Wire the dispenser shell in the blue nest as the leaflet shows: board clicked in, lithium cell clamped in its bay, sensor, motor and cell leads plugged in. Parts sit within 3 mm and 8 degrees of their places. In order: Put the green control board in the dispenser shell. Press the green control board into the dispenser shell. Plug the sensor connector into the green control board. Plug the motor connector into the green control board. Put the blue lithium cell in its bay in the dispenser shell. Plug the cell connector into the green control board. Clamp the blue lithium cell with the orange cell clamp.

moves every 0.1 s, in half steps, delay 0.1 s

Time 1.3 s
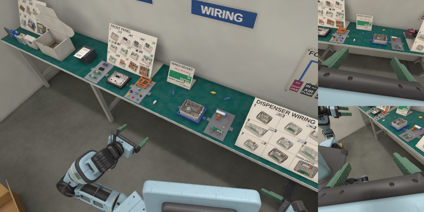C553 R563711296437548562574513566110e618752228 L455712372545544578583511446110e377742327

hold
R500496500 L500496500
R498488499e499486496 L498490499e493484486
R499480498e499476489 L499480498e488470476
R499470498e495466486 L499470498e488460476
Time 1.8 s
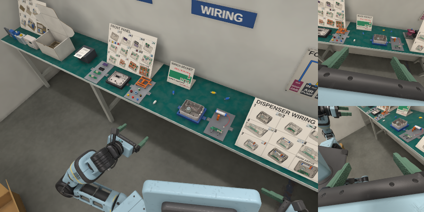C553 R563709296437548562574513566110e618751228 L455710372545544578584511446110e376741326

R500464500e495460488 L499462498e488454482
R498454499e492452492 L498454499501500498500e491448485
R499452498501500498500e492450492 L500452500e492446490
R500454500e492452492 L500454500e492446492
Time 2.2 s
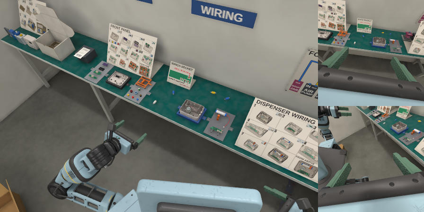C553 R563700296437547562574512566110e617742226 L455701372545544578584510446110e374731322

R500454500e492452490 L500456500e492446492
R500456500e494454490 L500456500e494448492
R500460500e494458492 L500460500e495452495
R502458501e493456494 L500456500e495452497
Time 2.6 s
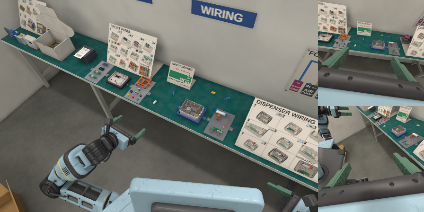C553 R563690295438548562574512566110e615731224 L455691372545544578584510446110e372719320

R500456500e493454494 L502456501e495450497
R500454500e496454493 L500456500e495448495
R500456500e496454493 L500456500e497452495
R500464500e495462495 L500462500e499460498
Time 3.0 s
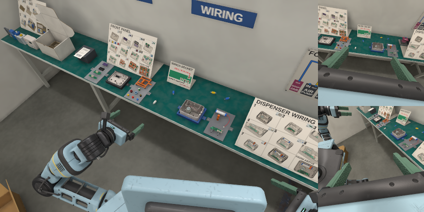C553 R563680296438548562574512566110e614721223 L455682372545544578584510446110e371708319

R502466501e495466497 L500466500e498462499
R501460502e495460495 L500460500e496458499
R500456500e495454495 L502458501e497452497
R500458500e495456495 L500458500e497454497
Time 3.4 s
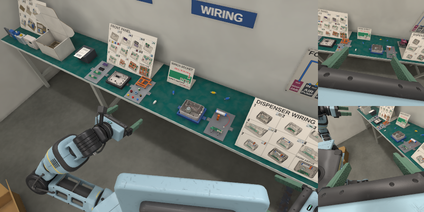C553 R563672296438548562574512566110e613712222 L455673372545544578584510446110e371698319

R500458500e495456495 L500458500e497454497
R500456500e495454495 L500456500e498452499
R500456500e495454495 L500456500e496452499
R500454500e496454493 L500454500e497450497
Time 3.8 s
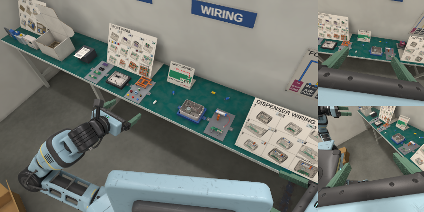C553 R563662296438548562574512566110e612702221 L455663372545544578584510446110e370688318

R500456500e496454493 L500456500e497452497
R500460500e496458493 L500460500e497454497
R500462500e494460492 L500462500e497456497
R502466501e494462490 L502466501e495456497
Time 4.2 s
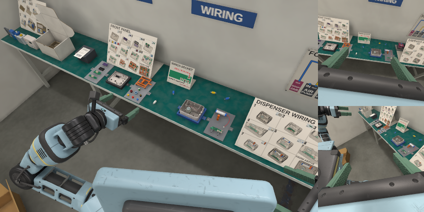C553 R563653296438548562574512566110e610692219 L455654372545544578584510446110e370677318

R502476501e495468488 L501474502e493458494
R501488502499500502500e496482491 L501486502499500502500e493470494
R501498502e499494496 L502496501e497484495
L502500501
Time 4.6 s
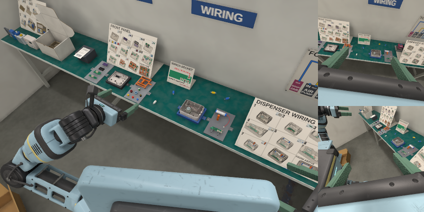C553 R563649296437547562574513566110e609685217 L455650372545545578583511446110e368669317

hold
hold
hold
R500498500
B501502500
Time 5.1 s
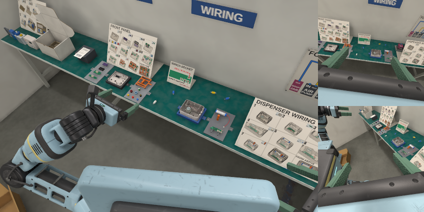C553 R563649296437547562574513566110e609686217 L455650372545545578583511446110e368668316

B503504501
B505508502
B506512503
B508515504
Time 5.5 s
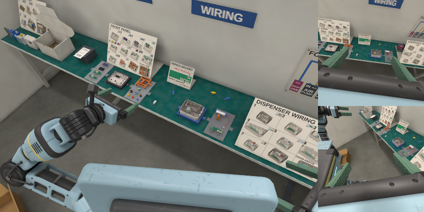C553 R563649298437547562574512566110e609686220 L455649374544544578584511446110e368668318

B510518505
B512521505
B514524506
B515527507
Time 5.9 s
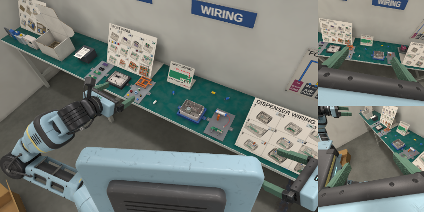C553 R560649308436547561573512567110e607686230 L451650382543544578584511447110e364668325

B516529508
B517532508
B519534508
B520535509
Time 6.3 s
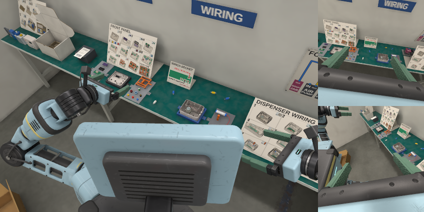C553 R555649324435547559572512569110e604685247 L444649396542544579586511449110e359668337

B520536509
B521538509
B521538510
B521539510
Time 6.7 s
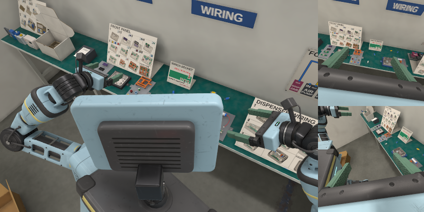C553 R548649344433547558570512571110e599685268 L435650413539544580587511452110e352668351

B522539510
B522539510
B521538510
B520537509
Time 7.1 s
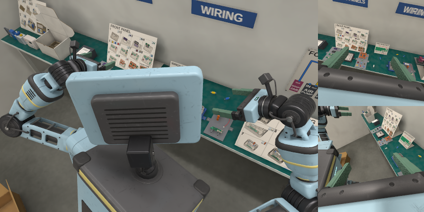C553 R540649365432547555567512573110e593685291 L425650431537544582588511454110e344668366

B520536509
B520535509
B518533508
B517531508
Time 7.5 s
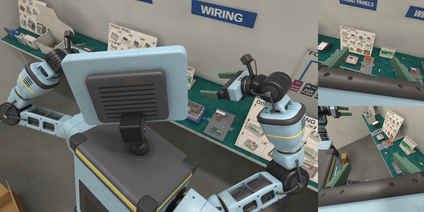C553 R532649385430547553565512575110e587685312 L415650447535544583590511457110e336668380

B516529508
B515526507
B513523506
B512521505
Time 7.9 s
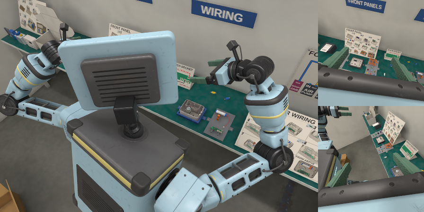C553 R525649400429548552564512576110e582685329 L407650460533544583591511459110e329668391

L501500498 B510518504
B508515503
B506511503
B504507502
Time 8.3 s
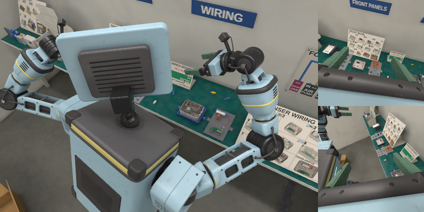C553 R520649410428548551563513577110e579685339 L402650468532545584591511460110e325668398

B502504501
hold
hold
hold
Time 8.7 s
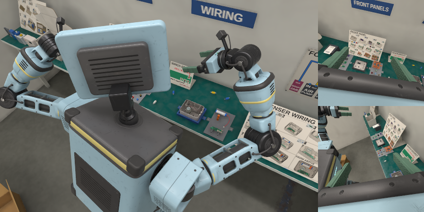C553 R519649412428547551562512577110e578685342 L400650470531544584591511460110e324668400

hold
hold
hold
L503502503
L510508509499504502500
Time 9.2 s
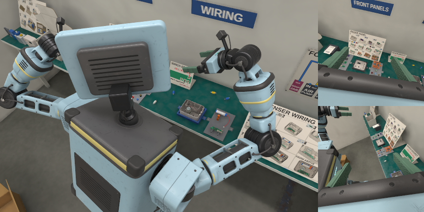C553 R519649412428547551562512577110e578685342 L400650470531544584591511460110e324668400

L523518516497510503500
L535530526495514505500
L547542533494518507500e512508551
L558554538492522508500e516514564
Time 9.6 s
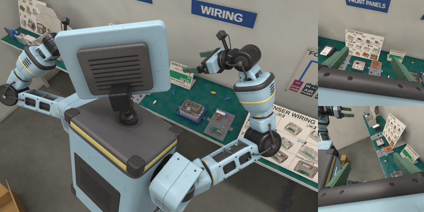C553 R519649412428547551562512577110e578685342 L405654473535547581588512455110e325669405

L572568539491526510500e523514572
L584582536491530512500e528518575
L593594530489536512500e533526579
L600606522489538512500e539534580
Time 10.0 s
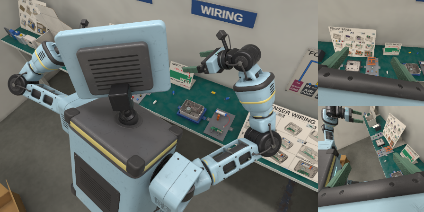C553 R519649412428547551562512577110e578685342 L420668481546555569577515437110e330672420

L607618509489540512500e545538580
L609624493489540510500e552546578
L611632477487542509500
L608632460488542507500
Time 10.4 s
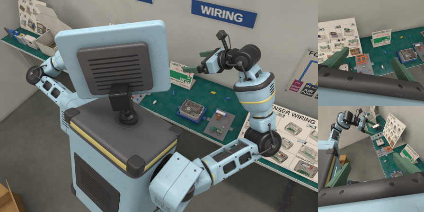C553 R519649412428547551562512577110e578685342 L443694484559565548553514417110e340680438

L603630444490542506500e560562555
L596624432491542504500e561562545
L586612423491540502500e561562536
L575604416492536500500e557562527
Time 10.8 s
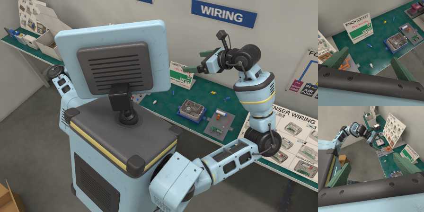C553 R519649412428547551562512577110e578685342 L466722472567571523524509403110e354694450

L563588417492532498500e549554519
L552574420492528498500
L539560428494524498500
L530546440494520498500
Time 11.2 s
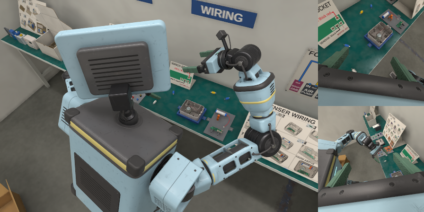C553 R519649412428547551562512577110e578685342 L481742455570572501499503400110e365707455

L520532456496514499500
L513516474499508498500
L505506487
hold
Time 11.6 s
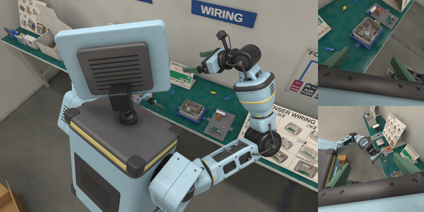C553 R519649412428547551562512577110e578685342 L486750444570571491488500401110e370713455

hold
hold
R508524500492506498460
R519550499483514495460
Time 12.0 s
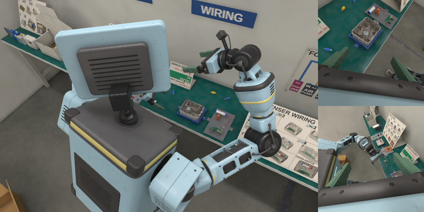C553 R519649412428548551563513577110e578685342 L486750444570571491487500401110e370713455

R525570498477518494460
R529580499473520493460
R531586500470522494461
R531586500471522492500
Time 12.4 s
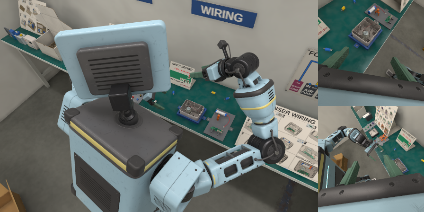C553 R525665412438560550573523564057e580689336 L486750444570571491487500401110e370713455

R532584498471522492500
R532584498471522492500
R531584500471522492500
R529586499471522492500
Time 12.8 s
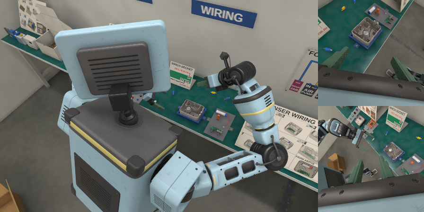C553 R532684412449573545584531545040e582692331 L486750444570571491487500401110e370713455

R529586499471522492500
R531584500471522492500
R532582498471522492500
R532584498471522492500
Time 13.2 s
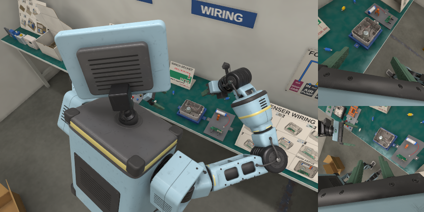C553 R539703412460585535591534523040e582695329 L486750444570571491487500401110e370713455

R531584500473522493500
R529586499473522493500
R529586499471522492500
R531584500471522492500
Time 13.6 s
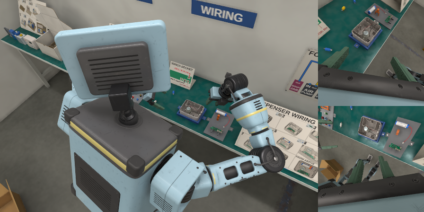C553 R545719411468592524595532503040e581699329 L486750444570571491487500401110e370713455

R531584500471522492500
R531586500471522492500
R531584500471522492500
R530584497471522492500
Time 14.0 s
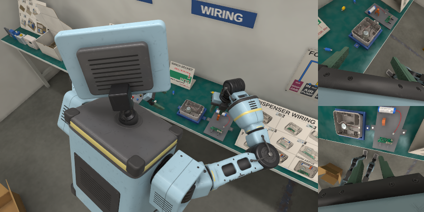C553 R552740411477597505595524478040e579703333 L486750444570571491487500401110e370713455

R530586497473522493500
R529586499473522493500
R531584500471522492500
R531584500471522492500
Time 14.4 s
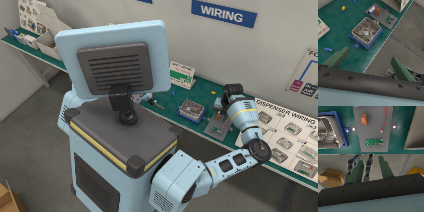C553 R559759411481597488590512458040e576708339 L486750444570571491487500401110e370713455

R527574501475518493500
R521562499481516495500
R513536499488510497500
R504514499
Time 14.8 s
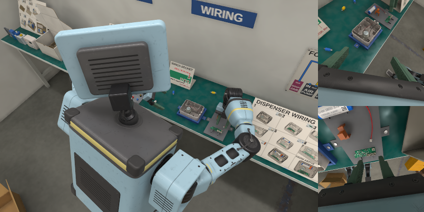C553 R564774411482595473584500445040e569712348 L486750444570571491487500401110e370713455

R502502501
hold
hold
R496520499499500498497
R495538497497498497500
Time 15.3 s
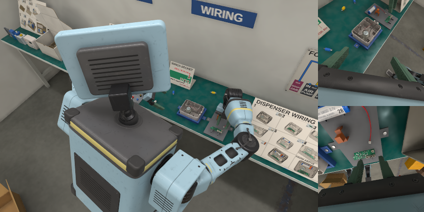C553 R565774411482594472583500445040e568713349 L486750444570571491487500401110e370713455

R493542494
R495532495
R498524493 L500500500
R499512498
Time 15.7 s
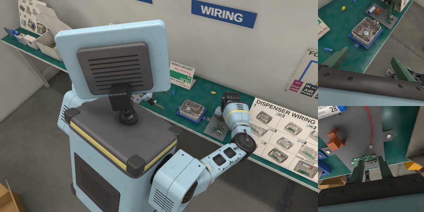C553 R564782410484594471584498446037e566716350 L486750444570571491487500401110e370713455

hold
hold
R500500500498500499492
hold
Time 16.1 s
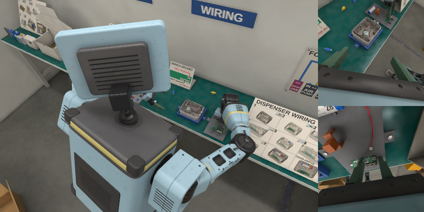C553 R563784410484594471584498446037e566717350 L486750444570571491487500401110e370713455

R500498500500500500492
hold
R500500500500500500492
hold
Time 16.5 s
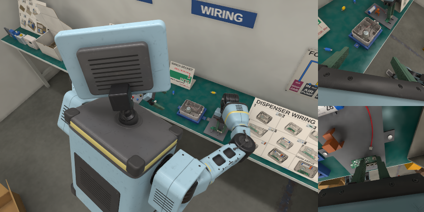C553 R563784409484594470584497446028e566717350 L486750444570571491487500401110e370713455

hold
R500476500
R498450501
R489436510502500499500
R473440518505500497500
R450458535510500494500
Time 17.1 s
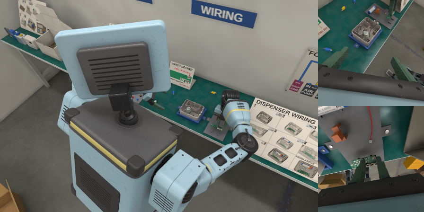C553 R562775410484594471584497446028e568713349 L486750444570570491487500401110e370713455

R430480548517500492500
R420492556519498490500
R420496556519498490500
R420498556519500490500
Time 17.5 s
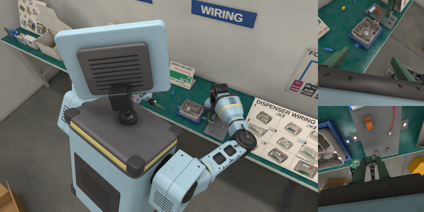C553 R549769420490598481584498446028e566712353 L486750444570571491487500401110e370713455

R421500556519500490500
R426500553517500490500
R434502547515498491500
R455512532512498495500
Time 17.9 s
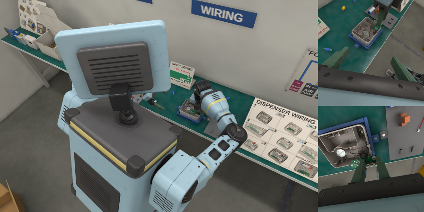C553 R531769432498600495584499446028e558713361 L486750444570571491487500401110e370713455

R477522519
R492520508
R499510504
R500504500
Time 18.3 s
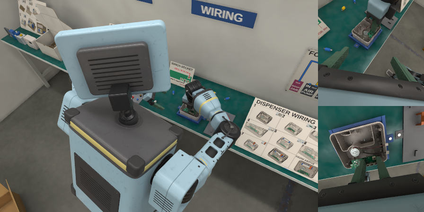C553 R525772437500600500585500447028e554715365 L486750444570571491487500401110e370713455

hold
hold
hold
hold
R499500498500502500500
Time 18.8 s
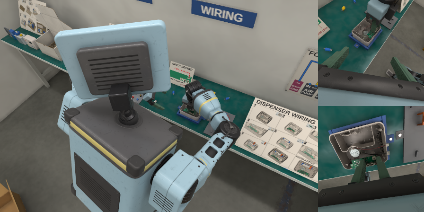C553 R525773437500600500585500447028e554715365 L486750444570571491487500401110e370713455

R499502496
R501508498
R500514500
R500518500
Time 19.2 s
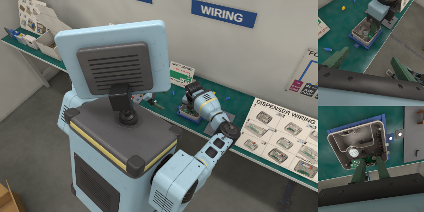C553 R525774436500600500584500446028e554715364 L486750444570571491487500401110e370713455

R500518500
R498516499
R499514498
R501510498
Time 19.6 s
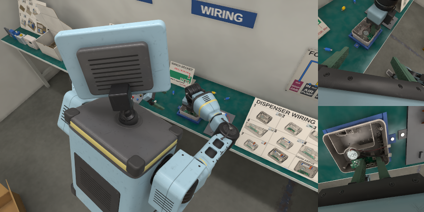C553 R525778436500600500584500446028e553717364 L486750444570571491487500401110e370713455

R500508500
hold
hold
hold
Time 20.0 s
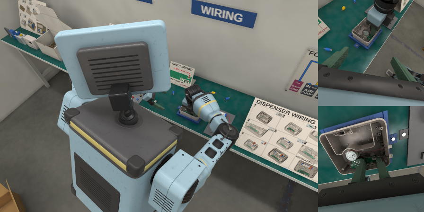C553 R525779436500600500584500446028e553718364 L486750444570571491487500401110e370713455

R500498500501500498511
hold
R500500500
hold
R500504500
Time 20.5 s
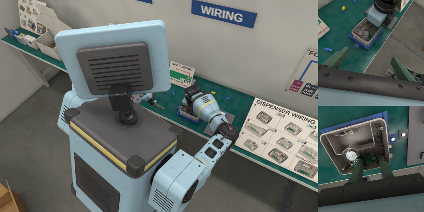C553 R525779436501600500584499446039e553718364 L486750444570571491487500401110e370713455

R500510500
R500514500
R500516500
R501518498
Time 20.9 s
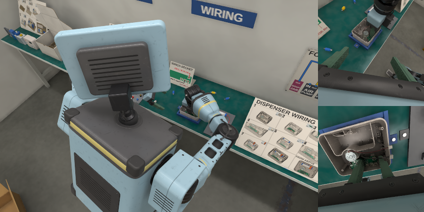C553 R525780436501600500584499446039e553718364 L486750444570570491487500401110e370713455

R501522498
hold
hold
R501494498
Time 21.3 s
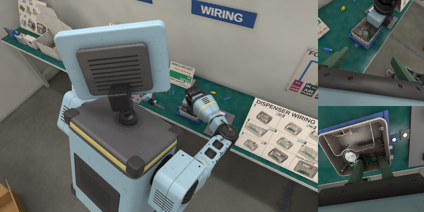C553 R525780436500600501584500446039e553718364 L486750444570571491487500401110e370713455

R501468498498500499500
R504454501502492501500
R507460498506484500492
R510478494508476500500
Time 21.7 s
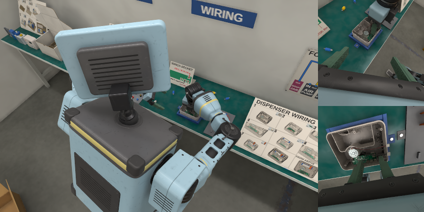C553 R525774436500600502586501449039e554716364 L486750444570570491487500401110e370713455

R509490496510468501492
R511498497510464501492
R511500497510466503500 L502502501500502500460
R511502497510466503492 L515508498497514497460
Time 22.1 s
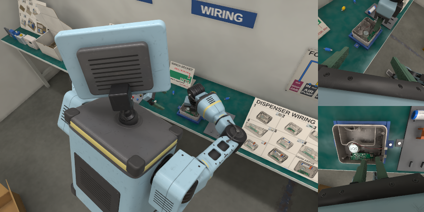C553 R527772435498600509596504472023e559715360 L486750444570571491487500401110e370713455

R511502497512466503500 L532516496494526492460
R509502496512464503500 L540518496493530488460e535514509
R511500497512464501500 L542518496493532486460
R511500497510466501500 L542518496495534486460
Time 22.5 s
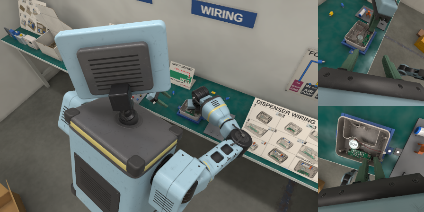C553 R529772434493599516600507499015e563715354 L493753443571565475469498405054e375716457

R511502497510466501500 L543520495495534486470
R512502495512466503497 L543520495495534488500
R512500495512466503500 L545518495493534488500
R512500495510466503500 L543516495493532486500
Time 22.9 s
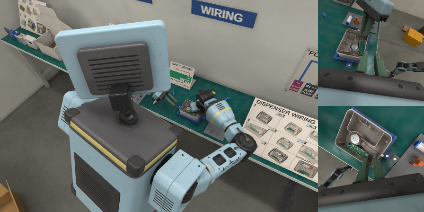C553 R532772433487597522597507525012e567715350 L502757442568557454445498416017e386722457

R511502497510464503500 L543516493495530486500
R511502497512466501500 L552518489498522491500
R511502497512466501500 L566522486499512496500
R512500495512466503500 L572522484
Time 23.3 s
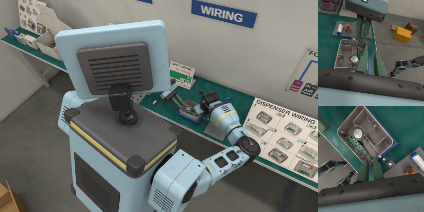C553 R534773432481595525588505547012e570716345 L511761441562550440431500428017e402729455

R511500497512466503500 L577522483
R511500497510464501500 L572520484
R509502496510466501500 L561518487
R507500498508474502500 L537512491
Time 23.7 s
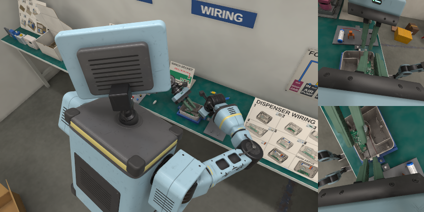C553 R537773431472592526570501571012e571716342 L529766437561550439429500429017e419732452

R505502497504486501500 L516504496
R502500499502494501500
L500500500
hold
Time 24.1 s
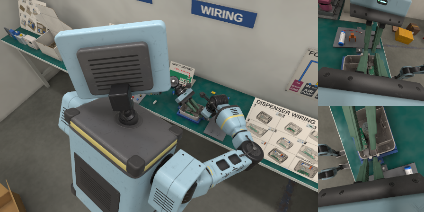C553 R538773431469591526563499578012e572717341 L532767436562550439430500429017e424732450

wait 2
R499504502500502500500
R499510502
R498512499498502501500
R500512500
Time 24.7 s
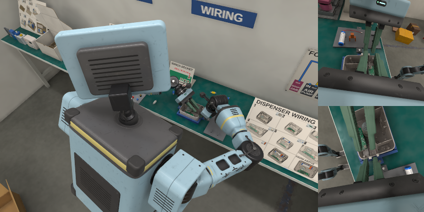C553 R538774431469591526563499577012e571717341 L532767436562550439430500429017e424732451

R500510500
R500506500
R500502500
R500502500500500500497
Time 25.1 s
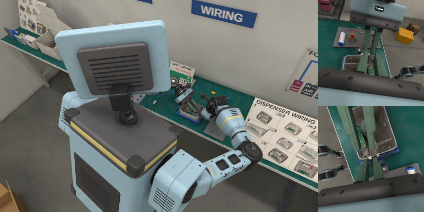C553 R538776431469591526564500577012e571718341 L532767436562550439430500429017e424732451

hold
R500500500500500500497
hold
hold
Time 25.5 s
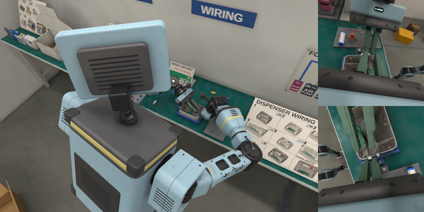C553 R538776431469591526564500577007e571718341 L532767436562550439430500429017e424732451

hold
R498492501510500509500
R495484503518500519500
R496488501521504524500
R495492503522506526500
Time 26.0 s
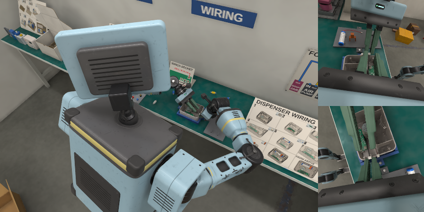C553 R537774431462587531564500577007e572720338 L532767436562550439430500429017e424732451

R495498503522506526500
R493498502523506524500
R493500502523506524500
R493500502523506524500
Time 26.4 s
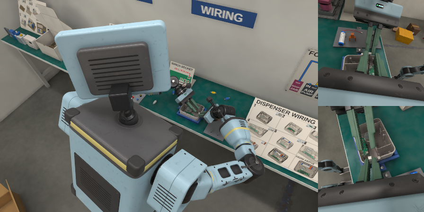C553 R536773432449572547567500574007e572726329 L532767436562550439430500429017e424732451

R496500501516506517500
R498500501510504511500
R499498502505502505500
hold
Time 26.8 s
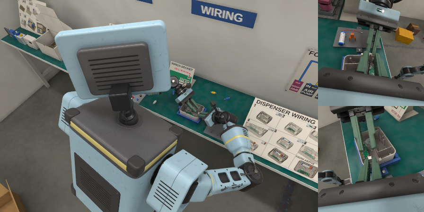C553 R535773432442558557570500571007e569732324 L532767436562550439430500429017e424732451

hold
hold
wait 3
L505504495497500497500
L510508492495498495500
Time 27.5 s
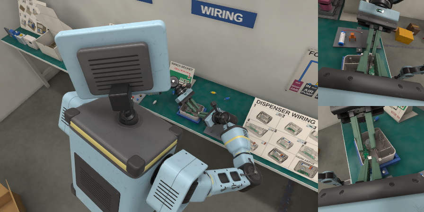C553 R535773433442558557570500571007e569732324 L533767436562550439430500429017e424732451

L511510490
L509506490
L506504491
L505504495
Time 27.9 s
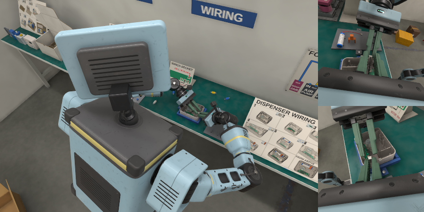C553 R535773433442558557570500571007e569732324 L535769433563547439430500428017e425734449

hold
hold
L500500500500500500483
hold
hold
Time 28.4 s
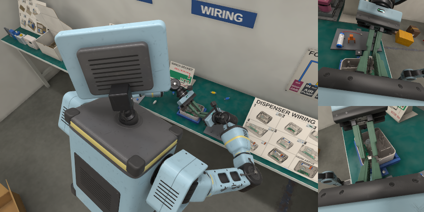C553 R535773433442558557570500571007e569732324 L535769433563547439430500428016e426734448

hold
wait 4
R500500500500500500506
hold
hold
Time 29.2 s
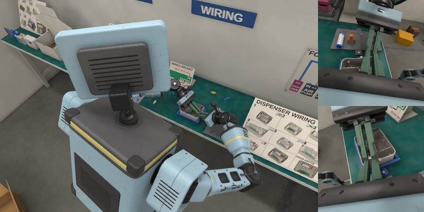C553 R535773433442558557570500571008e569732324 L535769433563547439430500428007e426734448

hold
R501498496 L498500499499494504500
R506494493 L496500501499484512500
R506492493 L495502503497476518500
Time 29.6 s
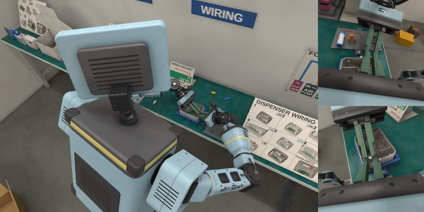C553 R535773432442558557570500571013e569732323 L535769433564549441433498426007e425734449

R505494495 L495502503496472522500
R503498497 L493504502498470524500
R502498499 L493504502498470522500e486470523
L493504502496470522500
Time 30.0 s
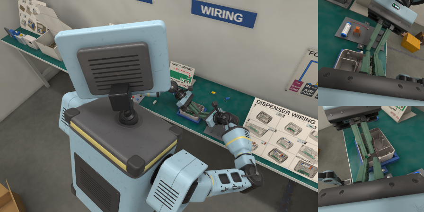C553 R536772431442558558570500571013e570732322 L534770434567558454451487414007e421731452

L493502502496470524500
L495502503498470524500
L495502503498470522500
L493504502496470522500
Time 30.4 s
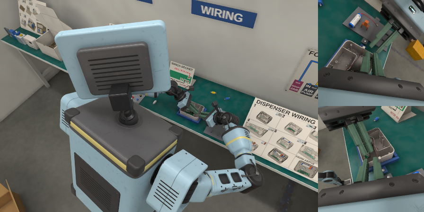C553 R536772431442558557570500571013e570732322 L533770434565569467475479406007e420724456

L493504502496470524500
L496502501498470524500
L495500503498470524500
L493502502496470524500
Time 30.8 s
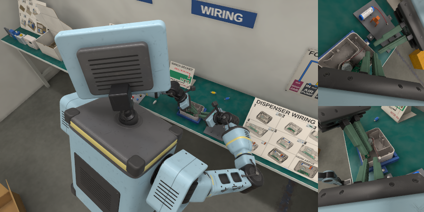C553 R536772431442558557570500571013e570732322 L531771435558579480500475403007e423721457

L493504502496470522500
L496502501498470522500
L495502503498470524500
L495502503498470524500
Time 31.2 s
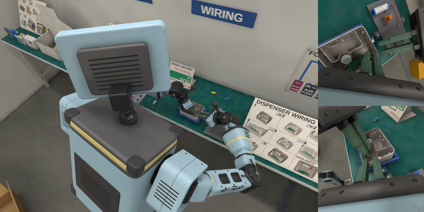C553 R536772431442558557570500571013e570732322 L530771435548587490526475407007e428719457

L493502502498470522500
L494502500496472522500
L493502502496472524500
L495502503498472522500
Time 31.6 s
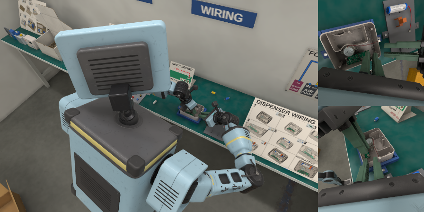C553 R536772431442558557570500571013e570732322 L529772435535593496548478415007e434717455

L495502503498470522500
L496502501498470522500
L496502501498470524500
L496502501496472524500
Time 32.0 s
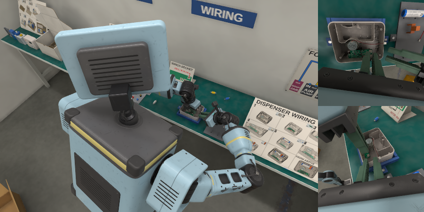C553 R536772431442558557570500571013e570732322 L528772436517599501571488430007e442716452

L496502501496472522500
L496506501499476518500
L493514502499484512500
L491516502
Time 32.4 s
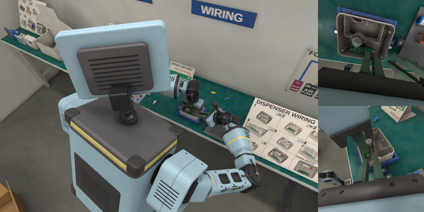C553 R536772431442558557570500571013e570732322 L527774436502600500584499445007e449714448

L494512500499498502500
L498506501
hold
hold
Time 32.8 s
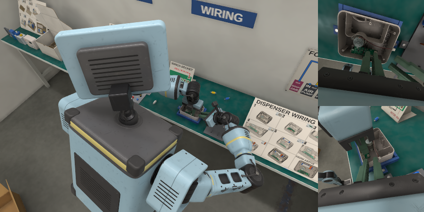C553 R536772431442558557570500571013e570732322 L526776437500600500585500447007e449715448

hold
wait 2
L500504494
L499506489
L498508491
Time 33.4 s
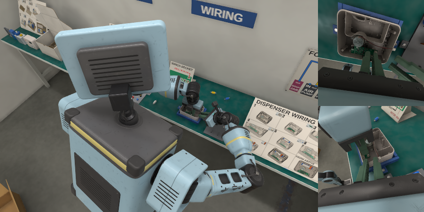C553 R536772431442558557570500571013e570732322 L525776436500600500585500447007e449715448

L501508498
L500510500
L500508500
L500506500
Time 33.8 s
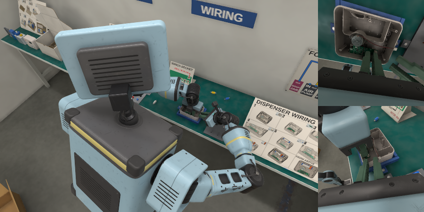C553 R536772431442558557570500571013e570732322 L525778435500600500585500447007e449716447

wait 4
L500500500
R500500500 L500496500
hold
hold
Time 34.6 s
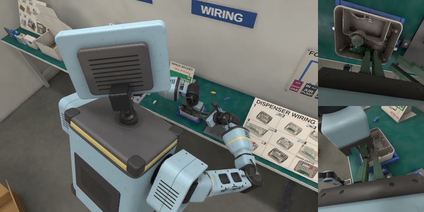C553 R536772431442558557570500571013e570732322 L525778435500600500585500447007e449716447

L500502500
L500506500
L501506498
hold
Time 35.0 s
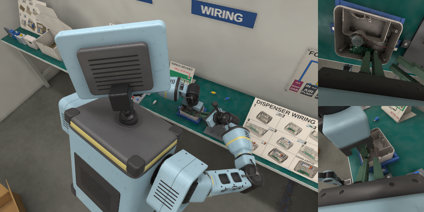C553 R536772431442558557570500571013e570732322 L525778435500600500585500447007e449717447

hold
hold
hold
hold
L500502500
hold
L502502501
L502504501
L502506501
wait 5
L502504501
L502502501
hold
hold
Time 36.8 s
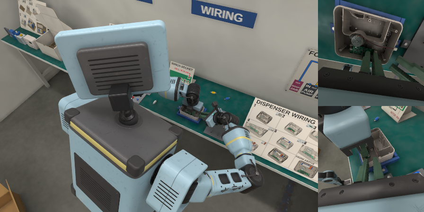C553 R536772431442558557570500571013e570732322 L525778435500600500585500447007e449717447

L502504501
L502506501
L502506501
hold
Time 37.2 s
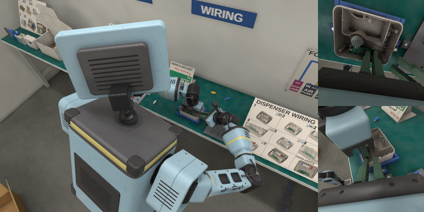C553 R536772431442558557570500571013e570731322 L526779435500600500585500447007e449717447

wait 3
L500510500
L500512500
L500516500
L502518501
L502520501
L500522500
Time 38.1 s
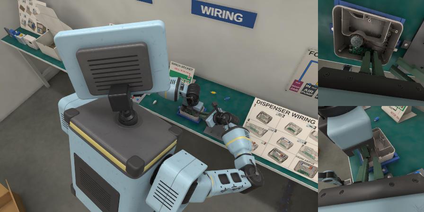C553 R536772431442558557570500571013e570732322 L525779435500600500585500447007e450717447

hold
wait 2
L502510501
L502502501500500500510
L502500501501500498506
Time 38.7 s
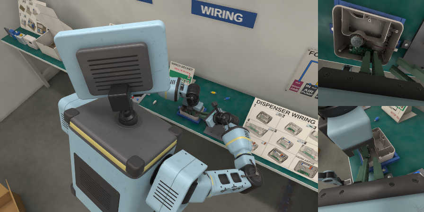C553 R536772431442558557570500571013e570732322 L525779435500600500585500447007e450717447

hold
hold
L500498500
L499480502
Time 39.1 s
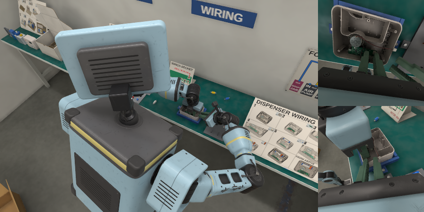C553 R536772431442558557570500571013e570732322 L526779435501600500585499447013e449717447

L501464504498500499500
L498464506491500494500
L494476507482500489511
L491486510475500485500
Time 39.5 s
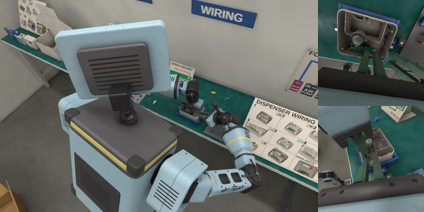C553 R536772431442558558570500571013e570731322 L526774436502600499585498447013e448715449

L493492511472502482500
L493494511470502480500
L492494508470502480500
L492494508470500480500
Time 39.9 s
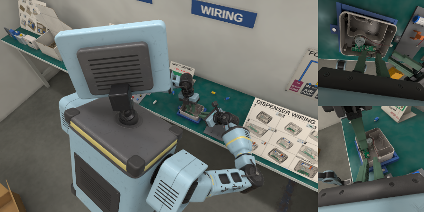C553 R536772431442558557570500571013e570732322 L524771438516596478582475449024e438718453

R500500500500498500500e503492503 L491494510470500480500
R503502505492494492500 L491496510470502480500
R508504510484490481500 L491494510472502480500
R507504512482488475500 L491494512472500480500
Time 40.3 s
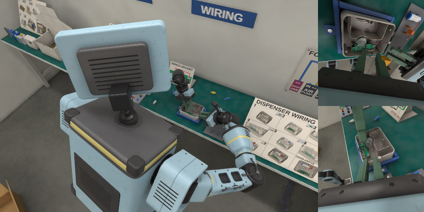C553 R536772431442559556570500572013e571729324 L522769440527587459577455455024e430723454

R510504511480486474500 L491494512470500480500
R510502509480486474500 L491496510470500480500
R510502511480486474500 L493494511470502480500
R510504511480486474500 L493494511471502478500
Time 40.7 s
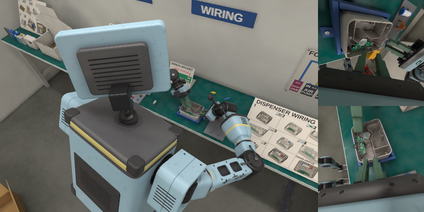C553 R538773434451577540561498579013e572722335 L520768443540569440568433469024e424728453

R510504511479488476500 L492494508472500480500
R508502508484490481500 L492496506479500486500
R505500505491494487500 L497496503488502491500
hold
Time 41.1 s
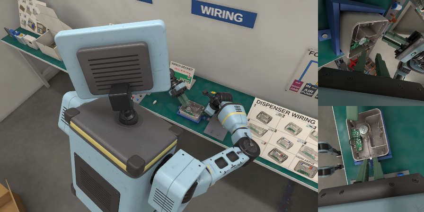C553 R540773436462589524553500585013e569716346 L518767445548549428557420483024e423732450

L500500500498500499500
hold
hold
hold
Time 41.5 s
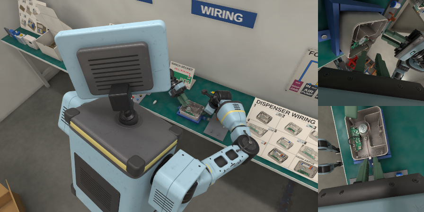C553 R541773436464591522553500585013e568715347 L518767445549547426556418485024e424733450

R501504498501500498500
R499508498
R498510499
R500510500
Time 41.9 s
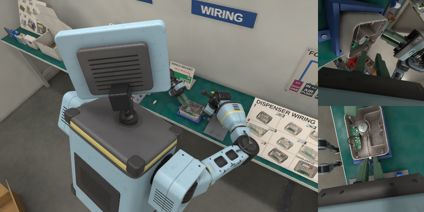C553 R541774436465591522553499585013e569716347 L518767445549547426556418485024e424733450

R500510500
R500508500
hold
hold
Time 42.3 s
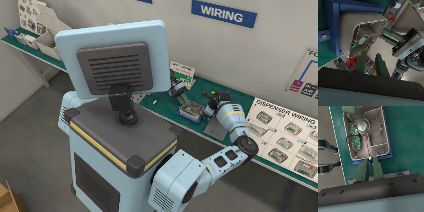C553 R541776436465591522553499585013e568717347 L518767445549547426556418485024e424733450

R500500500498500499487
hold
hold
hold
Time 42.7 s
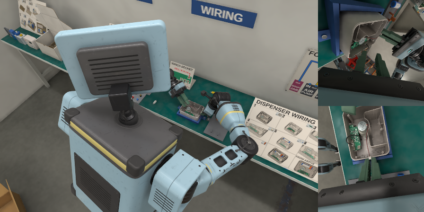C553 R541776436465591522553500585004e568716347 L518767445549547426556418485024e424733450

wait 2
R496490499507502512500
R492480500510502523500
R484482498503504530500
R476486496492508531500
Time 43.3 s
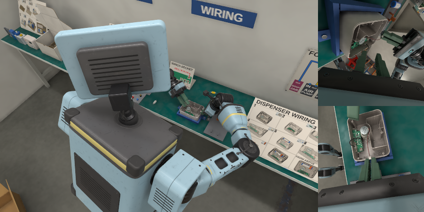C553 R539773436456586526554502584004e569718345 L518767445549547426556418485024e424733450

R470490494488508532500
R470490496488508532500
R472492497486508531500
R472494497486508531500
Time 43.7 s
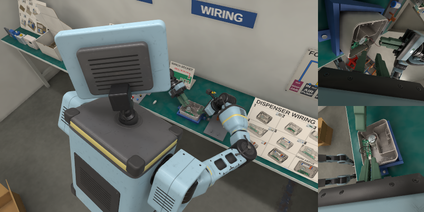C553 R534771435440577523556520581004e567721345 L518767445549547426556418485024e424733450

R471496499488508532500
R468500502490508532500
R469504507491508533500
R471508509493508533500
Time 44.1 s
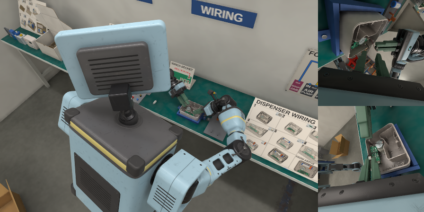C553 R527771435423560520552543573004e563725347 L518767445549547426556418485024e424733450

R470510511493510533500
R472510511492510531500
R482506508494506521500
R491502504497502510500
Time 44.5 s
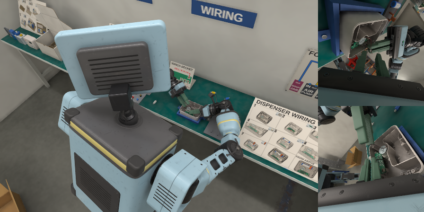C553 R521773437412541523545559567004e556731350 L518767445549547426556418485024e424733450

hold
R500502500500500500500
hold
hold
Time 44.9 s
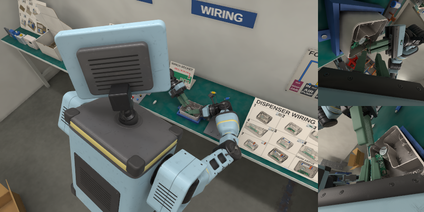C553 R520773438411539523544560567004e555732351 L518767445549547426556418485024e424733450

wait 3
L501502498507506489500
L501504496513514481500
L502508492515516475500
L503508488515516475500
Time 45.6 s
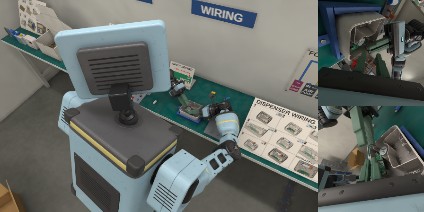C553 R520773438411539523544560567004e555732351 L518767445548547426546415476024e424733450

L502510486517516475500
L503506488517516475493
L502506492517516473500
L501504496515514473500
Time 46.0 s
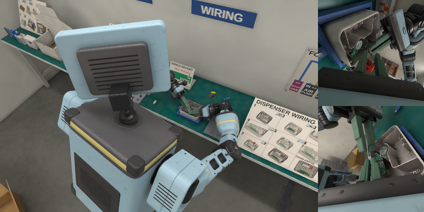C553 R520773438411539523544560567004e555732351 L519769442548547426528412463020e424735448

L501502498515514475500
L502502499517516475496
L505502497517516475500
L505502497517516475500
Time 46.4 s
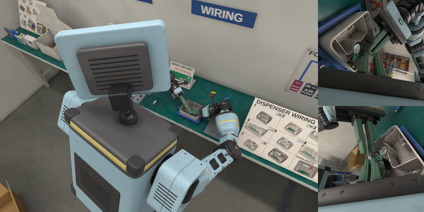C553 R520773438411539523544560567004e555732351 L519769441548546426503414448013e424736448

L505502497517516475500
L505502497517516475500
L505500497515516473500
L505498497515516473500
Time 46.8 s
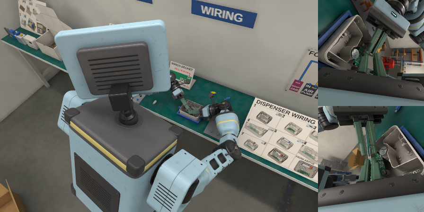C553 R520773438411539523544560567004e555732351 L521770441548547426480423439013e425736447

L504498499517514475500
L506498500516514477500
L505498497511512482500
L503498497507508489500
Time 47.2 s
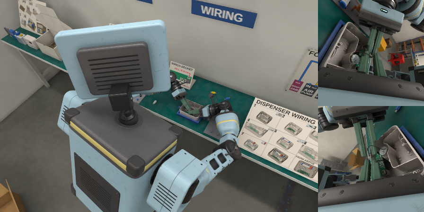C553 R520773438411539523544560567004e555732351 L522769440548546426460436434013e426736446

L501500498503504495500
L500500500
hold
hold
L502500499499496498500
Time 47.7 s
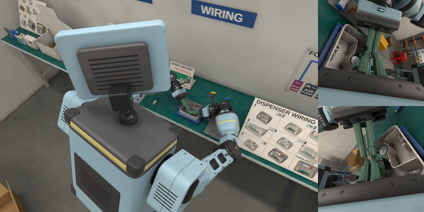C553 R520773438411539523544560567004e555732351 L522769440548546426456439434013e427736446

L502502499497494495500
L500502500497496495500
hold
hold
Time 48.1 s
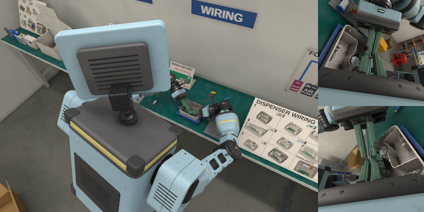C553 R520773438411539523544560567004e555732351 L522770440551544426456439433013e426738445

L500500500500500500487
hold
hold
hold
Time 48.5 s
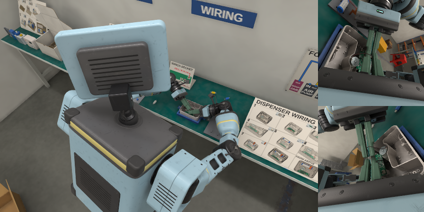C553 R520773438411539523544560567004e555732351 L522769440551544426456439434005e426738445

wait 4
L500500500500500500510
L500500500500500500508
hold
hold
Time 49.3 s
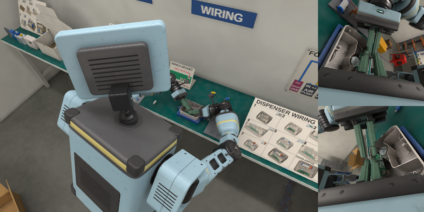C553 R520773438411539523544560567004e555732351 L522769440551544426456439434013e426738445

hold
L499500502
hold
L501500498
L501502496
hold
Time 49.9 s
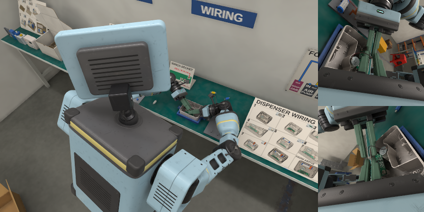C553 R520773438411539523544560567004e555732351 L522769440551544426456439434013e426738445

hold
L500500500500500500487
hold
hold
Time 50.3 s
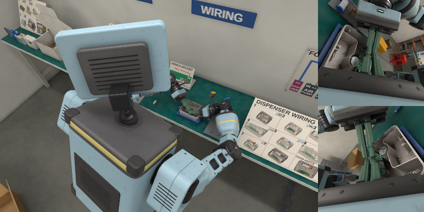C553 R520773438411539523544560567004e555732351 L522770440551544426456439434005e425738445

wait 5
R498500499500500500510
R498500499500500500508
hold
hold
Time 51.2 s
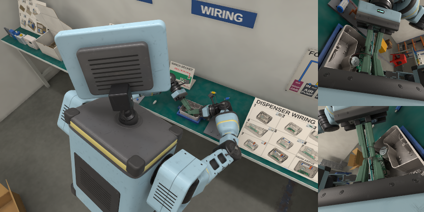C553 R520773438411539523544560567013e555732351 L522770440551544426456439434005e425738445

R509496498502502499500 L501500498502496507500
R523492498507506496500 L501500498506486516500
R531490500513512491500 L499500498509478521500
R530494504518518486500 L497502497510476525500
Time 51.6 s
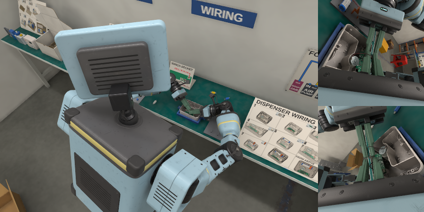C553 R521772437412540525545559567012e557732349 L522770440552546428460439432005e424738446

R527496507523520483500 L498502499510476525500
R527496507523522483500 L498502499510474525500
R527496507523522483500 L499502498510474525500
R527496507525522484500 L498502499510474525500
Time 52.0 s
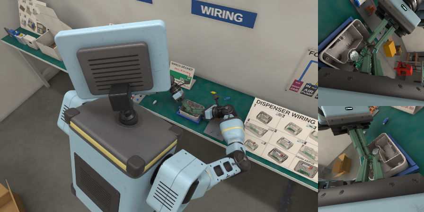C553 R528771439422544544562541567012e562734338 L522770439554563444489440421005e418736449

R527496507525522484500 L498502499510476525500
R527498507523522481500 L499502498509476527500
R527496507523522481500 L499500498509474527500
R525496507525522484500 L498500499510474525500
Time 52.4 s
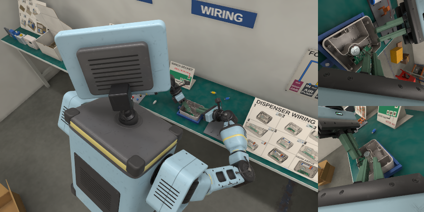C553 R534770440437544564576520561012e565736328 L521771439549577459515446417005e418733452

R521502507522518485500 L498502499510474525500
R514508508515514489500 L499502498509474527500
R507514506508510494500 L499500498509476527500
R501520502 L498500499510476525500
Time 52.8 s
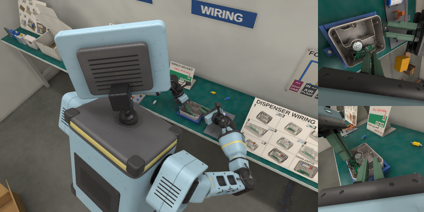C553 R538770442451538578585502552012e564739321 L521771439540588474541458419005e422729453

R498520501 L497502497510474525500
R499512502 L497502495510474525500
R499510498 L496504493509474527500
L494504492510474525500
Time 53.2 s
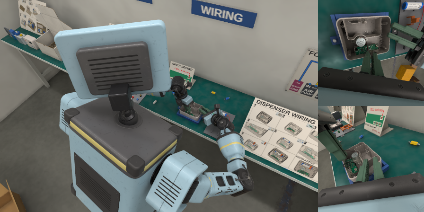C553 R539773443453537580586500550012e563741322 L520771438526596487563473427005e430726452

R501510498 L492504490510476525500
L495502488510476525500
L501502490509478523500
L512502493506484516500
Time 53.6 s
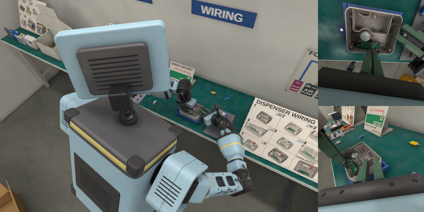C553 R539773442453537580586500550012e563741321 L519772436508600498579492439005e439724450

L524502496504490509500
L533502498
L537506501
L534514505
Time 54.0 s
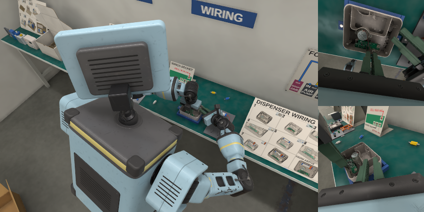C553 R539773442453537580586500550012e563741321 L523772434500600501584501446005e447722445

L522518504
L510512501
L502506501
hold
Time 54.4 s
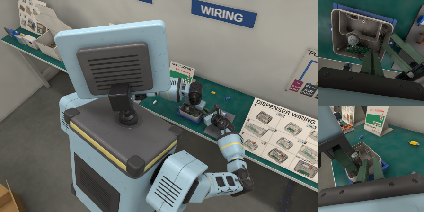C553 R539773442453537580586500550012e563741321 L528775435500600501584501446005e452721442

hold
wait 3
L499504498
L497506495
L497506497
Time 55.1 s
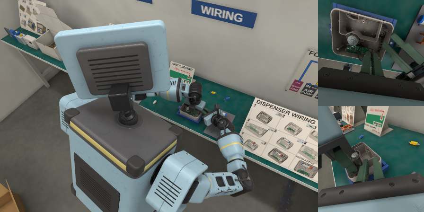C553 R539773442453537580586500550012e563741321 L528776435500600501584500446005e451722442

L496506499
L498508499
L498510499
hold
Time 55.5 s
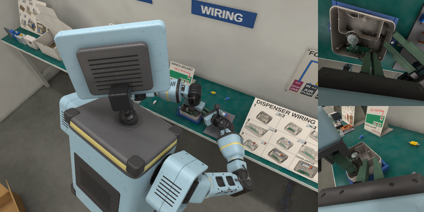C553 R539773442453537580586500550012e563741321 L528777434501600501584500446005e451722443

hold
L500504500
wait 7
L498504499
L498508499
L498512499
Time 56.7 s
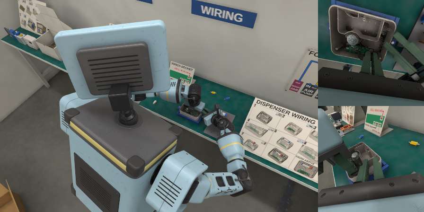C553 R539773442453537580586500550012e563741321 L528777434501600501584500446005e451723442

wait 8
L500506500
L500502500
L499502498
hold
hold
L499504498
L498506499
L498508499
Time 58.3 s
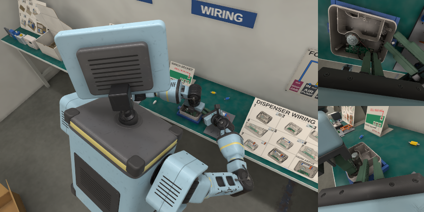C553 R539773442453537580586500550012e563741321 L527778434501600502584500446005e450723442

hold
L499508498
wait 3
L500512500501500502500
L500516500502500507500
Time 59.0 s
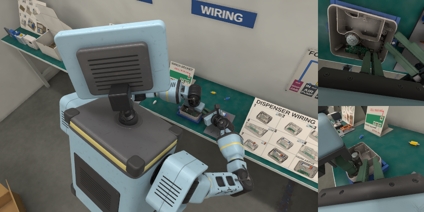C553 R539773442453537580586500550012e563741321 L527778434501600502584500446005e450723442

L500520500504500507500
L499522498505500505500
L498526499503498505500
L500528500501498504500
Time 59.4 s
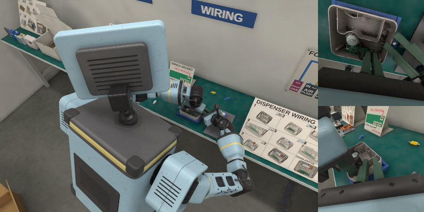C553 R539773442453537580586500550012e563741321 L527779434496600505584506446005e453722441

hold
hold
hold
L498530499
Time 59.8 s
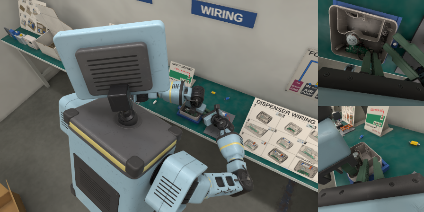C553 R538773442453537580586500550012e563741321 L527779434494600506584508446005e455721440

L498534499
hold
hold
L500532500
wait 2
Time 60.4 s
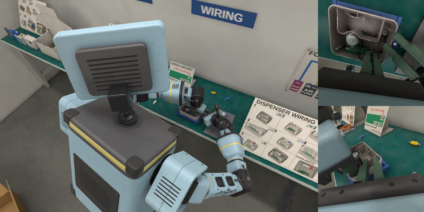C553 R538773442453537580586500550012e563741321 L527779434494600506584508446005e455722440

L500516500
L500504500498500499510
L500502500500500500508
hold
hold
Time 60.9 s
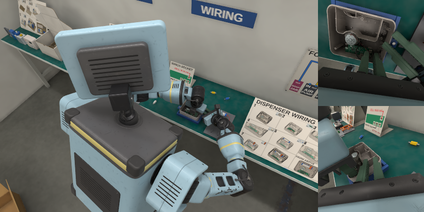C553 R539773442453537580586500550012e563741321 L528779434494600505584508446013e455721440

L498502501
L500490500
L502476499
L501470496501504498500
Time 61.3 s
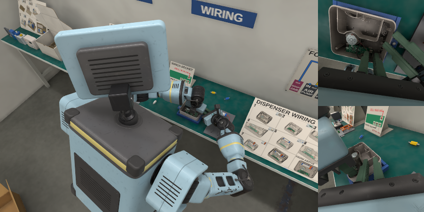C553 R539773442453537580586500550012e563741321 L528778434494600506584508446013e455721440

R501506496 L497470497502510494503
R510488492 L492480500503520490500
R519468490497498497516 L487488501504528486500
R520468493490494489500 L484494498506532483500
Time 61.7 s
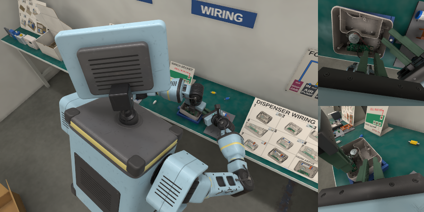C553 R540772442453538580586500550012e564740321 L527772434499600507580505440016e452719443

R518484494482490483500 L484496498506532483500
R519494497476488479500 L486496498506532483500
R519498497473488477500 L485496500506534483500
R521498497473488477500 L485498500504534485500
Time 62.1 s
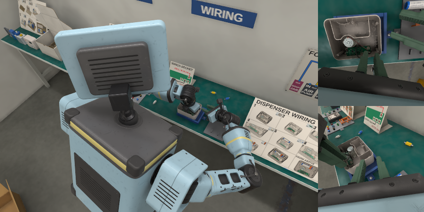C553 R544767440454552572583497556028e570731323 L524770433514598511563500422016e442720449

R521500499475488477500 L485496500504532485500
R523502500475488477500 L486496498506532483500
R523500498474488475500 L486496498506532483500
R528500495474488475500 L485496500506532483500
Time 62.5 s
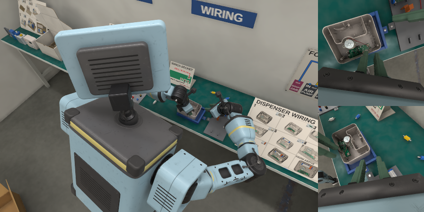C553 R549767440459572556577494564028e573722332 L521769433529595510541497409016e433721454

R530502495475486477500 L485496500505534483500
R534504496475486477500 L485496500505534483500
R536504495474488475500 L487496501506530483500
R541504494474488475500 L490498499505522487500
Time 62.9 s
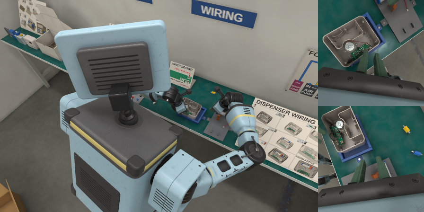C553 R556767439469588537569494572028e572714341 L518768433543590505516498401016e422721457

R543504495475488477500 L494498498502514492500
R543506495475488477500
R543506495473488477500 L500500500500502500500
R539508494474488475500
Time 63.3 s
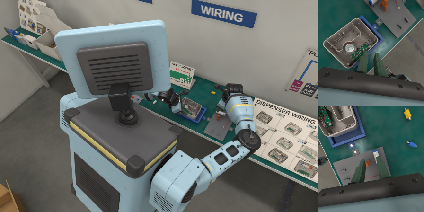C553 R565768438484597517561496579028e569708351 L516767433550587502505500400016e417721459

R534512494477488476500
R526528496485492486500
R517540498493496494500
R507534498
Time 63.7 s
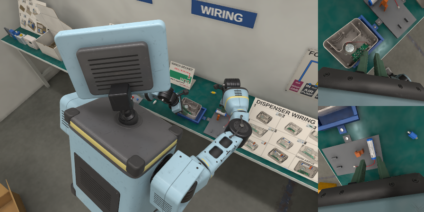C553 R572770437498600501554500584028e562705361 L516767433549587502504500400016e417721459

R502514499
R500504500
hold
hold
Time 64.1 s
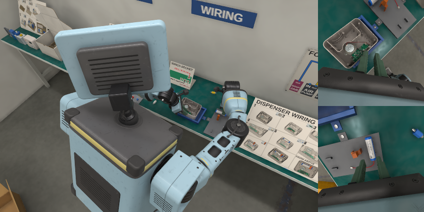C553 R574776436500600499554501584028e560707362 L516767433549587502504500400016e417721459

hold
L496500509502486499500
L490500516504472499500
L487500519504468499500
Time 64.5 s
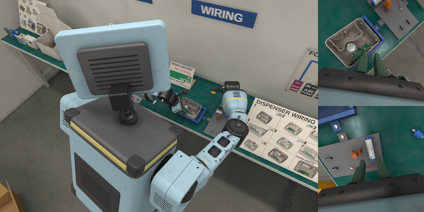C553 R574776437500600499554501584028e560707362 L516767435550587507512501401016e416721458

L489500520506466500500
L488500522506464500500
L489498520506466500500
L486498521506466500500
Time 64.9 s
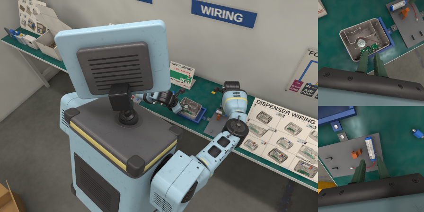C553 R574776437500600499554501584028e560707362 L513767438547586521534504406016e417724457

L486498521506464500500
L488500522506464500500
L489500520506466500500
L487500519508466500500
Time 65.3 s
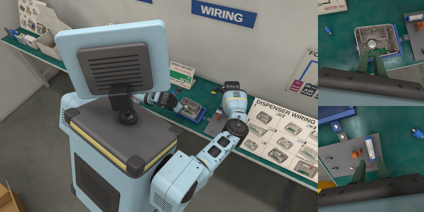C553 R574776437500600499554501584028e560707362 L510767444539584538560508420016e419727455

L489498520506466500500e523494500
L489500520506464500500e525480507
L488502522506466500500e526478505
L493508519504474501500e518486503
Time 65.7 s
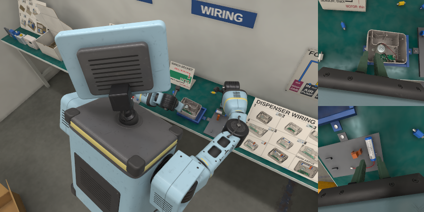C553 R574776436500600499554501584028e560707362 L508767448527582550579511439016e423726455

L495518517504484501500e512492501
L500528516502492501500e507490504
L504530516e505486505
L504522509e503490505
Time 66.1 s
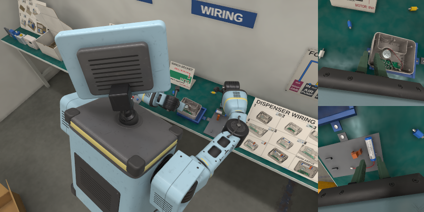C553 R574776437500600499554501584028e560707362 L507771452522581555585512448016e426723455

L501510502
L500504500
hold
L500500500500500500494
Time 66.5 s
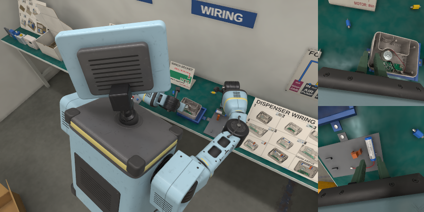C553 R574776437500600499554501584028e561707362 L508773453522581555585512448016e426722456

hold
L500500500500500500497
hold
L500500500500500500497
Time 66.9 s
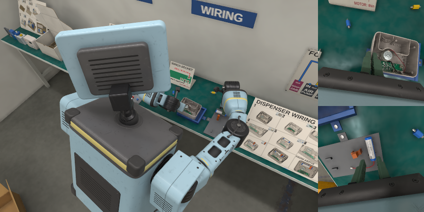C553 R574776437500600499554501584028e561707362 L508774453522581555585512448004e426722456

hold
hold
hold
hold
L500500500500500500504
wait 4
L507500498
L514500493500502500500
L517498490
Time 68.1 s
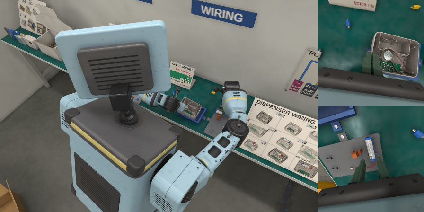C553 R574776437500600499554501584028e561707362 L508774452522581555585512448002e427722456

L517500492500502500500
L512504495497502495500
L505508497496502493500
L498510499494500490500
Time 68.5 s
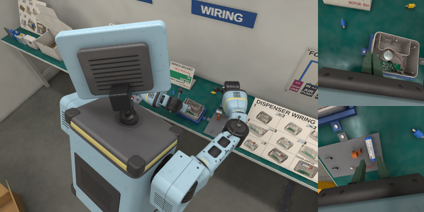C553 R574776436500600499554501584028e561707362 L511774451523581554584511447002e429723455

L498512501494500490500
L498512501494500492500
L498510501496500493500
L498508501498500493500
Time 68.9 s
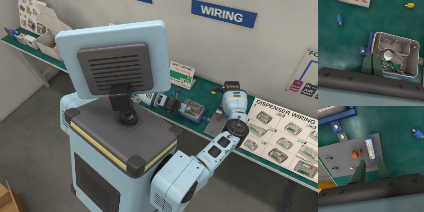C553 R574776437500600499554501584028e561707362 L511776451529582550584503446002e425724455

L498506501497500495500
hold
L500502500
hold
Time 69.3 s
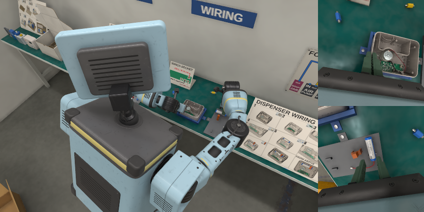C553 R574776436500600499554501584028e561707362 L511777451532582548584499446002e423725455

hold
R503514503503500497497 L500502500500500500513
R507528504507502496500
R506532502
R504526501 L501498498
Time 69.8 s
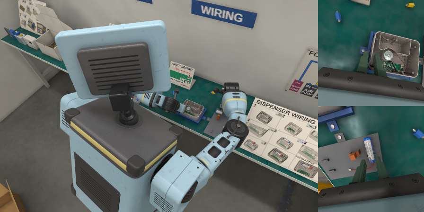C553 R574779437501600502554498584025e561708361 L511778451531582548584499446015e423725455

R501518502 L499492498
R500510500500500500494 L495484495
L495480495
R501502498500500500494 L496480493
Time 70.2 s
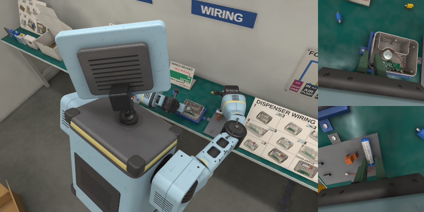C553 R575783437501600502554497584019e559710362 L510776450532582548584499446015e423725456

L497486495
hold
R500500500500500500494 L500498500
hold
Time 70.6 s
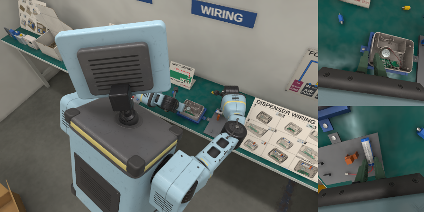C553 R575783437501600503554497584017e559710362 L510773449532582548584499446015e423724456

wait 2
R500474500 L499498496501512498500
R500446500 L500494492502526494500
R501422502 L500492492504532493500
R498416501500500500500 L501492490504534493500e465482514
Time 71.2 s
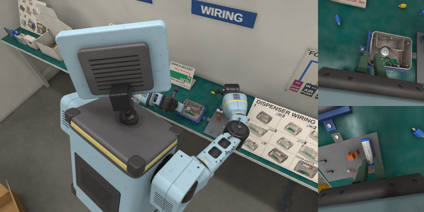C553 R575777437502600503554497584017e562708360 L510772448537581546579498439015e420723457

R489418503 L501492490502534492500
R480432505500506500500 L501492490502534492500
R471458507498518501500 L501494490502532492500
R469476508498528501500 L501492488504534493500
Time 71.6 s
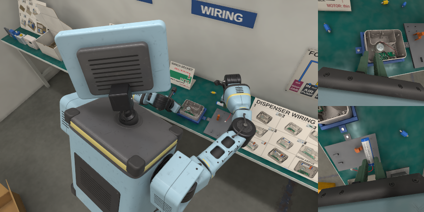C553 R573761438502600503556497583017e565700359 L510770446552577536561496421015e412720460

R463490507498534501500 L501494490504534493500
R461494508500534500500 L503492490502534492500
R456498511500534500500 L503492490502534492500e475476510
R452500510499534502500 L501492490502532492500e477474510
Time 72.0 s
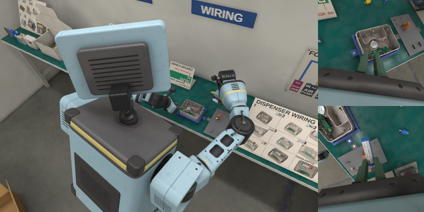C553 R565757439502600502574498567017e564699361 L510769444564573523538496408015e405717462

R452502510498534501500 L501492490502532492500
R454502511498534501500e483496516 L501492490504534493500
R452502510499534502500 L501494490503534495500
R454500511499534502500 L501494488502534494500
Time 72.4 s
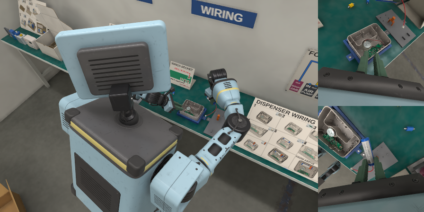C553 R554757442501600500589499546017e560699364 L510767442572569508514497401015e400712463

R456502509498534501500 L503492490502534492500
R460502510498534501500 L502492492502532492500
R460504512500524500500 L500494492502524494500e508462508
R463506515500512500500 L499496496501514496500
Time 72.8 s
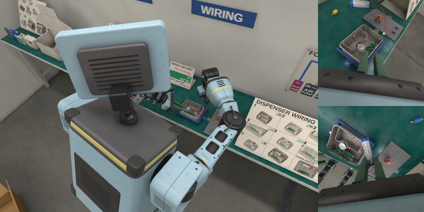C553 R545758444500600499598500522017e557699368 L511766439575565491489499401015e399705465

R464508518500504500500 L501498498501506498500
R468510519
R478506513
R490504506
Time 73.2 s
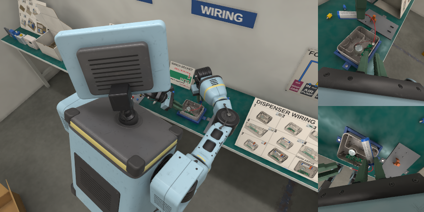C553 R537759448500600499599500516017e551700372 L511765439576563486482500402015e400701466

R498502501
hold
hold
R500498500
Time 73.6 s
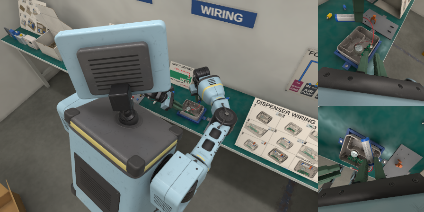C553 R536760448500600499599500516017e550700373 L511765439576564486482500402015e400701466

hold
hold
hold
L509510496509498498500
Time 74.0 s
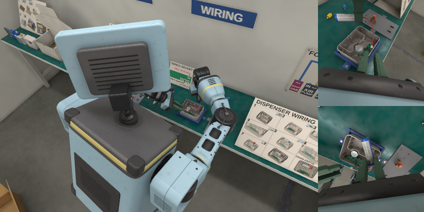C553 R536760448500600499599500516017e550700373 L511765439576564486482500402015e400701466

L520520495518494494500
L524522496522494493500
L521518499520494493500
L519514499512494495500
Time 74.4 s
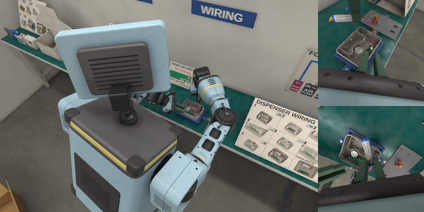C553 R536760448500600499599500516017e550700373 L514768438578562495485511402015e401710464

L515512500
L510508501501500498500e504520493
L506504502e498518493
Le497510495
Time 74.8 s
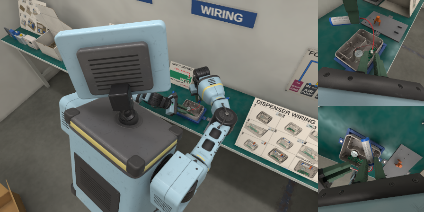C553 R536760448500600499599500516017e550700373 L517771438580561500488516402015e403717462

hold
hold
L500502500500500500495
hold
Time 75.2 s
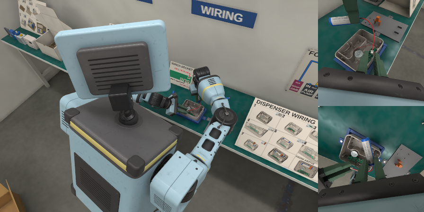C553 R536760448500600499599500516017e550700373 L518771438580560500488516402015e403718461

L500500500500500500497
hold
L500500500500500500497
hold
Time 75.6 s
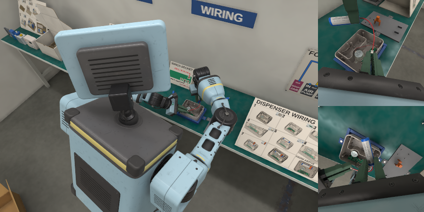C553 R536760448500600499599500516017e550700373 L518771438580560500488516402005e403718461

hold
L500500500500500500505
hold
hold
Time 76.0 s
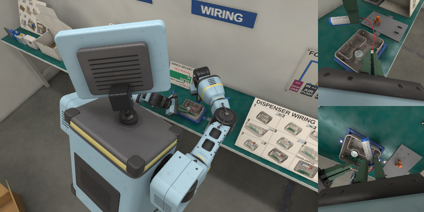C553 R536760448500600499599500516017e550700373 L518771438580560500488516402005e403718461

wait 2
R498508501500488500500 L506500502494500498500
R496514501500474500500 L511502505488502497500
R496518501500466500500 L515502506486504496500
R495518503502464501500 L517500506487502495500
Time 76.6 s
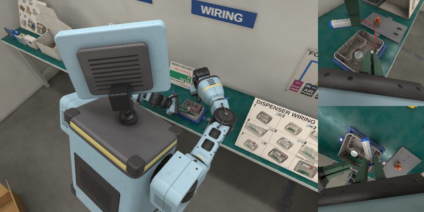C553 R535761449500600499597500526017e549701373 L519771439580559497487512402005e403718461

R493520502502466501500 L517500506487502495500
R494520500500466500500 L513502505487502495500
R496518501500466500500 L511500507491502496500
R496518501501466498500 L507500504494502498500
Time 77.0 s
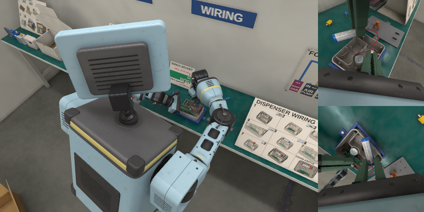C553 R534765449500600500588500547017e548703373 L522772440582556490486504401005e406716462

R496518501501464498500
R494518500500464500500
R494520500500466500500
R496518501500468500500
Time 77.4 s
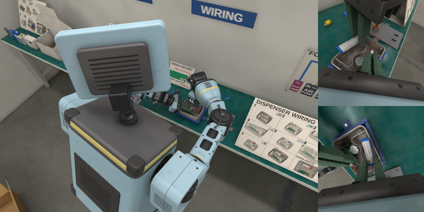C553 R533770449501600500570500572016e547704374 L523772440583555487485500401005e407715462

R498512501502476501500
R498508501502484501500
hold
hold
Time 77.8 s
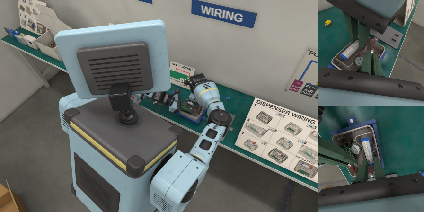C553 R532773449501600500555499583016e546706374 L523772440583555488485500401005e407715462

hold
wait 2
R500506500
R501512498498498499500
R499520498
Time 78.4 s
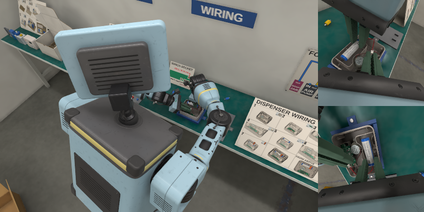C553 R532774449501600500555499584016e546706374 L523772440583555488485500401005e407715462

R500524500
R502526501
R500526500
R500526500
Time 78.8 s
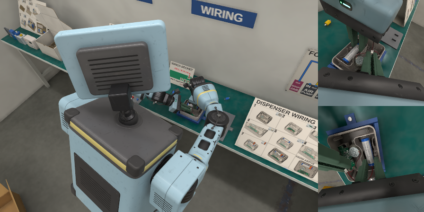C553 R532778449501600500554500584016e544708375 L523772440583555488485500401005e407715462

R504518499
R507510496
R510506494 L500500500
R507502496
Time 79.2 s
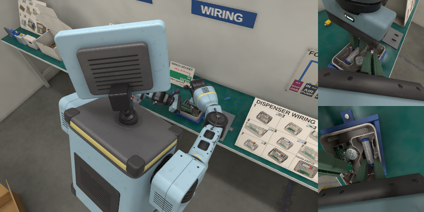C553 R533782449501600500554499584016e543710374 L523772440583555488485500401005e407715462

hold
R500502500
R498502501
hold
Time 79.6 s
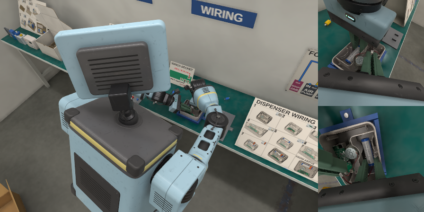C553 R533782449501600500554499584016e544710374 L523772440583555488485500401005e407715462

hold
hold
R500500500500500500510
R500500500500500500504
R500488500
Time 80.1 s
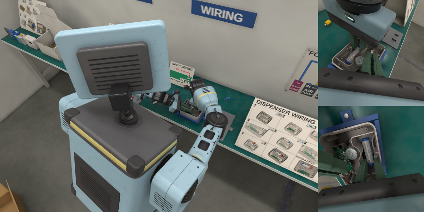C553 R533782449501600500554499584017e543710374 L523772440583555488485500401005e407715462

R500466500
R502450501504496501500
R502448499507492504500
R504456493511486507504
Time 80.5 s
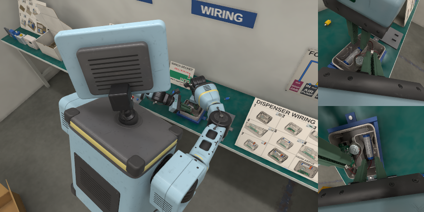C553 R533774449501600502552498585020e546707373 L523772440583555488485500401005e407715462

R506460491516478510500
R507466489522472512500
R505470487522470512500
R502478486521472514500
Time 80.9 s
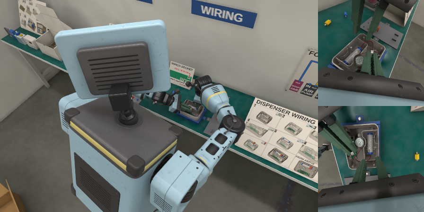C553 R534766447492599514537490592024e557704366 L523772440583555488485500401005e407715462

R499486489521472514500
R497494489521472514500
R495496488521472514500
R495498486522472512500 L501502498496504501500
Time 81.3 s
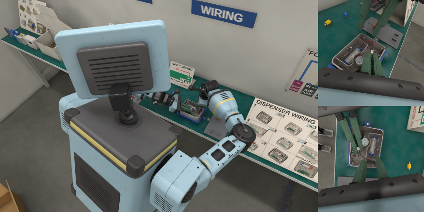C553 R534763444480595525520479596024e566707356 L523772440583555488485500401005e407715462

R497498487520474511500 L502502494487514501500
R497498489520476511500 L503500497484518500500
R497500489518478511500 L503500505485516500500
R497500489514480510500 L500500506487514501500
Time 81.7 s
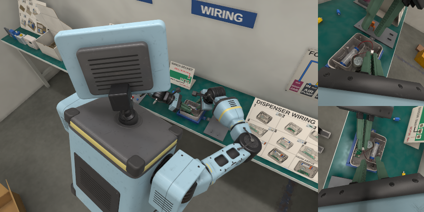C553 R533763441465587535502464593024e570711347 L524772440581553475476492403005e413704465

R497498489514480510500 L500498506485516500500e575428490
R494498490518476511500 L501500504483520502500
R495500488522472512500 L501500502481524501500e556480483
R494500490522472512500 L502500501479524501500
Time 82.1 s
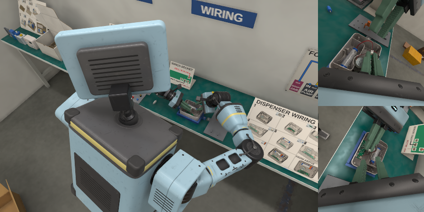C553 R532763439452579538489452587024e571716342 L524772441576549458463480409005e430687463

R492502490521472514500 L499504498479522501500e530520487
R491504494521472514500 L501500498485516500500
R491508496522472512500 L500500500492510500500e507516496
R487510501522472512500 L501500498
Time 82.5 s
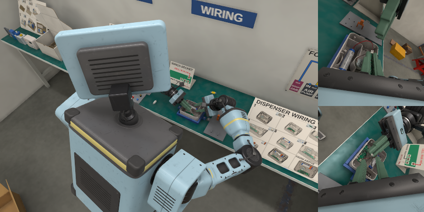C553 R530763437436567538477437574024e570721339 L524772441568544441450469419005e437689461

R486512505522470512500
R484514506522470512500
R488514505520476511500
R493510502513484507500
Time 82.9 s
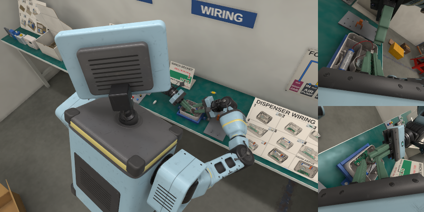C553 R528765438425557533470425559024e565727342 L524772441568543440449469420005e437690461

R496504501507492504500
hold
R500502500500498500500
hold
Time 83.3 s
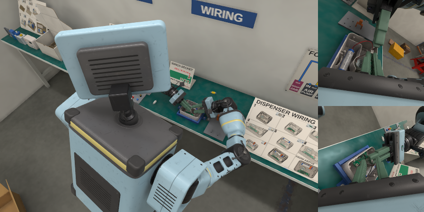C553 R526767438420551531468420552024e562729345 L524772440568543440449469420005e437690461

hold
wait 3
R495502505498500499489
R491504510498498499500
R489506510498498499500
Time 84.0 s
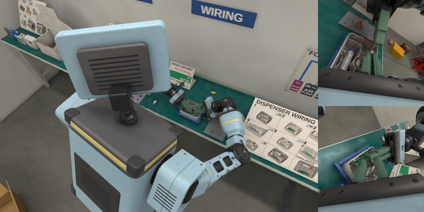C553 R526767439420552530468421552018e562729346 L524772440568543441449469420005e437690461

R492506506
R495506505
R495504503
R496502501
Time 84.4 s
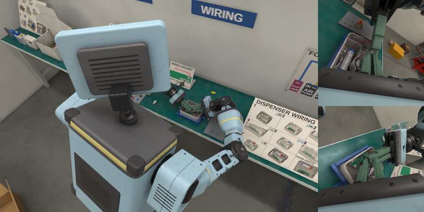C553 R524768440420552528467421552013e560729348 L524772440568543441449469420005e437690461

hold
hold
R500500500500500500487
hold
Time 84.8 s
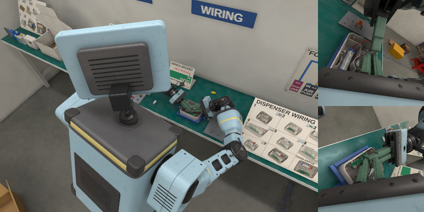C553 R524768440420552529467421552013e560729348 L524772440568543441449469420005e437690461

hold
hold
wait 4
L500500500499500502510
L500500500499500502508
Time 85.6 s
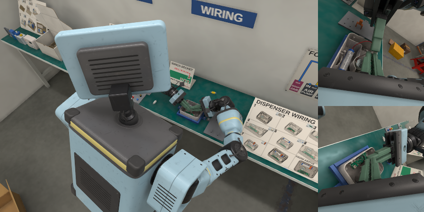C553 R524769440420552528467421552004e560729348 L524772441568543441449469420005e437690461

L500500500500500500500
hold
R502500499497506497500 L493496504
R502502499487516493500 L482490514
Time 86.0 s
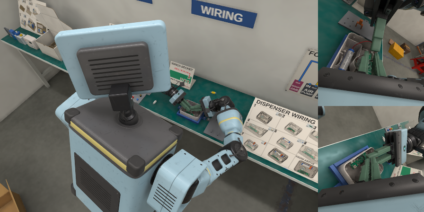C553 R524768440420552529467421552004e560729348 L524772440568543440450468420013e437690461

R505502497482524489500 L473488516507500496500
R505502497481528487500 L473494508519502490500
R505502497478528488500 L473500499526502486500
R505502497478528488500 L476500498529502485500
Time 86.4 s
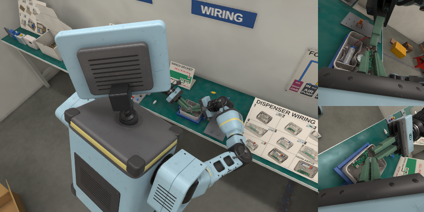C553 R525769440429562534471430566004e564727344 L519770443569545443448475418013e432687463

R507502498479528486500 L478502498526502486500
R504504499478528488500 L484504498519502489500
R506504500478528488500 L488510499512500493500
R507502498478528488500 L494512498
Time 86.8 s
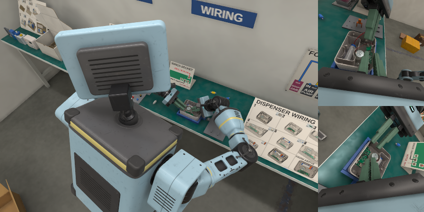C553 R526769440441572537480443579003e568722342 L515770442573547450446495416013e422687465

R505500497479528486500 L496512499502500499500
R505502497479528486500 L500510500
R504502499480528489500 L500506500500500500500
R504502499478528488500 L500504500
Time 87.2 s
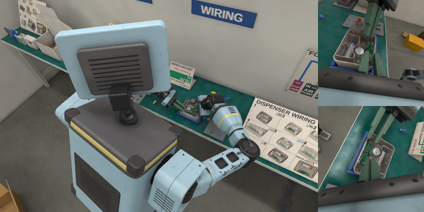C553 R527770439458584535495459591003e569717345 L513773442574547453446500416013e421690466

R505502497478528488500
R505504497478528488500
R505504497479528486500
R505502497479528486500
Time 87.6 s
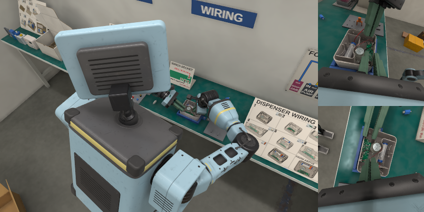C553 R528770438473592529512474596003e568713350 L514773442574547452446500416013e421690466

R504502499478528488500
R504504499478528488500
R504502499479526486500
R505502497479526486500
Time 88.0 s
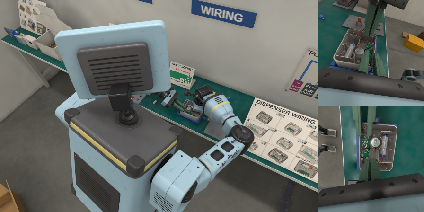C553 R529771438487598517531487594003e564709357 L514773442574547452446500416013e421690466

R504502499480528489500
R504504499480528489500
R504510499484520490500
R504520499491510494500
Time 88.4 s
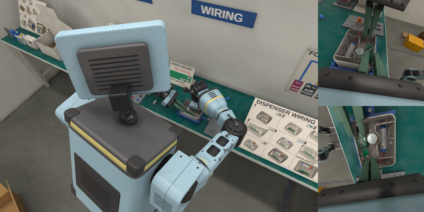C553 R530772438498600504550498587003e558707364 L514773442574547452446500416013e421690466

R507522498
R504514499
R502506501
R500504500
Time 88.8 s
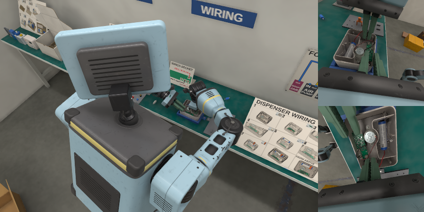C553 R531775437501600500554499584003e556708365 L514773442574547452446500416013e421690466

hold
hold
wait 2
R502500499497502505500
R503502495494502509500
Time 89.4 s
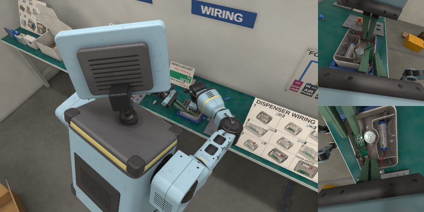C553 R531776437501600500553499585003e556708365 L513773442574547452446500416013e421690466

R501508496494500507500
R499510498
R489504501
R483500502
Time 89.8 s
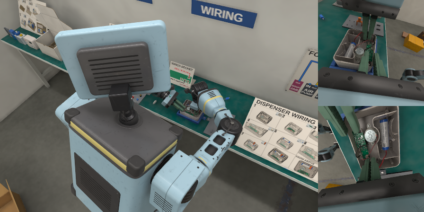C553 R531777437497600496554505584003e556710365 L514773442574547452446500416013e421690466

R481500501
R485500502
R489500501
R494500500
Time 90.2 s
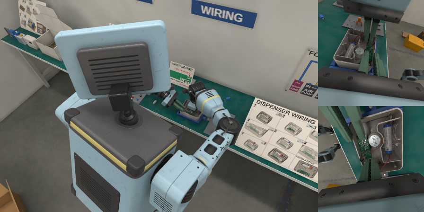C553 R528777437497600496554505584003e554710366 L514773442574547452446500416013e421690466

hold
hold
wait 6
R498498501
hold
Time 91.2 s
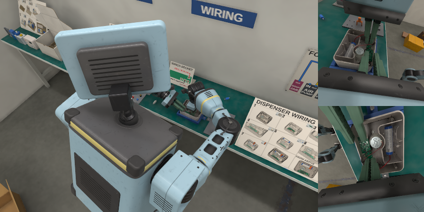C553 R527777437497600496554505584003e554710367 L514773442574547452446500416013e421690466

hold
R500504500
R500508500
R500510500
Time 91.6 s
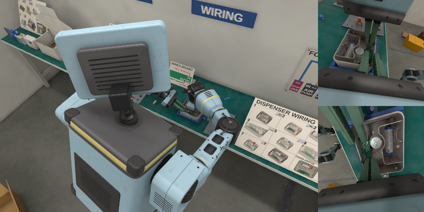C553 R527777437497600496554505584003e554710367 L514773442574547452446500416013e421690466

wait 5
R500504500
R500508500
R500512500
R500516500
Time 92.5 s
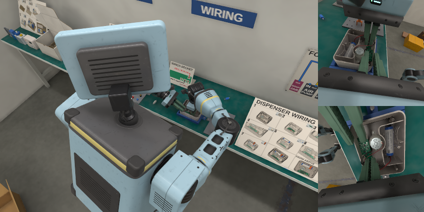C553 R527778437497600496554505584003e554710367 L513773442574547452446500416013e421690466

R500518500
R500520500
hold
hold
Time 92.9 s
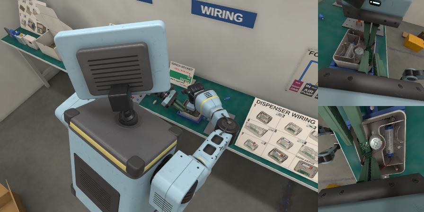C553 R527779437497600496554504584003e553711367 L513773442574547452446500416013e421690466

hold
R498510499
R500504500500500500510
R499502502500500500509
R501502504
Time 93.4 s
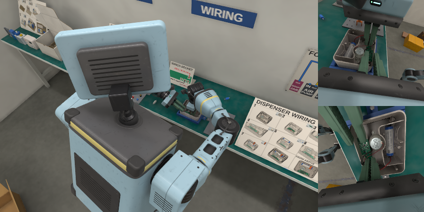C553 R527779437498600496554504584010e554711367 L513773442574547452446500416013e421690466

hold
R502498501
R502480501
R504460501
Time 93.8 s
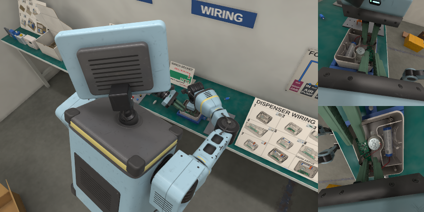C553 R527778437498600496554504584012e553710367 L513773442574547452446500416012e421690466

R507456512
R512462526502500499508
R517478546505500497500
R524496558505500497500
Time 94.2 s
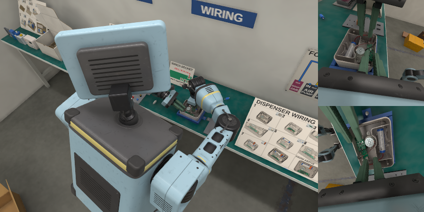C553 R529769441498600498554503584020e554706369 L513773442574547452446500416012e421690466

R518518544503500497500
R509530523
R502528507
R502514501502500501500
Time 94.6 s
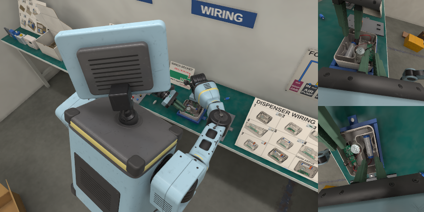C553 R532773449500600499554501584020e546706374 L513773442574547452446500416012e421690466

R502504501
hold
hold
hold
R496502499501500496500
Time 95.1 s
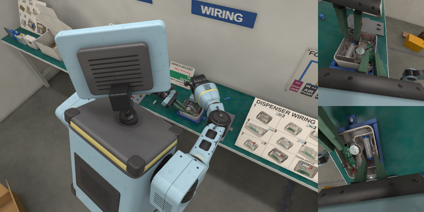C553 R533774450500600500554500584020e546707374 L513773442574547452446500416012e421690466

R494504498503500495500
R494514498
R498526499
R500536500
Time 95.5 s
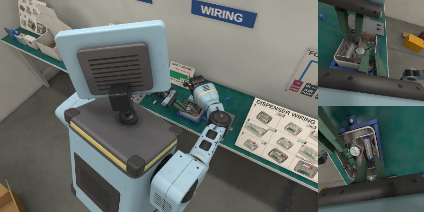C553 R532775449502600502554497584020e546707374 L513773442574547452446500416012e421690466

R502532501
R500522500
R500510500
hold
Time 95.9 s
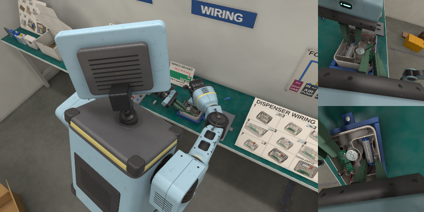C553 R532782449502600502554498584020e544710374 L513773442574547452446500416012e421690466

hold
R500500500500500500494
hold
R498500499500500500496
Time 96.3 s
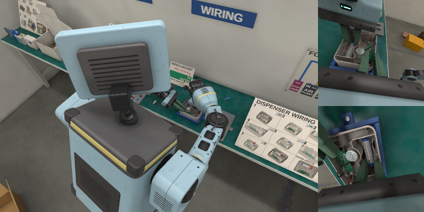C553 R532782449502600502554497584016e544711374 L513773442574547452446500416012e421690466

hold
R500500500500500500496
R502500499
R505500495
R508500494
R508500494
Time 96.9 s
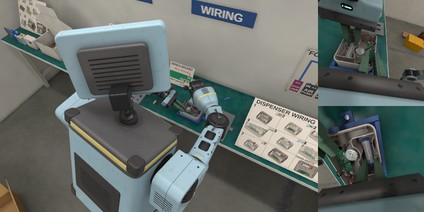C553 R533782449502600502554497584016e544711374 L513773442574547452446500416012e421690466

hold
hold
R500502500
R497502503
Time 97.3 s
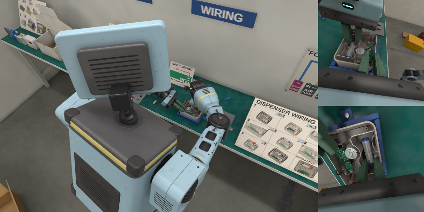C553 R533782448502600502554497584016e545711373 L513773442574547452446500416012e421690466

hold
R500500500500500500510
R500500500500500500504
R500498500
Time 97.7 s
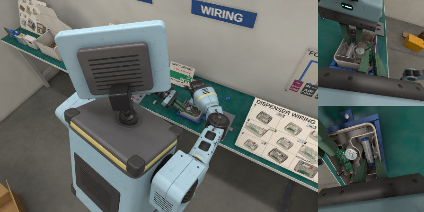C553 R533782449502600502554497584023e545711373 L514773442574547452446500416012e421690466

R500484500
R500468500
R500460500
R498462499
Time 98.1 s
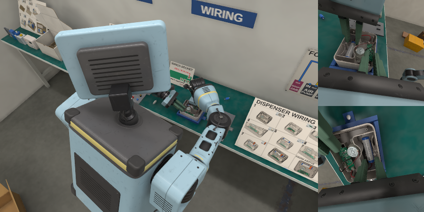C553 R533778449502600502554497584020e546709373 L514773442574547452446500416012e421690466

R498474499
R500488500
hold
hold
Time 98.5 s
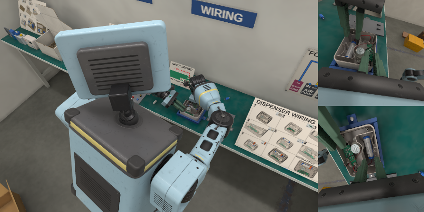C553 R533773449502600502554497584020e548706373 L513773442574547452446500416012e421690466

hold
R519486489501498502500
R541472476503496505506
R570480462504494509500
R587496452506492516500
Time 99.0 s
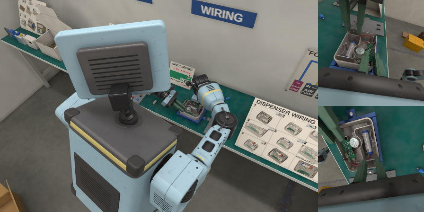C553 R537770446501600503553497585026e553705369 L513773442574547452446500416012e421690466

R594504448508490518500
R589504451508490518500
R579502456506490516500
R565502465505492512500
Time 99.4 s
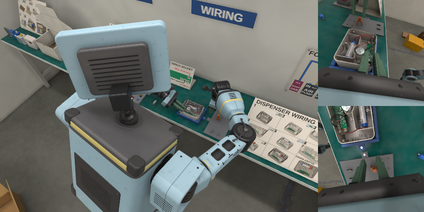C553 R556770435488599507547499588026e567706354 L513773442574547452446500416012e421690466

R538502479502496507500
R515502491
R502500499500500500500
hold
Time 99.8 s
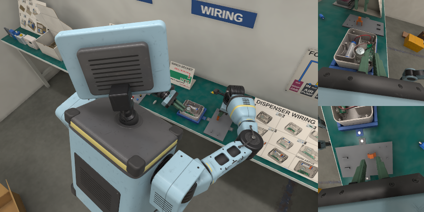C553 R565770430481598509544500590026e571707349 L513773442574547452446500416012e421690466

hold
R497516503501504498496
R492534506501506498500
R492538506501504498500
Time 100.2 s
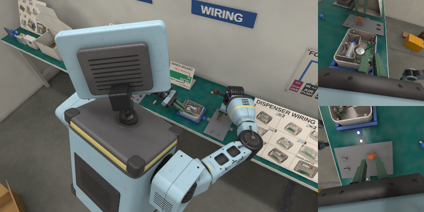C553 R565772431482598510545499589022e571708348 L513773442574547452446500416012e421690466

R492532506
R495520503
R498512501
hold
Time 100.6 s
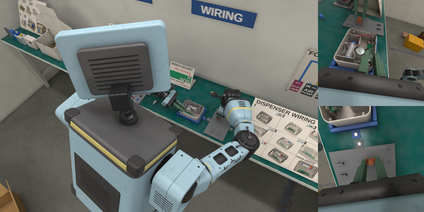C553 R564778432483598510546499589022e569711350 L513773442574547452446500416012e421690466

R500502500
R500500500500500500478
hold
hold
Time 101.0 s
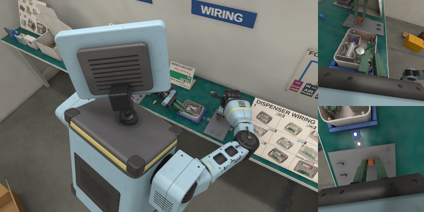C553 R564779432483598510546499589015e569711350 L513773442574547452446500416012e421690466

hold
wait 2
R500472500
R498442501
R488426507500502500500
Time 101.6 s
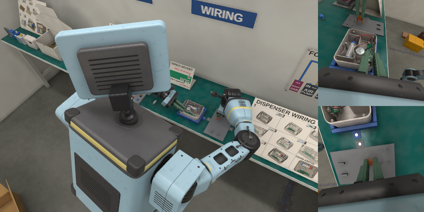C553 R564775432483598510546499589011e569710350 L513773442574547452446500416012e421690466

R469432517
R440454534500504500500
R418482547500506500500
R408496553500508500500
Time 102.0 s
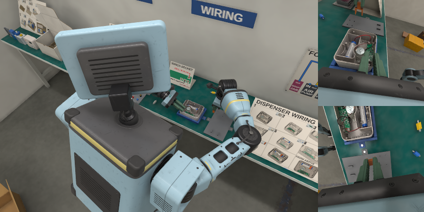C553 R557763436483598511548499588011e569704352 L513773442574547452446500416012e421690466

R410502553500508500500
R417508549500506500500
R430516540500506500500
R459530522
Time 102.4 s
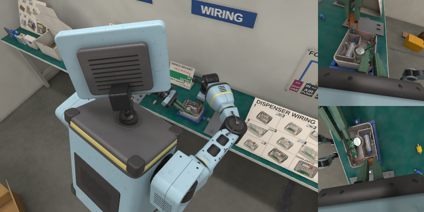C553 R535764448484598511553499585011e559705364 L513773442574547452446500416012e421690466

R486540507
R500530500
R502514501
hold
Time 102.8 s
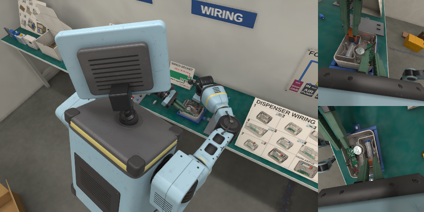C553 R532770450484598512554499584011e554708367 L513773442574547452446500416012e421690466

hold
R500500500
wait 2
R501506498
R502510494
R501514496
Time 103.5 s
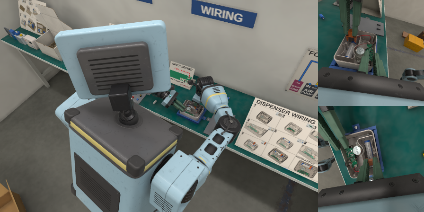C553 R532771450484598512554499584011e554708367 L513773442574547452446500416012e421690466

R501516498
R498518499
R500518500
R500516500
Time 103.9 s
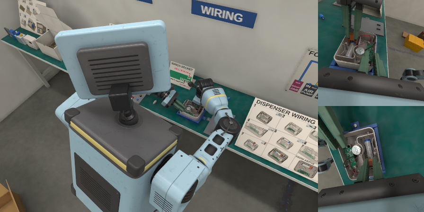C553 R532774449484598512554499584011e554710367 L513773442574547452446500416012e421690466

R500512500
R500510500
R500510500
hold
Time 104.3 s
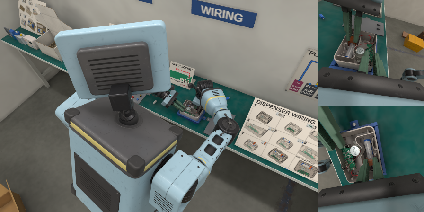C553 R532777449484598512554499584011e553711367 L513773442574547452446500416012e421690466

hold
hold
hold
hold
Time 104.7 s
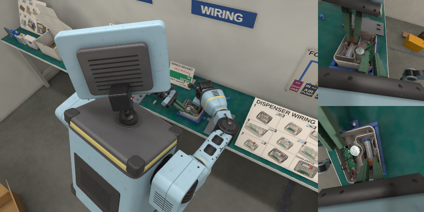C553 R532777449485598512554498584011e553711367 L513773442574547452446500416012e421690466

hold
hold
hold
R500504500
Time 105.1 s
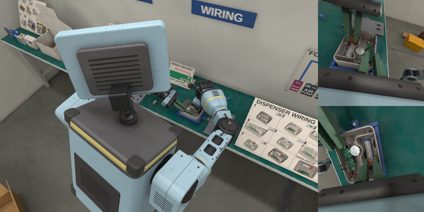C553 R532777449485598512554498584011e553711367 L513773442574547452446500416012e421690466

R500502500
hold
R499502502
R499504502
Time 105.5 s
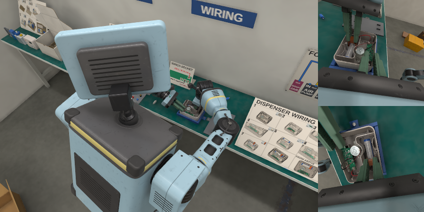C553 R532777449484598512554498584011e553711367 L513773442574547452446500416012e421690466

R499506502
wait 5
R499502502
R499500502
R499498502
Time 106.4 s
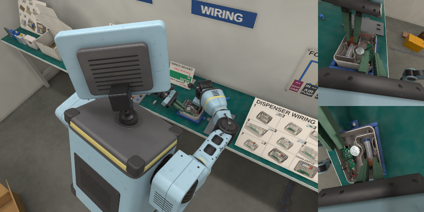C553 R532777449485598511554499584011e553711367 L513773442574547452446500416012e421690466

R498498499
hold
hold
hold
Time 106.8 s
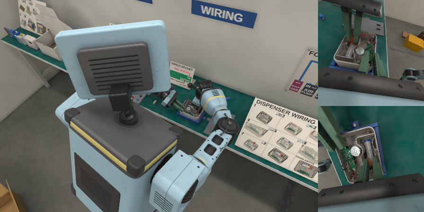C553 R532777449484598512554499584011e553711367 L513773442574547452446500416012e421690466

hold
R502500501
hold
R501504502
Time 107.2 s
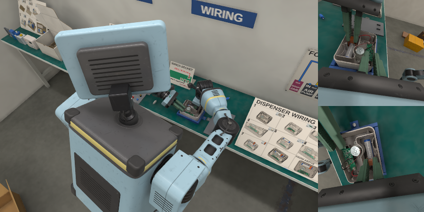C553 R532777449484598512554499584011e553711367 L513773442574547452446500416012e421690466

R499508502
R500508500
hold
hold
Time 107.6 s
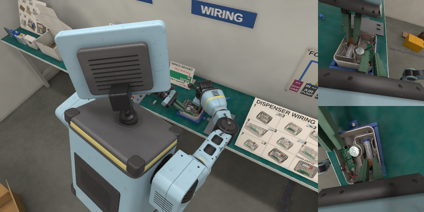C553 R532778450484598512554499584011e552712367 L513773442574547452446500416012e421690466

hold
hold
hold
R500506500
R500510500
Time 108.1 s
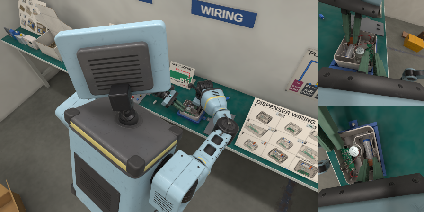C553 R532778450484598512554499584011e552712367 L513773442574547452446500416012e421690466

R500514500
R500518500
R500522500
R500524500
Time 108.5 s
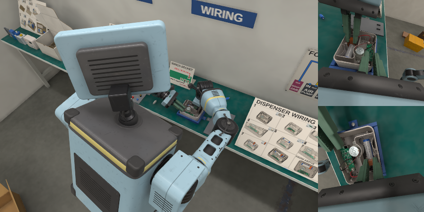C553 R532778450484598512554499584011e552712368 L513773442574547453446500416012e421690466

hold
hold
hold
hold
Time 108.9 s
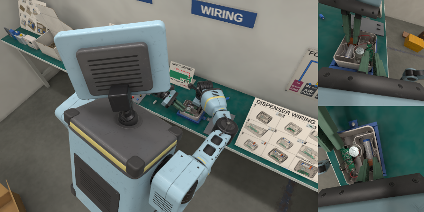C553 R532778449484598512554499584011e552712368 L513773442574547453446500416012e421690466

R500512500
R500504500500500500510
R500502500500500500506
hold
hold
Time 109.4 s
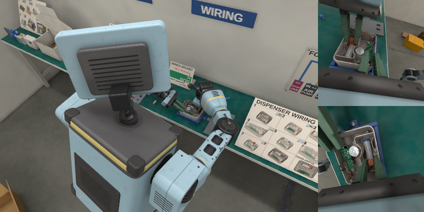C553 R532778449484598512554499584020e552712367 L513773442574547452446500416013e421690466

R500496500
R503480497
R508460494499502502500 L500498500
R510454486505508505500 L500486500
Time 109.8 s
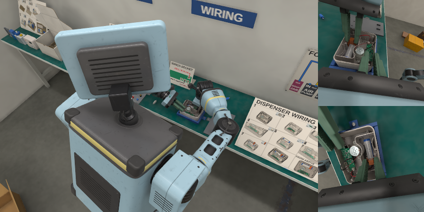C553 R532777449484598512554498584017e553711367 L513773442574547452446500416013e421690466

R507456475510514509513 L498472501
R505462466513518514500 L484466504500498500500
R504464462514522516500 L467468506499496502500
R504468460514524516500e553500429 L451470512501494502500
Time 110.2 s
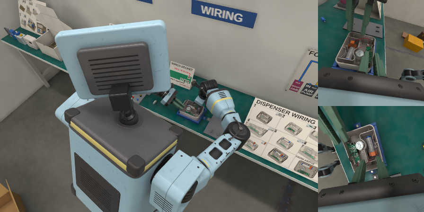C553 R534768445481596518560497580028e563709358 L513769442574547452446500416013e419686466

R504466462516522517500 L445468513501494502500
R504466460516522519500 L445470513501494502500
R504468460514524518500 L454476511501494502500
R504468462514522516500 L472486505
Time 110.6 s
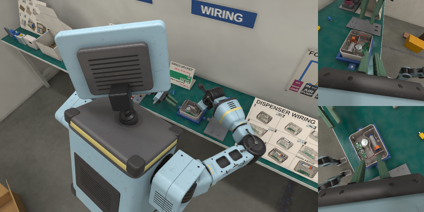C553 R534759436472589535575497566030e574710342 L501761445576549457451500413013e406678467

R503470466515520514500 L489494503
R502482478508514510500 L498500501
R501494490503506505500
hold
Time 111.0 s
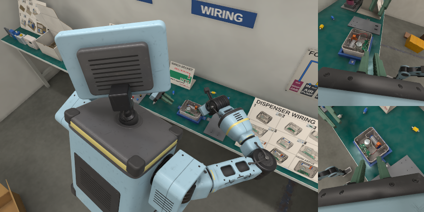C553 R535753428470582548584499554030e579711329 L497759446576550458452500412013e402676467

hold
R500500500
hold
hold
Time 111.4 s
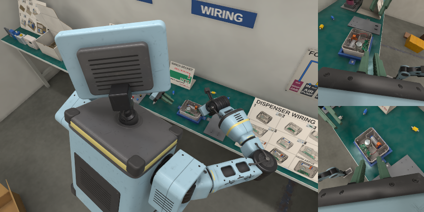C553 R535753428469582548584500554030e579711329 L497760446576550458452500412013e402676467

hold
hold
hold
hold
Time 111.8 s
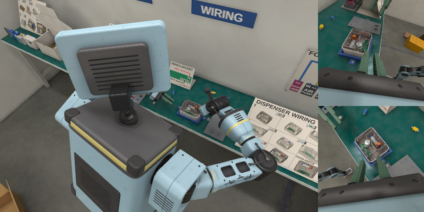C553 R535753428469582548584500554030e579711329 L497760446576550458452500412013e402676467

done
